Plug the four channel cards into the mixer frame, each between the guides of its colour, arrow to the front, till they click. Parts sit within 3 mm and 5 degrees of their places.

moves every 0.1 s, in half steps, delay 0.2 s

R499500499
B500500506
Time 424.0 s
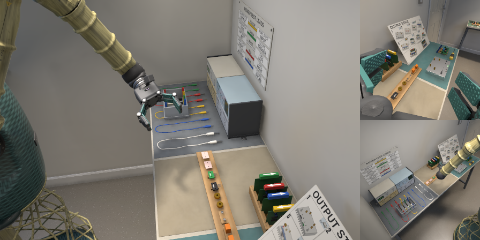C537 R479644435553536423415522452112e397525429

B500500521
B500500539
R496500504 B500500552
B500500557
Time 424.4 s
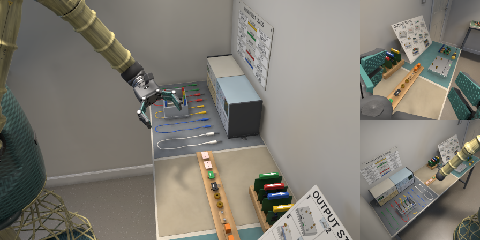C537 R479644441556537426417522449112e397525431

R496500502 B500500552
B500500538
R500502494 B500500519
hold
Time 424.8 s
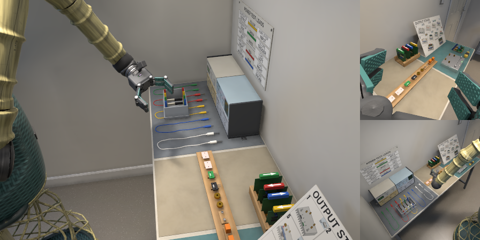C537 R473644466566536434425522438112e393525444

R501500493
hold
hold
hold
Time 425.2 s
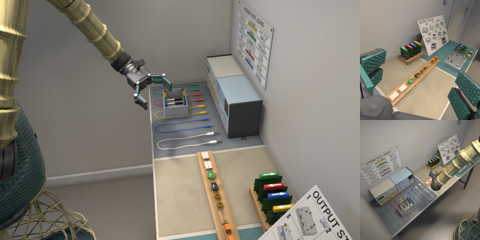C537 R471644470568536436427522435112e392525447

hold
R509502490e538506488
R523504480500498500493e565504470
R548508465500494503500e569500460
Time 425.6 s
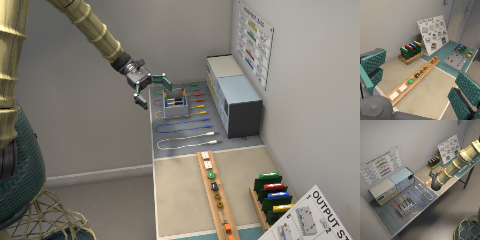C537 R471644470568536436427522435112e392525447

R568508448500488506485e557498455
R584510436502478510500e556492438
R595514430503468511492e561488418
R601518424502464513500e565492407
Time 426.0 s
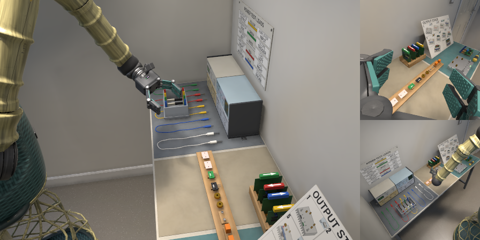C537 R483645462571539441431520431097e404525438

R604520424501464514492e566498403
R601520427501466514500e566502400
R598522427501466514493e568508397
R597526428499464513500e567516396
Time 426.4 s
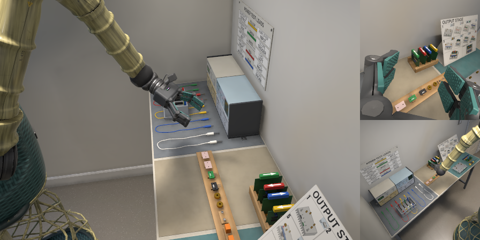C537 R505649446579547460448515416081e416522418

R597530428496464513493e565524395
R595532430496466513500e564532396
R595534430498466511500e564536399
R593538433496466510497e563544406
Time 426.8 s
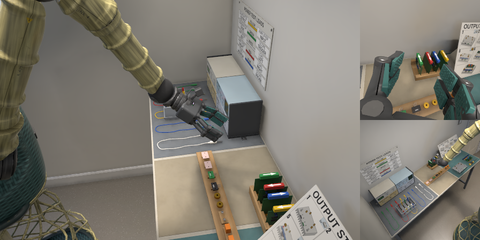C537 R526655431581554479469509405067e429524395

R589544435495468512500e561550412
R586552437493468510500
R580556441495468509500
R569560447496474507500
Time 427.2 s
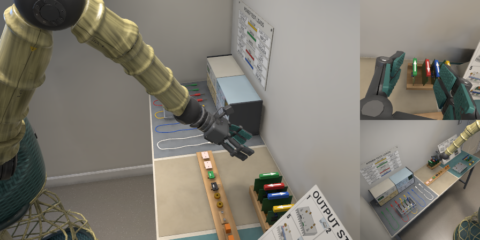C537 R544663418580560494489504401064e440532374

R559556456496482504500
R540542471497490503500
R522526482
R507510493
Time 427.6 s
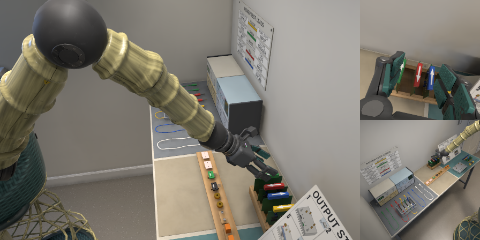C537 R559675406576565506507500400064e451544360

hold
hold
hold
R499500499
R500504500500500500485
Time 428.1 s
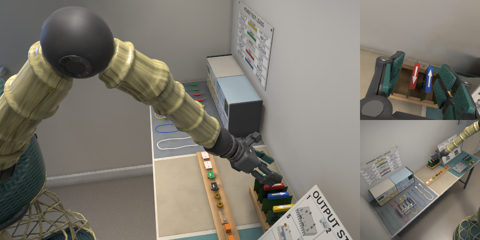C537 R562679404575566507509500400064e454548357

R504510501
R513520504500498500461
R523534504
R523544504501498499500
R517548505501498499500
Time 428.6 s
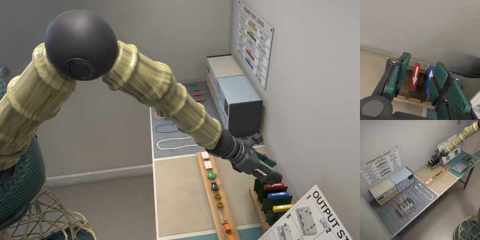C537 R563681404575566507509500400045e456550357

R509548502
R501544501
R499538499
R497532500
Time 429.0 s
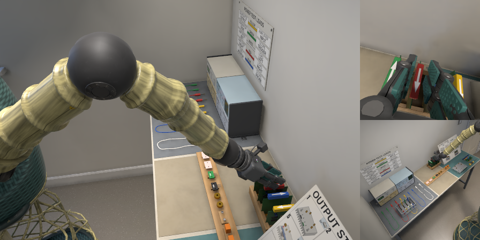C537 R568692405575566508511500401024e463559356

R497524500
R497516500
R497506500
hold
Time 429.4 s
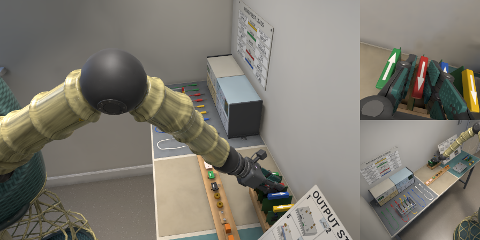C537 R568699405575565508511500401024e466565354

hold
R497500500500500500476
hold
hold
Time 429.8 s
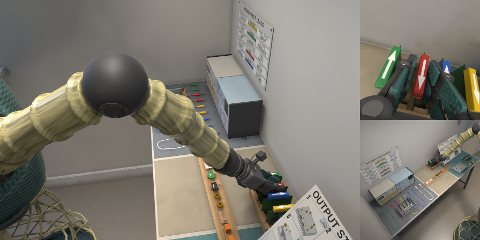C537 R568700405575565508511500401024e467566353

hold
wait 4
R494498500
hold
hold
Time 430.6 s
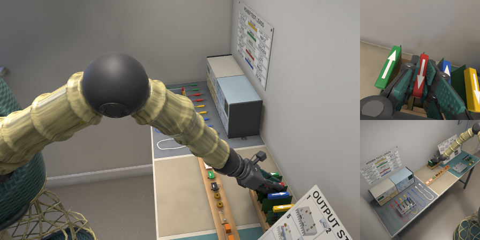C537 R568700405575565508511500401013e467566354

hold
R497486500
R497468500
R497444500
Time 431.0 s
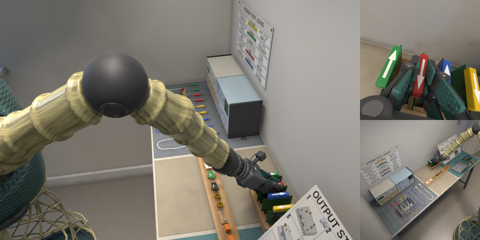C537 R568700405575565508511500401013e467566353

R497422500
R495398506
R489386515
R473398548
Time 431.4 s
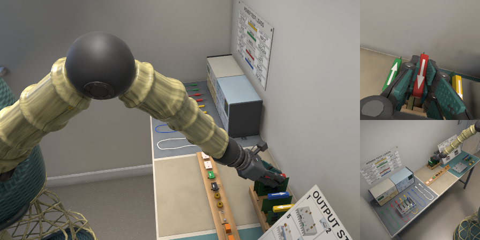C537 R568686406575565509511501401013e461558355

R455424583
R443460608
R438486616
R437500618
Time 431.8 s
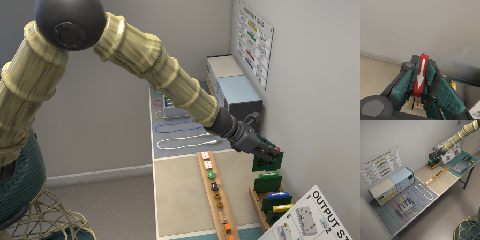C537 R562667418575565509511501401013e449540369

R437502618
R435500619500500500500
R433502620
R434502618
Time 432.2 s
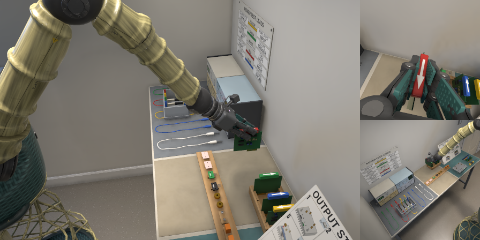C537 R549667444575565508510500401013e444535391

R437502618
R438502616499500501500
R437500618
R435500619e449514607
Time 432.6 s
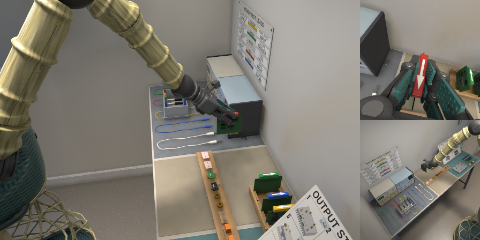C537 R536667470575565508510500401013e436534415

R437500618e454520596
R438502616e456522587
R438502616e460526580
R435500617e468528571
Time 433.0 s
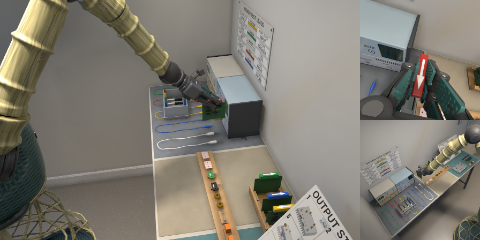C537 R523667496575566507510500401013e423535438

R434500618e478532563
R437502618501502501500e485534559
R440502618e497540551
R438502619e523544534
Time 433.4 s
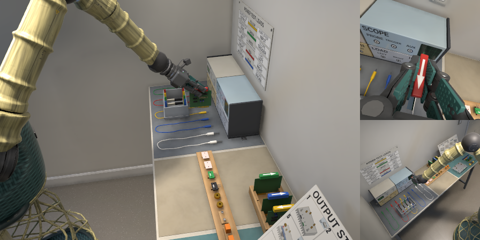C537 R510667522575566507510500400013e415539453

R438500616e523548537
R438500616e530556538
R437500618e525562544
R437502618e529570545
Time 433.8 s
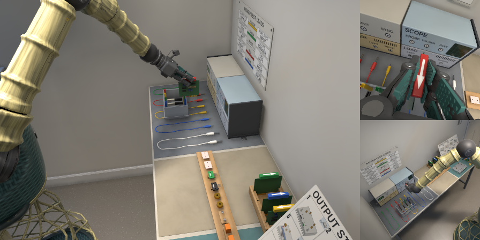C537 R499667545574566506509500400013e415547461

R438502616e524576551
R444502603e528578547
R454500587e514568545
R468500560e502550537
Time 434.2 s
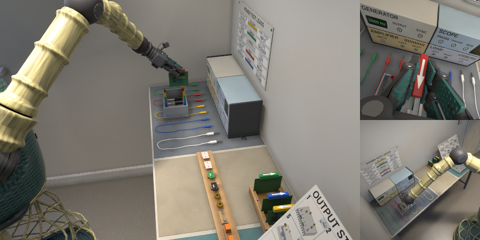C537 R484668573574567506508500400013e420560470

R479500535e505538524
R489498515e512526511
hold
hold
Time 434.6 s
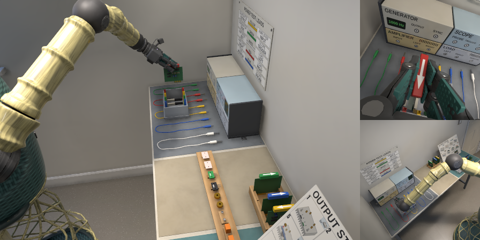C537 R478668585575566506509500400013e421569477

R498500496500500500500
hold
hold
R500500497
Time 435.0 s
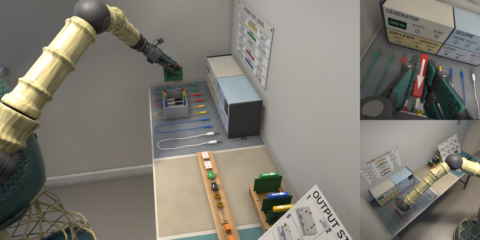C537 R478668585575566507509500400013e422570477

R500500497
R498500496
hold
hold
hold
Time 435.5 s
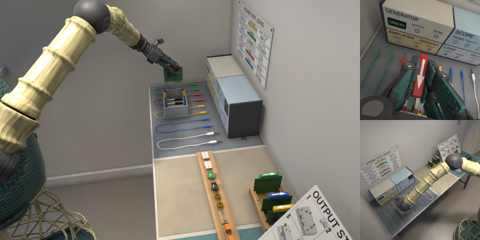C537 R478668585575566507509500400013e422570477

R499508499
R496518499
R494532497500500497500e516532509
R491538498e530542506
R496540496e526540507
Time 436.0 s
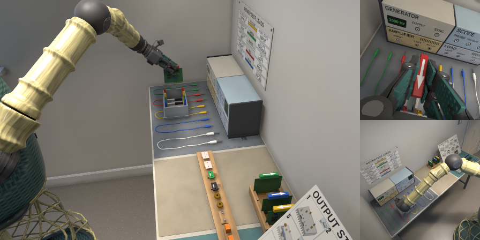C537 R478670585575566507509500400013e422571477

R497536497501500499500e512532511
R497530497
R496526499
R497528500
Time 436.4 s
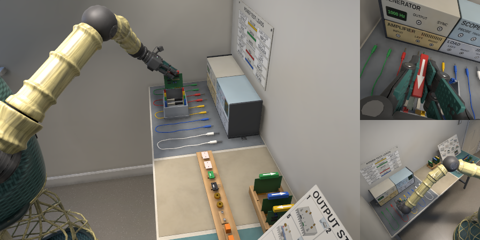C537 R477679585576565507509500400013e426577478

R499534499
R497540497e512536511
R497540497e526544504
R500540497e534550501
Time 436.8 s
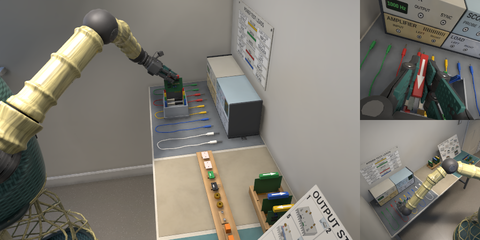C537 R477685585576565507509500400013e426580481

R500538497e527544503
R500532497
R499528499
R499526499
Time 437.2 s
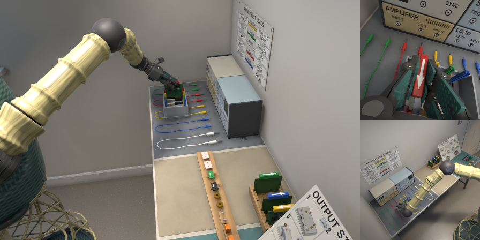C537 R477694585576565507509500400013e431588481

R499526499
R497528497
R499532499
R499532499
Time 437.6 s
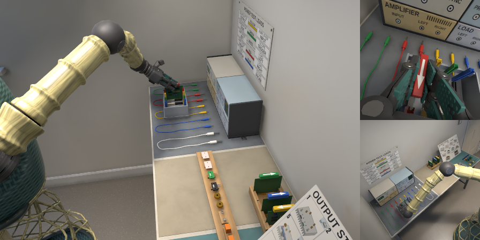C537 R477697585576564507508501400013e430590482

R497528497
R497518497
R497508497
R497502497e514510494
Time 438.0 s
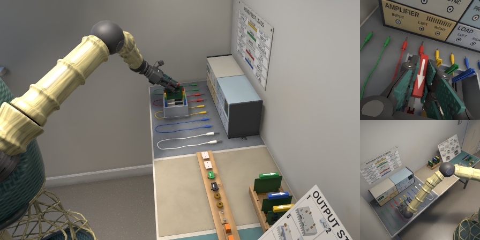C537 R477697585577563507509501400013e430590483

R497496497
hold
hold
R497496497500498503510
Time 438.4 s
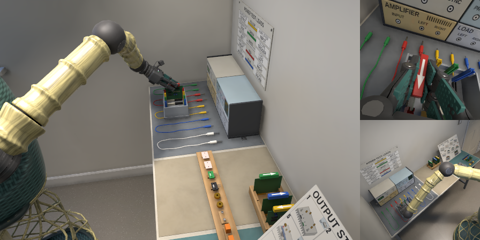C537 R477697585577564507509500400013e430590482

hold
hold
R499500499
R500494500
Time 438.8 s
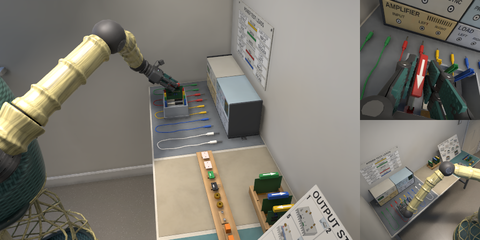C537 R477696585576565507509500400023e431589482

R499482499
R499460499
R500434497e502474486
R509424478e513458468
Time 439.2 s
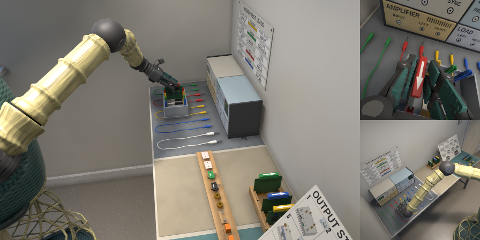C537 R477694585576565507509500400023e431588481

R524430444e527444449
R542448411e538438434
R554474390e546446425
R556494381e548456422
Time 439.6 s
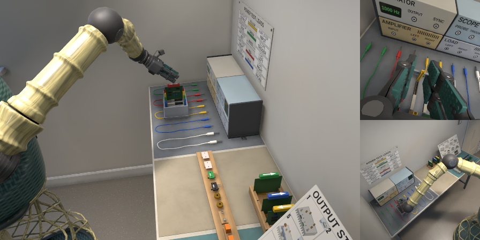C537 R480679578576565508510500400023e432577474

R556500378e547462421
R557498377499502501503e545466420
R557500377e544472418
R557500377500502500505e542476417
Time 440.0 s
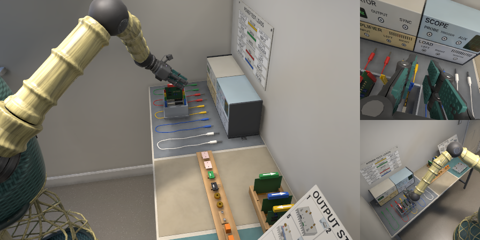C537 R491677556576565508510501400023e441565456

R557502377e539480414
R556500378e538482413
R556500378e536486412
R556500378497500500503e534488409
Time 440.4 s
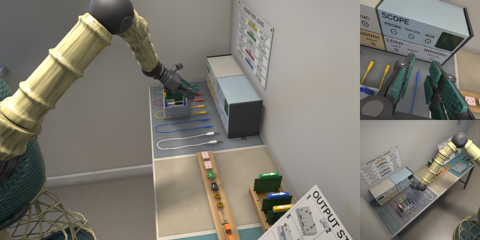C537 R504677526576565508509501400028e449557437

R557500379e531492406
R557498379e529496405
R556498378e526498402
R555500380e523500402
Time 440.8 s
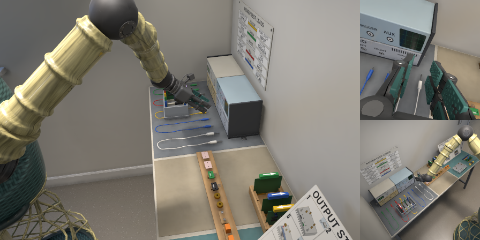C537 R516677500575565507510500400031e456553415

R555500380e520504403
R556500381e517506400
R556500378e512510400
R557498379e506512401
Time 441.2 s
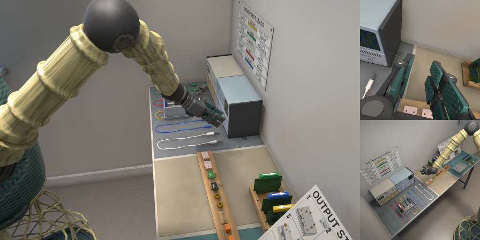C537 R528677474575565507510500400031e460552392

R555498380e503514401
R555500380
R555500380
R556498381e494520411
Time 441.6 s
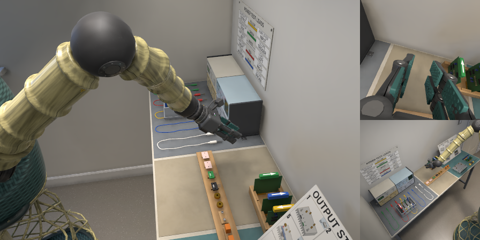C537 R541677448575565507510500400031e461554368

R556498381
R556500378
R556498378
R556498381501500499500e488522433
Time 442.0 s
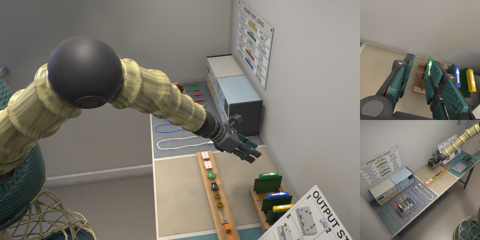C537 R553677422575565507510500400031e458557347

R555500382e490524437
R550512391e498528452
R542526409e505534464
R527534438e514540475
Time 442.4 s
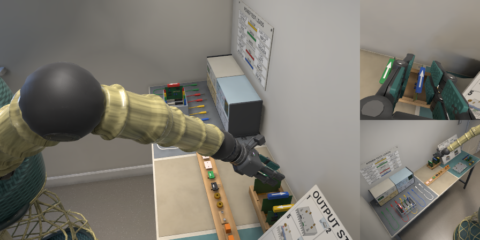C537 R565678396575565508510501401031e453560331

R513534468e519536488
R502524489e517526499
Re513514506
hold
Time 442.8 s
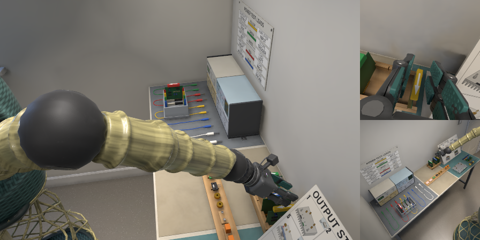C537 R570685384575565508510500401031e454567323

hold
hold
hold
hold
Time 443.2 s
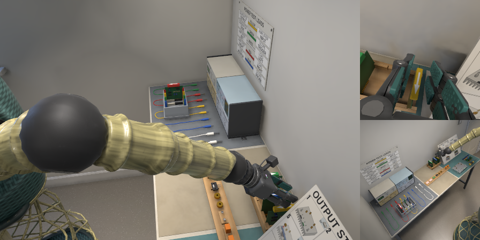C537 R570685384576565508510500400031e454568322

R496498502
R497498503
hold
R497500500
hold
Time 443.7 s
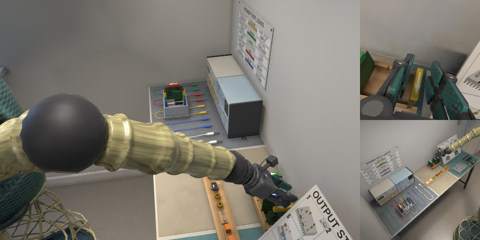C537 R570685385576565508510500400031e454568322

R496500499500500500493
R498510496
R498524493500498500500
R497540492
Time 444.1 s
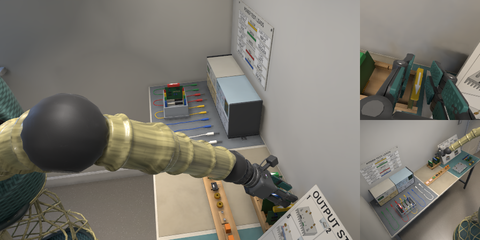C537 R570685385575565508510500400028e454568322

R497548494
R497548500
R497538503
R496526499
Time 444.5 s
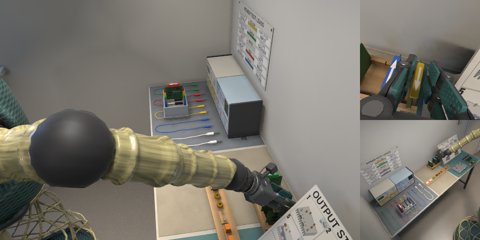C537 R570693383575565508511500401024e457575320

R496514499e511522499
hold
R497502500
hold
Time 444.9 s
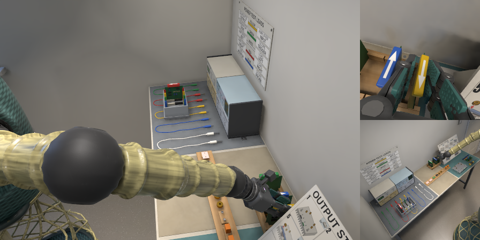C537 R570699383575565508511500401024e459581318

R497498500500500500476
hold
hold
hold
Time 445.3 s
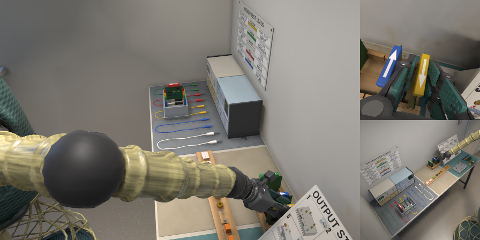C537 R570700383575565508511500401020e459581318

hold
hold
R497486500
R497468500
R497444500
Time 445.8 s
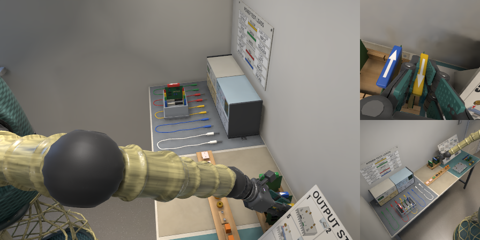C537 R570700383575565508511500401013e459581318

R496424502
R493400505
R488386516e463404556
R474396547
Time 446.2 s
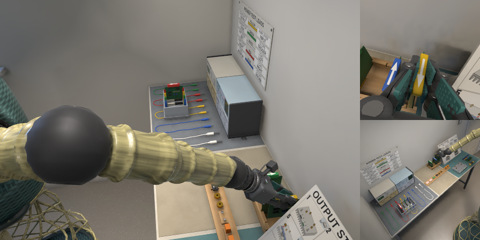C537 R570689383575565509511500401013e455572320

R457424580
R446458605
R441486614
R440498618e523488570
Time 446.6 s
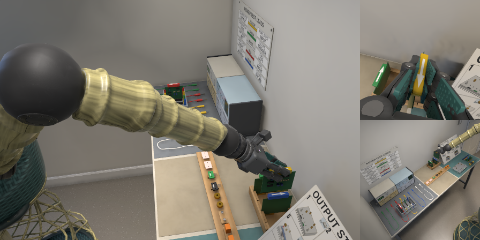C537 R564667396575565508511500401013e447553331

R438500619500500500500e525492574
R437500618e521490584
R437500618e519488592
R438500619e516488598
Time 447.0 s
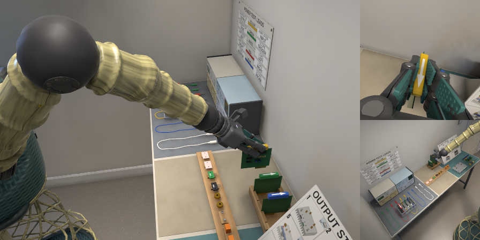C537 R552666421575565507510500400013e450548345

R438500619e514490604
R437502618500500500500e508492607
R437500618e504494612
R438500619e500496613
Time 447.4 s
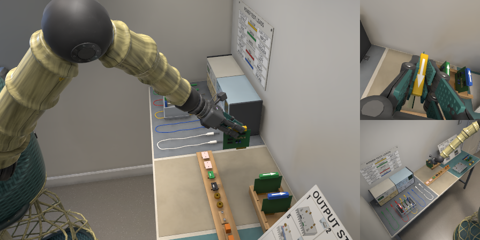C537 R539666447575565507510500400013e452544365

R440500618e496498612
R440502618e493502612
R438502616e489506611
R438500616e484510610
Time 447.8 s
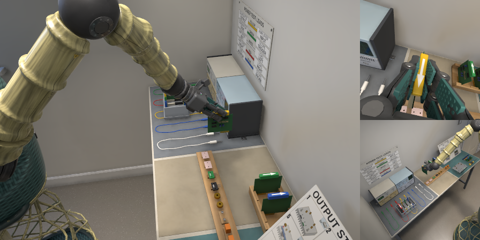C537 R528666470576565507510500400013e451542388

R437500618501500499500e483514609
R438500619e481516607
R440500618500500500500e479520604
R440500618e477524600
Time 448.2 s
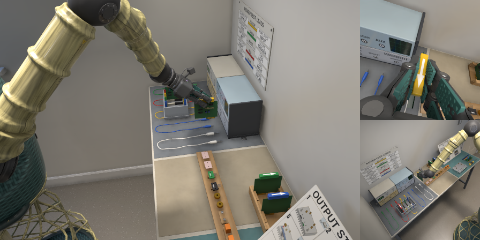C537 R516667496576565507509500400013e448543410

R438500616e474528598
R438500616e472532596
R440500618501500499500e472536593
R440502618e472540593
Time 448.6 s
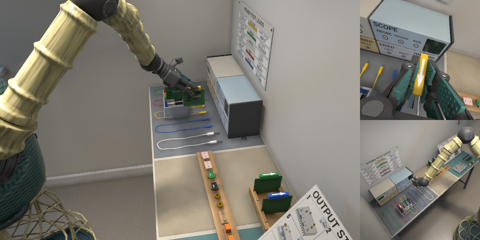C537 R502667525576565506509499400013e442546432

R438502616e469544591
R438500616e469548588
R439500615500500500500e468552584
R446500605e469550577
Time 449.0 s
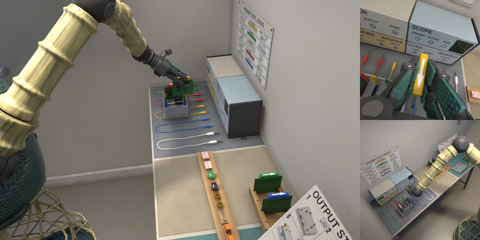C537 R489667551576565506508499400013e435553451

R454502587e472546564
R469500558e482536543
R480500534
R492498515503500500500
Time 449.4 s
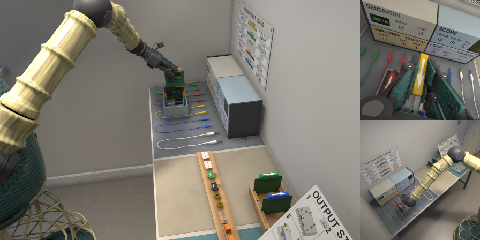C537 R480667571576565505508499400013e427562467

hold
hold
hold
hold
hold
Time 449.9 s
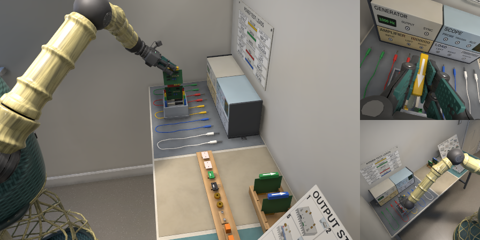C537 R477667576576565506508500400013e426564470

R498500496
R500500494
hold
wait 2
R497502497
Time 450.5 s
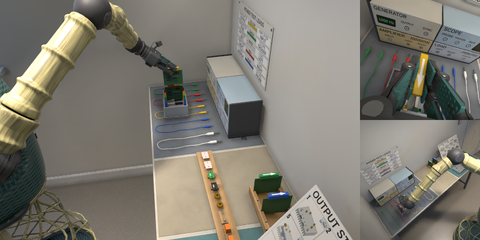C537 R477667575576565506508500400013e426564470

R497508497499498499500
R499516499
R499524499497498497500
R499526499497498497500
R497528497
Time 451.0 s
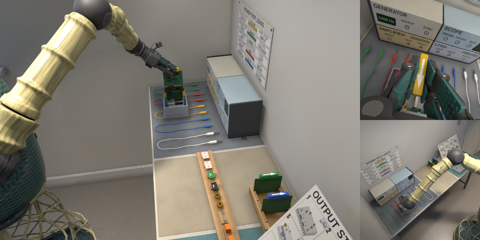C537 R477668575576565506509499400013e425565471

R498526496499498499500e511526512
R500524497
R500518497500500500500
R499512499
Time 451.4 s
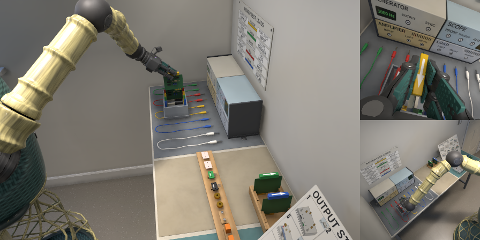C537 R477675575577564506510497401013e425568473

hold
hold
hold
R497504497504502501500
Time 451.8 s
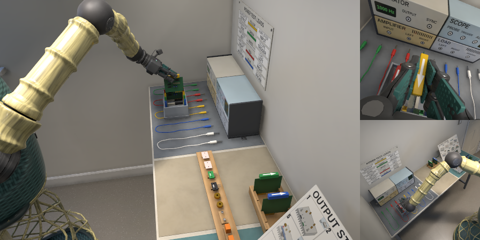C537 R477678575577564506510497401013e426570474

R497506497506502503500
R499510499
R499510499501500501500
R499512499
R499512499
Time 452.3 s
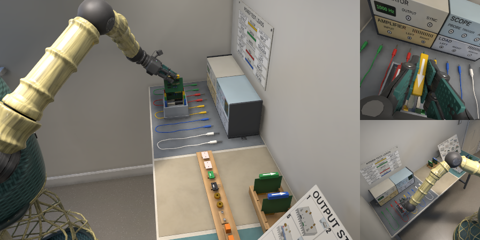C537 R477679575576565507509500400013e426570474

R499520499
R497530497
R497538497e511534515
R499540499
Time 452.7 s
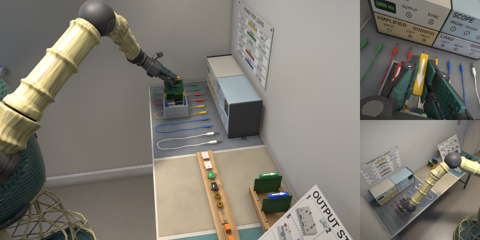C537 R477682575576565507509500400013e427571475

R499540499
R500538497
R497532497
R499528499e510530509
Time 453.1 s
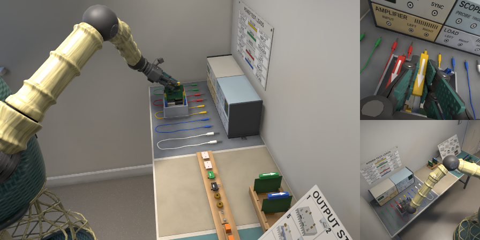C537 R477691575576565507509500400013e427577477

R499526499e520534505
R499526499e526536502
R497528497e525536499
R499532499e527536497
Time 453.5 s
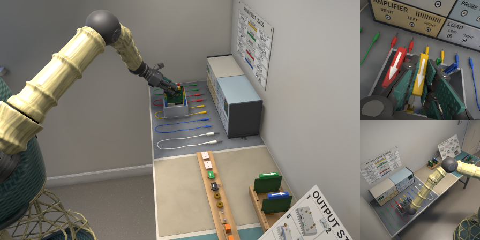C537 R477696575576564507509500400013e429581479

hold
R497528497
R497518497
R497508497
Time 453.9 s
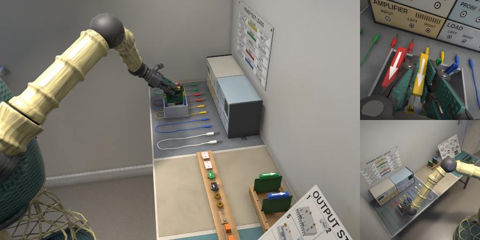C537 R477697575577563507509501400013e432583478

R497502497
R497496497
hold
hold
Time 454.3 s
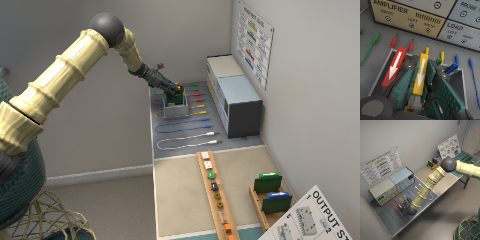C537 R477697575577563507509500400013e431583478

R499500499500500500500
hold
hold
hold
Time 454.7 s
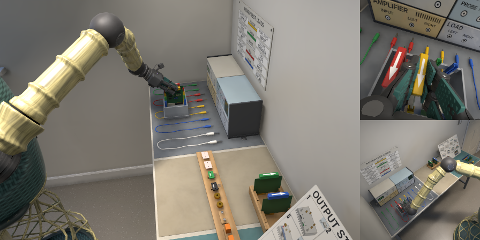C537 R477697575577564507509500400013e431583478

R500500497501500499510
hold
hold
R497500497500500500500
R496494499499500501500
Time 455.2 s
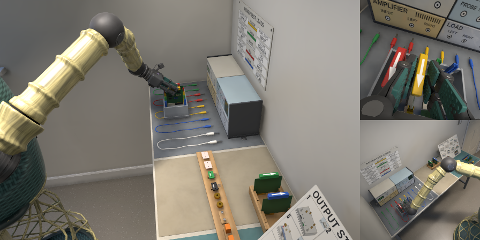C537 R478696575577564507509500400023e431582478

R497482500500500503500
R499462499500500503500
R499438499e505474480
R505424486e508462470
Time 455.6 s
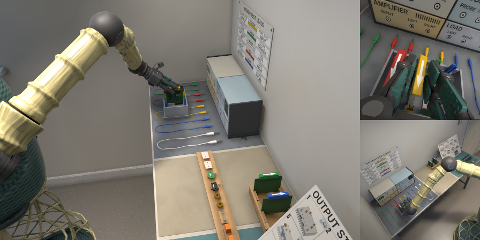C537 R477694575576565507509500400023e431581477

R525428455e520450451
R543444426e532448435
R559470402500500503500e546456425
R564490393499500507503e555466418
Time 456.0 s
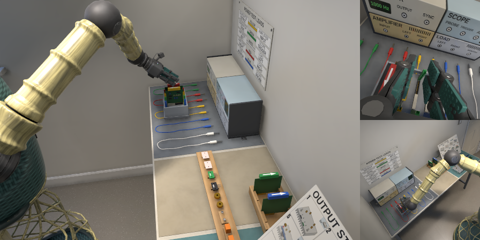C537 R479681571576565507509500400023e433571470

R565498389499502513500e563476409
R564500388497502516500e566484403
R564500388498500517500e565488397
R565500389498500517503e563494395
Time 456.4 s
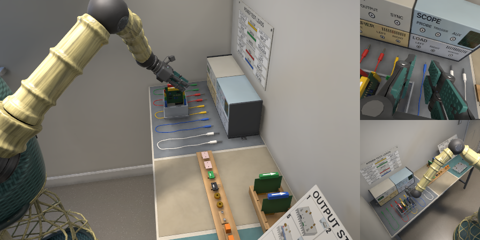C537 R492677549573568507509501400026e443561451

R565502389497500519500e558500394
R564500390497500519500e554504390
R562500389497500519500e551510390
R564502388497502519504e548516390
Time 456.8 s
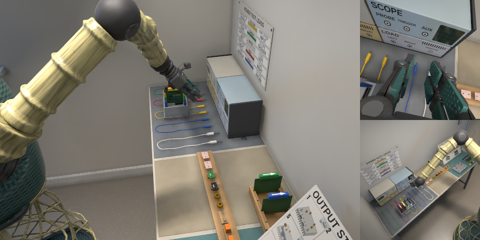C537 R508677523562578506510500400029e455558427

R564500390498502517500e542520390
R564500390498500517500e537524390
R562500389498500517500e534530393
R562500389498500517500e530534398
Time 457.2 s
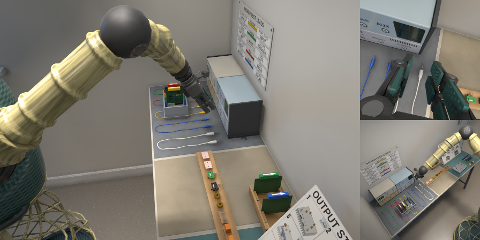C537 R521677499551586505509500400033e464559402

R562500389497500519500e526538402
R564500390497500519500e522542407
R564500390498500517500e520544413
R564500390498500517500e516546420
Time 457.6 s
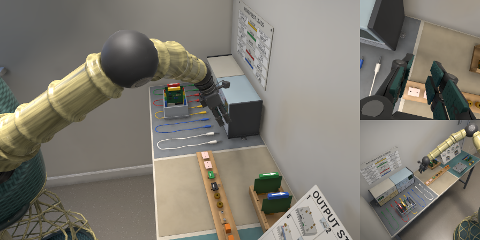C537 R535677474538592504510500400033e469565377

R562498389498502517500e513546429
R562500392498502517500e511546437
R562500392497500516500e510546444
R562502392496500513500e507544453
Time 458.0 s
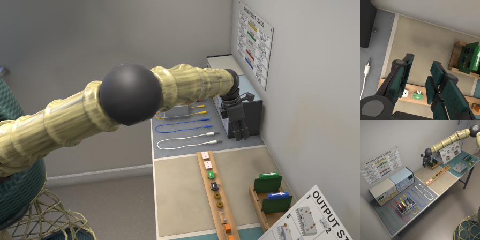C537 R549677450526597503509501400033e472574357

R561506393499500507500e506538460
R554516404500500503500e507538466
R544534424e510538480
R530546449
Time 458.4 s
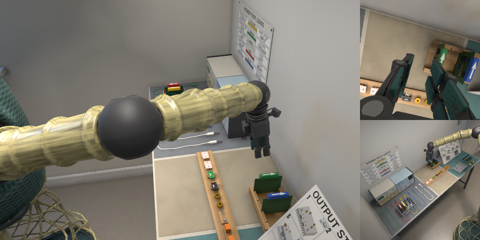C537 R562679427517598502510501400033e472582343

R514542475
R501526493499500499500
R496510499
hold
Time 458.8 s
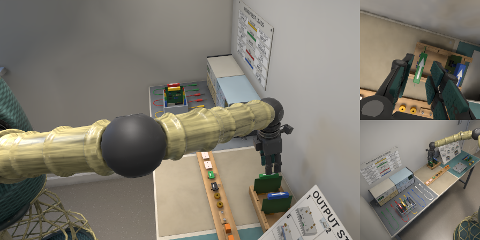C537 R568687418517599502510501400033e473589339

hold
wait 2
R496498502
R494498503
hold
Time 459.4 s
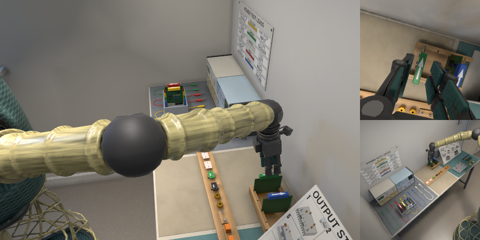C537 R568688417517598502510500400033e473589339

hold
hold
R497508497500500500491
R495516493500498500500
R495530493
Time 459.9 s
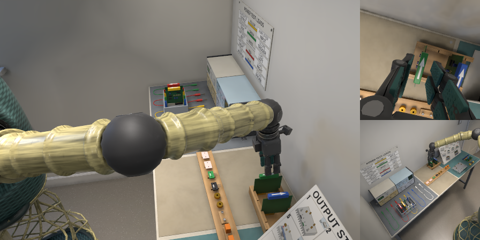C537 R567688418517598502510500400033e473589339

R498538496
R499536499
R497526500
R497516500
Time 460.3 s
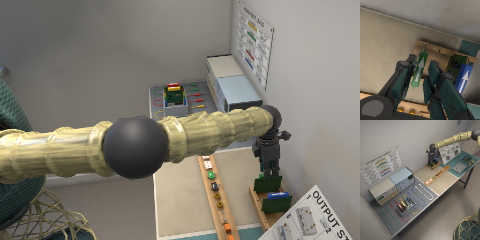C537 R567694417517599502510500401024e474591340

R497510500
hold
hold
R497498500500500500476
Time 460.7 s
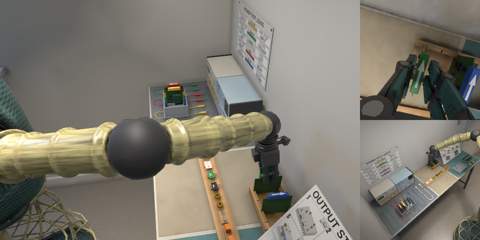C537 R567698417517598502510500401024e475592340

hold
hold
hold
hold
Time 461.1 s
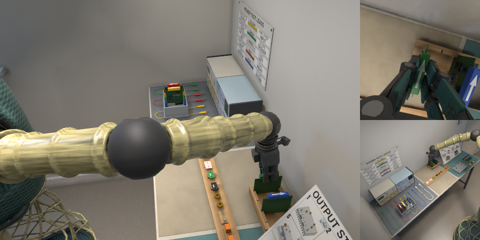C537 R567698417517599502510500401014e475592341

hold
R497486500e503506503
R497472500
R496450499
R496428499
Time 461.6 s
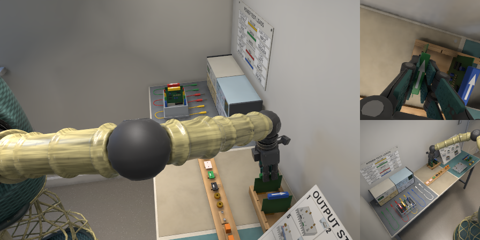C537 R567697417517599502510500401013e475592340

R494404503
R491392510e487468502
R475398537
R457418566
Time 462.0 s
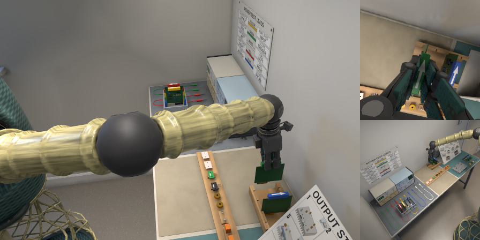C537 R567680417517598502510500401013e472587338

R443450594499504499500
R433478607500510500500e506466570
R431494610500530500500e509466586
R432500605500552500500e505460605
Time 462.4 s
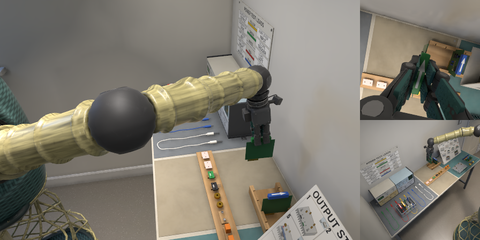C537 R558665433518598501508500400013e469577342

R432502605500570500500e501456622
R430502607501580501500e497460632
R430500607500584500500e492466638
R430500607500584500500e487474637
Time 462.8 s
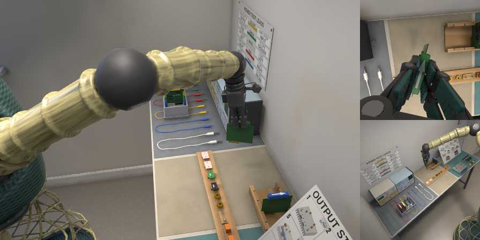C537 R546665453517598496475500403013e470568362

R432502605500584500500e483482635
R433500607500586500500e480488630
R430502607500586500500
R430500607501584499500
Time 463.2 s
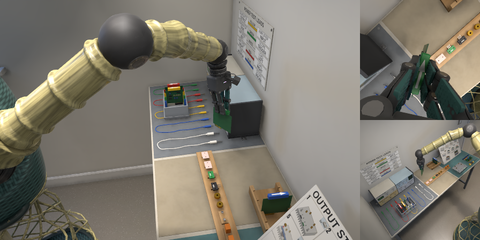C537 R530665479510598486418500443013e466560389

R432502605501584499500
R432500605500586500500e473516608
R432500605501586501500
R433502607503584500500
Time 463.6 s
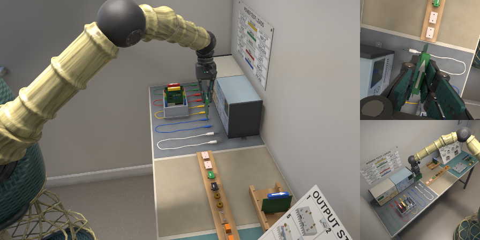C537 R518666500502599483400501494013e460558415

R432502605501584499500
R430500607499584499500e462522593
R432500605500584500500e463526585
R435502605501584499500e460526583
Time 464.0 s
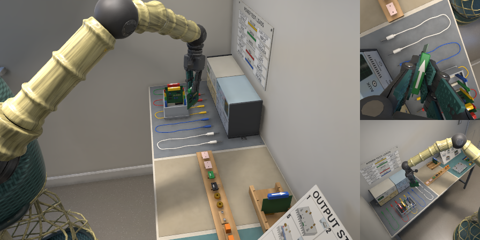C537 R504666524491599486416500554013e452560436

R436502604501582499500
R436500601501574499500
R442500591501554499500
R454500575501534499500
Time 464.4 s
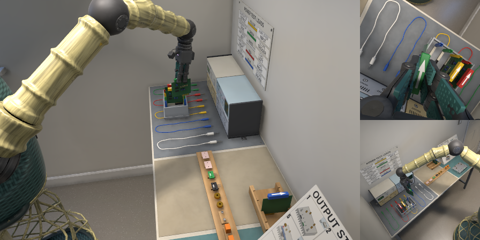C537 R489666550485599495470501595013e442563453

R469502550501516499500
R482502529503506500500
R492498512
R497498500500500500500
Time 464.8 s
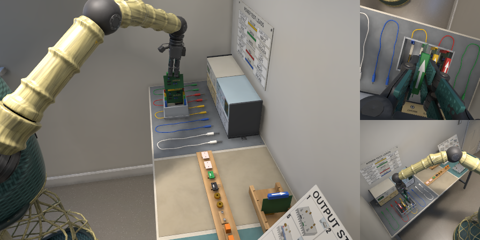C537 R480666565484599498491501600013e434567465

hold
hold
hold
hold
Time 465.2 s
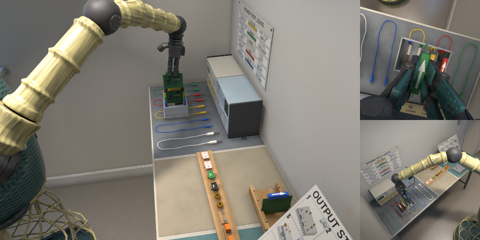C537 R479666566484599499492500600013e433567466

R498500496
R500502494
hold
R500500497
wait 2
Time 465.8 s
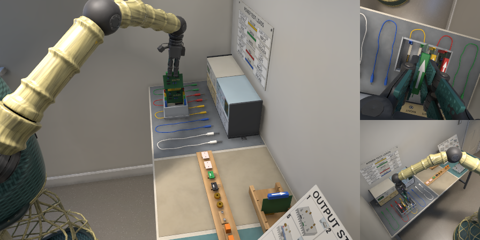C537 R480666565484599498492500600013e434567466

R497508497501500501500
R498518496504500501500
R500530497504498501500
R500538497504498501500
R499540499504498501500
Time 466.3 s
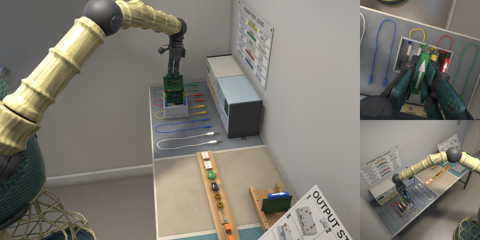C537 R480669565484599500491498600013e434568465

R499536499
R499528499
R497526497e513526506
R497530497
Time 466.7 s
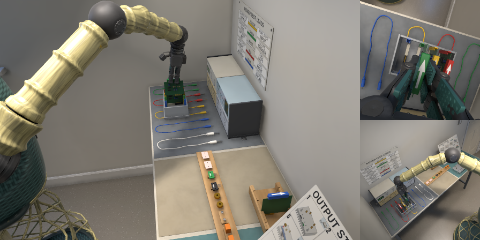C537 R480676565483598502490496599013e437571465

R498542496
R499560499
R499576499
R499592499
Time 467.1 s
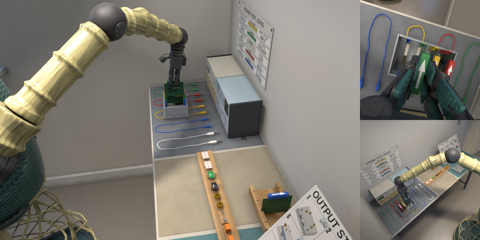C537 R480678565483598503490495599013e438572465

R497592500
R503506503501500499500
hold
hold
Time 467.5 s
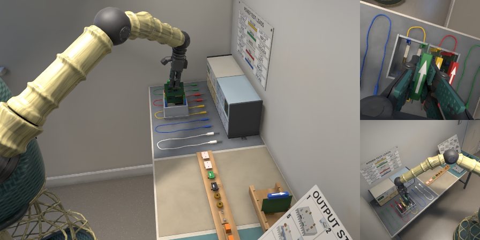C537 R480682564479598502490495599013e440576466

hold
hold
hold
R499502499
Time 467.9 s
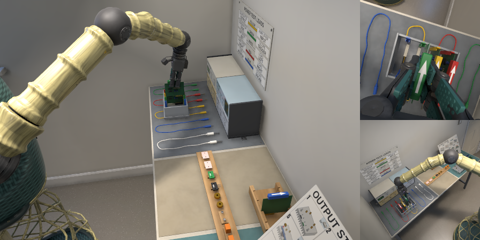C537 R481682565479598503490495599013e440576466

R499500499
hold
R499494499499500499500
R499488499496500499500
R496486499493500499500
R492490500490500499500
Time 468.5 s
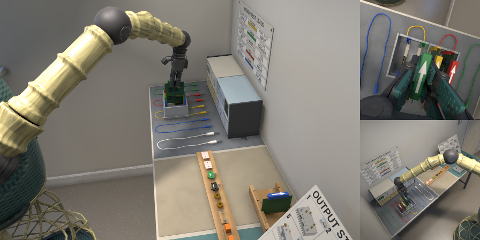C537 R481681565480598502490496599013e440575466

hold
hold
hold
hold
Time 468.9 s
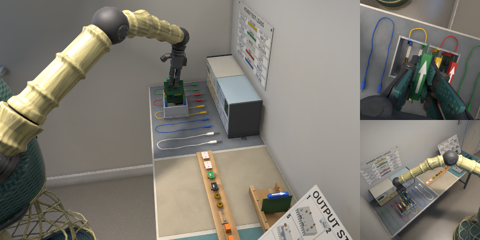C537 R480680565480598497490501599013e438576468

hold
R499502499499500499500
R500504497497500500500
R498504496497500500500
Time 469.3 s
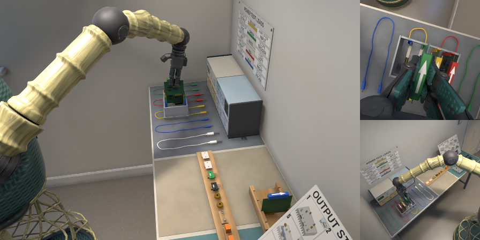C537 R480680565480598497490501599013e438576468

R500506497
R499508499499500499500
R497512497
R496516499
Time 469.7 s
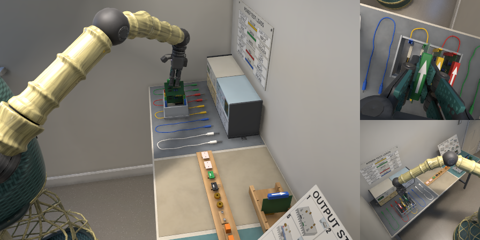C537 R480681565480598495490503599013e438577469

R499518499
R499524499
R499532499
R497540497
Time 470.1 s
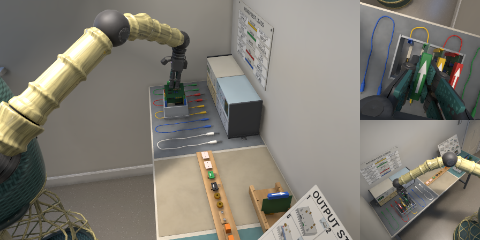C537 R480684565480598495490503599013e438578470

R499540499
R500536497
R497534497
R497532497
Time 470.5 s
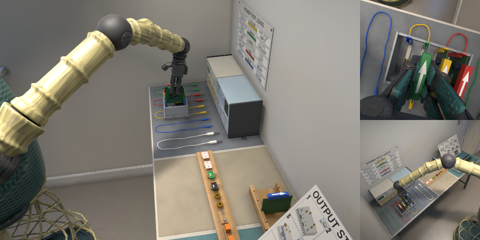C537 R480691565480598495490503599013e439582471

R500528497500500500500
R500526497
R498526496
R498526496
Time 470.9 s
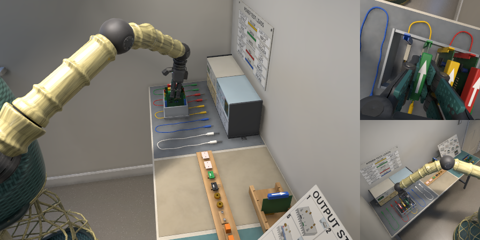C537 R480699565480598495490503599013e440586473

R498530496
R498532496
R498530496
R498520496
R498510496
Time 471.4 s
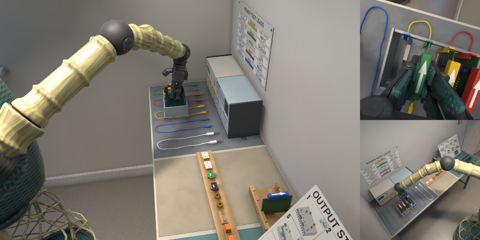C537 R480699565480598495490503599013e440588473

R498502496
R498498496
R498496496
hold
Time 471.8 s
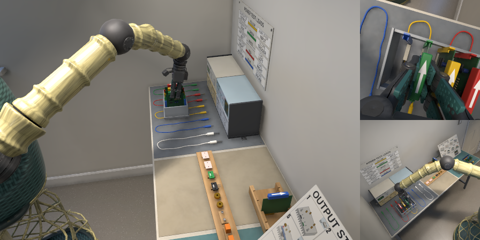C537 R480699565480598495490503599013e440587473

hold
R497498497
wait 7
R497500497500500500510
hold
hold
hold
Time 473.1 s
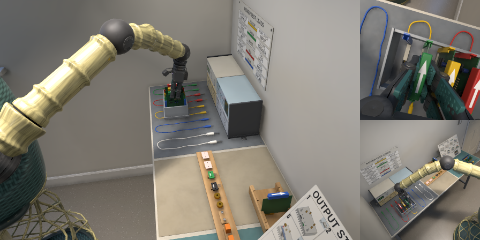C537 R480699565480598495490503599013e440587473

R499496499
R500484497
R500466497
R500440497
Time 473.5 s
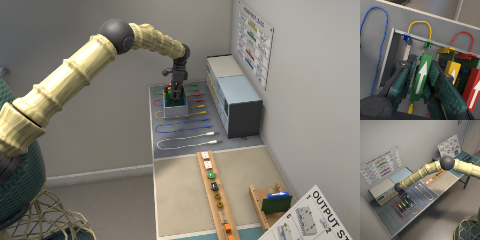C537 R480699565480598495490503599023e440586473

R502422491
R518422459
R537438426
R554464398
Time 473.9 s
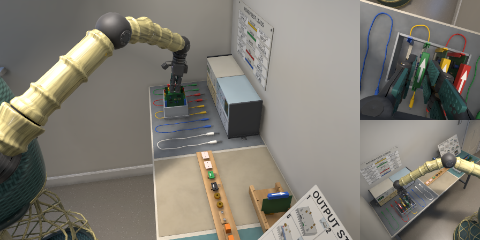C537 R480690565480598495490503599023e438580470

R561486385500500497503e542462427
R562498381e541468424
R562498381501500496504
R563498379501500496500
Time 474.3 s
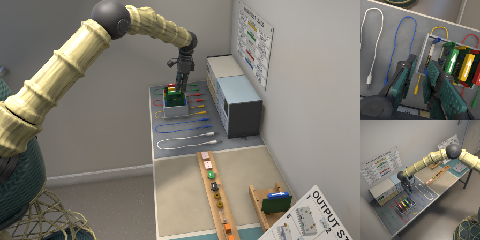C537 R491679545481598495490503600023e443567456

R563498379500500494500
R563500379500500494500
R562498381500500494504e530486428
R560498382500500494500e532492426
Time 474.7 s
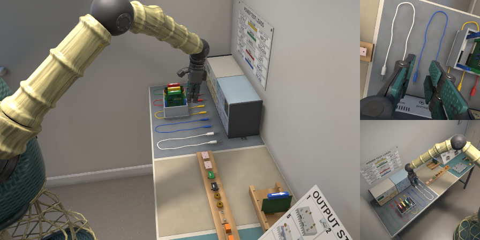C537 R504678519484599496491502600027e449558439

R563498382500500494500
R562500381501500496500
R560500382501500496500
R562500381500500494500
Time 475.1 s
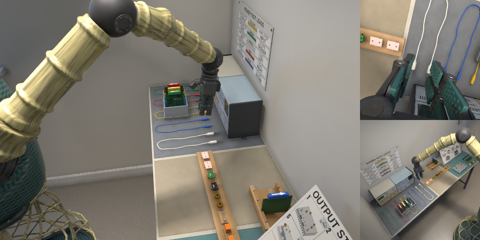C537 R518678493488599497491502600031e454554421

R562498381500500494503e525506431
R562498384500500494500e525508428
R562500381501500493500e523512429
R563500382501500493500e521514432
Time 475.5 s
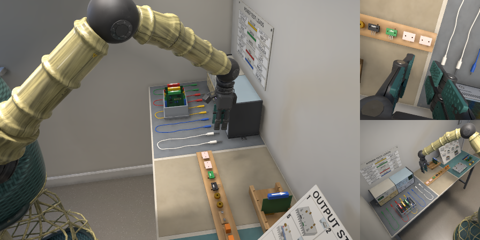C537 R529678471491600498491501600031e458552404

R560498382500500494500e519518434
R560498382500500494500
R563498382500500494500
R562498384500500494500
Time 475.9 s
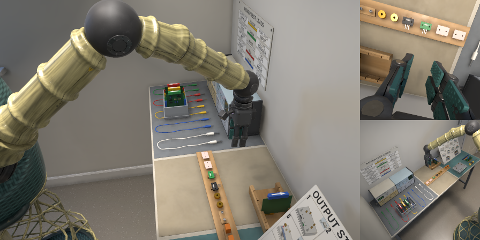C537 R544678442495600499491501600034e461553387

R560500382500500494500e519530437
R560502382
R558508388500500497500
R549524407
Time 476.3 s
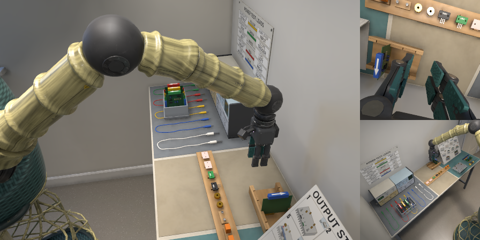C537 R558678416499600499491500600034e464557372

R536538430
R519540461
R506530484
R497516497
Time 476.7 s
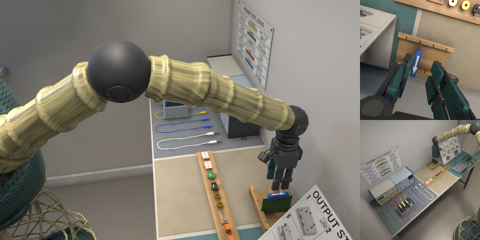C537 R568682397499600500491500600034e468565362

hold
hold
hold
hold
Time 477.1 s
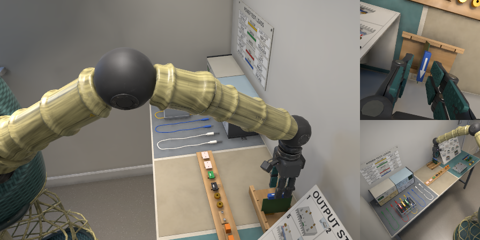C537 R569687393500600499491501600034e469568361

hold
R496498502
hold
R496498502
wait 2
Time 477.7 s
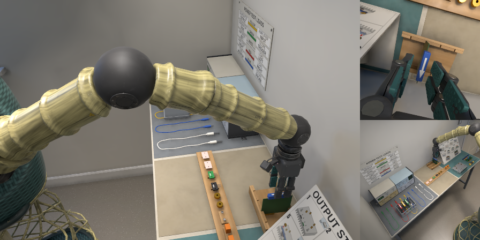C537 R569687393500600499491501600034e469567362

R497500500500500500490
R500506503
R503514506501498499500
R505526507
R503536506500498500500e522536506
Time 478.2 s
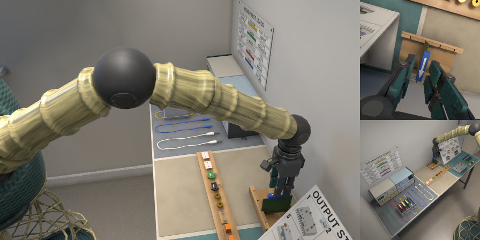C537 R569687394500600499491501600024e469568362

R500540503e522536506
R499538499e518530510
R497528500
R496514502
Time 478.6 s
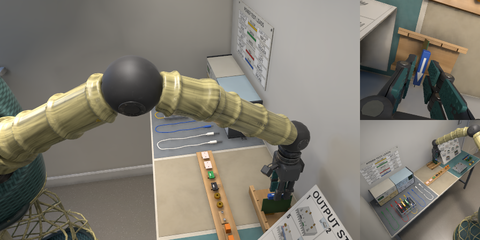C537 R571693395500600500489500599024e472573362

R496504502
hold
R497500500500500500476
hold
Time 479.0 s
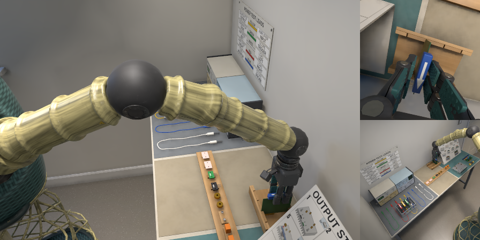C537 R571699395500600500489500599024e473575363

hold
hold
hold
hold
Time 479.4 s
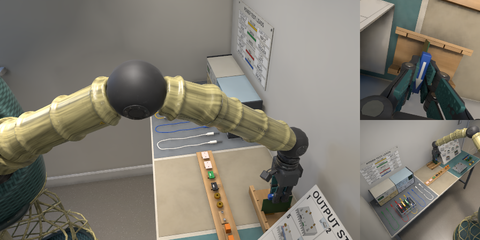C537 R571699395500600500489500599013e473575363

R497486500
R497468500
R497444500
R496422502
R495398506
R489386515500500500500
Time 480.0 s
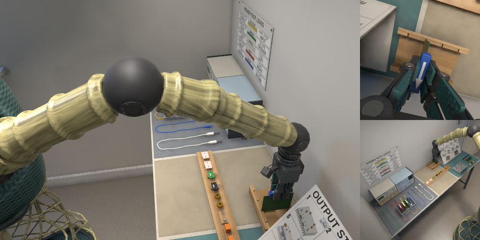C537 R571693395500600500489500599013e472571362

R471398544e472452516
R452424578e473454533
R439458601500496500500
R432484611500488500500
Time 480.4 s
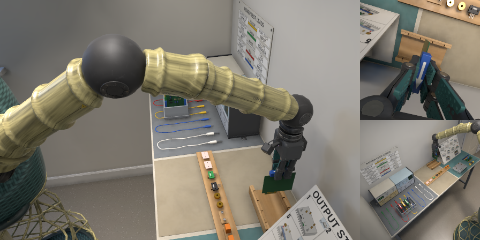C537 R568671399500600500489500599013e464560362

R431496613500468500500
R431500615500446503500e499496540
R431502615501430501500e506506529
R432502614501422501500e509510529
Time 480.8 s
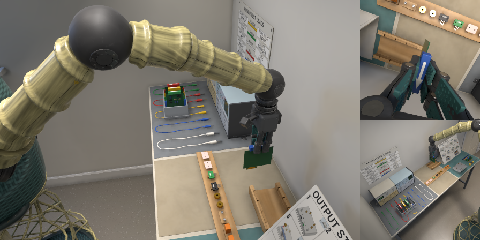C537 R557665419501600500483500598013e459551372

R429500614501418501500e512512532
R429500614501416501500e515516535
R429500614501416501500e515518540
R429502614501418501500e518522546
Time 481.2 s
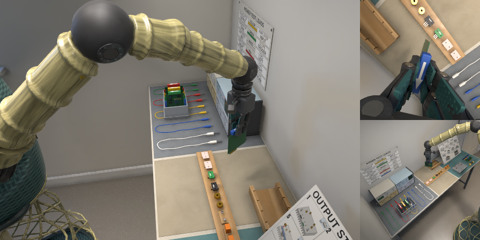C537 R541665447500600499430501571013e459551378

R431502615501418501500e518524551
R432500614503418500500e517526556
R432500614503418500500e517530559
R429502614501418501500e517532564
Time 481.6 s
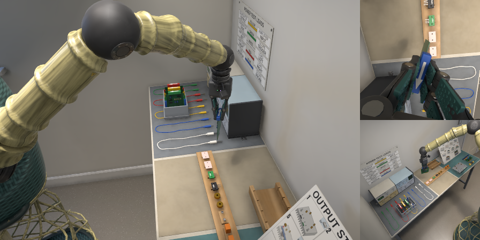C537 R527666472500600499401500517013e461553386

R431502615500418500500e515534570
R431502615501418501500
R431502613501418501500
R431500613503418500500
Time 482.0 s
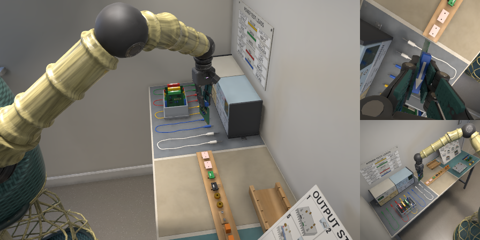C537 R515666494500600499407500464013e463558399

R431502613503418500500e504542582
R431502615501418501500e503548586
R432502614500422500500e498550589
R433502610503428500500
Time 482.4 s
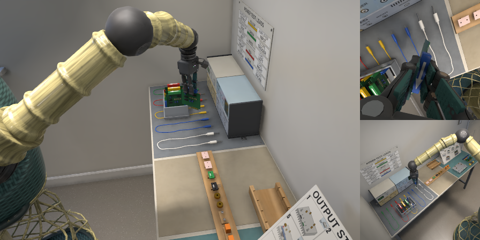C537 R499666522501600500451500413013e464564415

R440502597503446500500
R449500581503466500500
R465498557500484500500
R478500534
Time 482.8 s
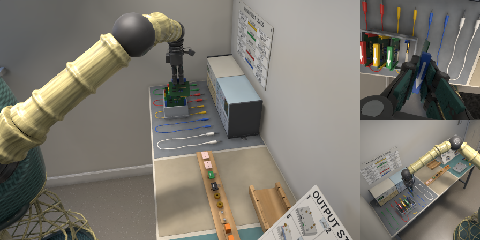C537 R486666546501600500501500400013e462572433

R489500515
R496500502503500500500
hold
hold
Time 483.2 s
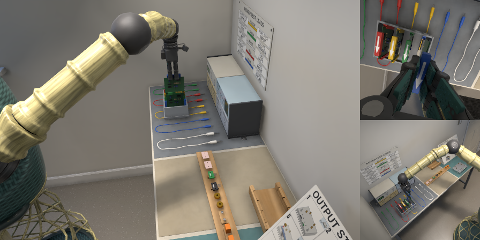C537 R481666555500600499508499400013e459574441

hold
hold
hold
R498500496
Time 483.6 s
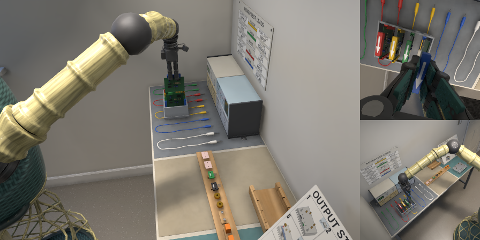C537 R481666555500600500508500400013e459574441

hold
hold
hold
R497510500
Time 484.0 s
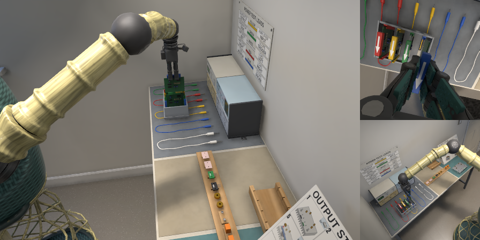C537 R481666555500600500508500400013e459574440

R496520499500500497500
R494534497500498497500e506524511
R494542497500498497500e509528511
R496544499
R497538500
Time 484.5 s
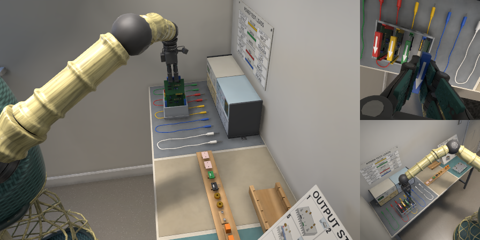C537 R480670555502600500509500400013e459575441

R496532499
R497526497
R497530497
R499536499
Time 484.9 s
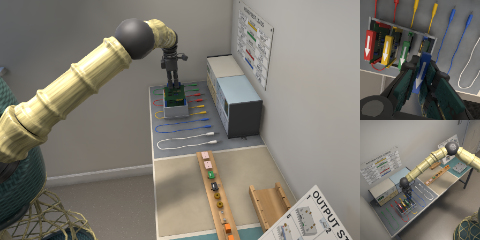C537 R480679555502600500509500400013e460579443

R499540499
R499540499
R499538499
R499536499e509532508
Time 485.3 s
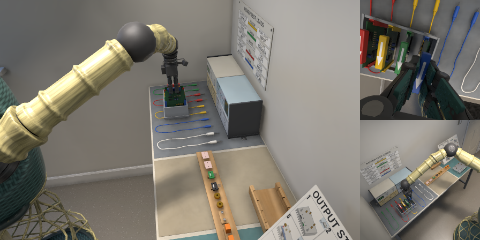C537 R480686555502600500509500400013e461582444

R499534499
R499530499
R497526497
R497524497
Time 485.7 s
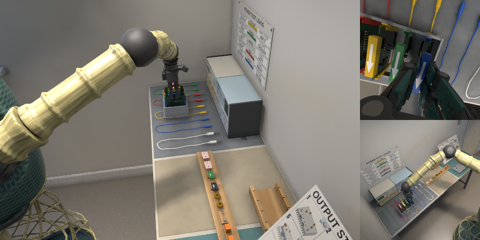C537 R480694555502600500509500400013e462586446

R497528497
R497532497
R497534497
R497532497
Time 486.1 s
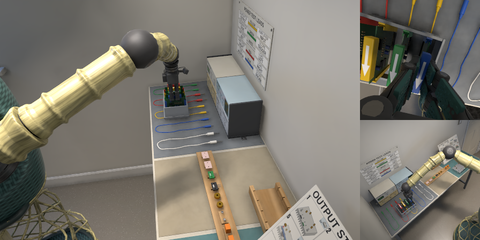C537 R480696555502600500509500400013e463588446

R497522497
R497512497
R497504497
R497500497
R497498497
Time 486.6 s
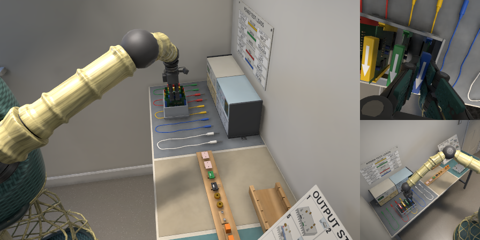C537 R480696555502600501509500400013e463587446

hold
hold
R497498497500500500510
hold
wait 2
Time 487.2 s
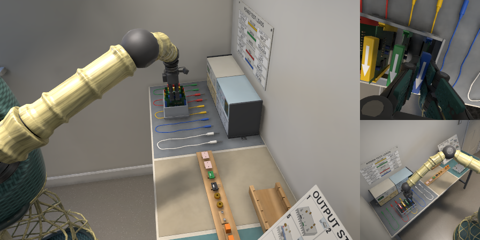C537 R480696555502600501509500400013e463587446

R497496500
R497488500
R499470499
R499450499
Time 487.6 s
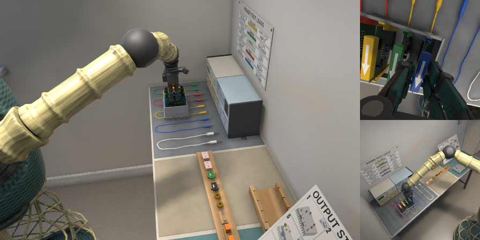C537 R480696555502600500509500400023e462587446

R499436499502500489500e486464495
R498432496503500470500e465436500
R495432490503500455515
R489436482504500447500
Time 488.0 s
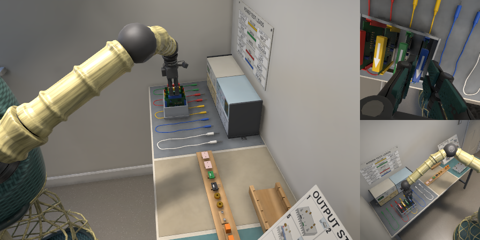C537 R480686555505600501509501400023e461581444

R485442475506500446532
R481448467504500445500e390404527
R478456461504500447524e386418531
R477464460503500452500e388434534
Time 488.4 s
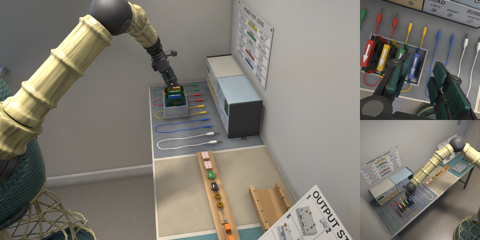C537 R478672552539592504509501400050e444558446

R480472466504502463511
R485482475502502480500
R492490485500500492500
hold
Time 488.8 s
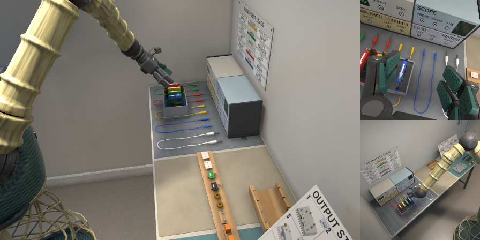C537 R474664544568573507509501400081e420542451

hold
hold
hold
hold
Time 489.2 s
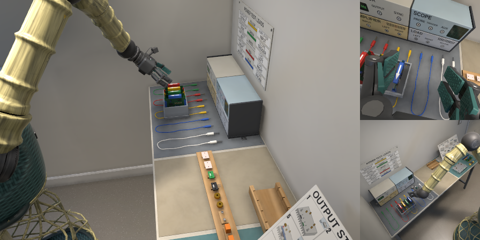C537 R473663543571571507509500400081e417540451

hold
hold
hold
hold
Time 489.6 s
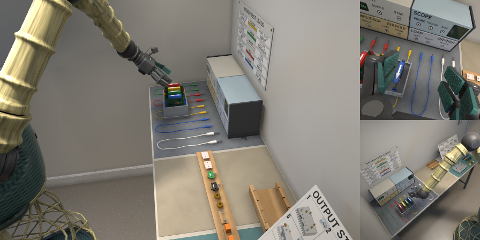C537 R473663543571571507509500400081e417540451

hold
hold
hold
hold
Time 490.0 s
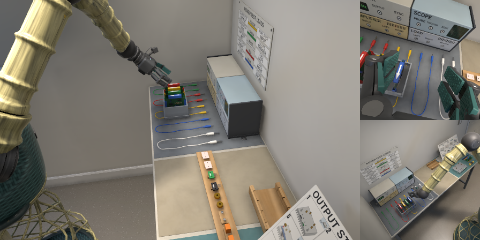C537 R473663543571571506509500400081e417540451

done
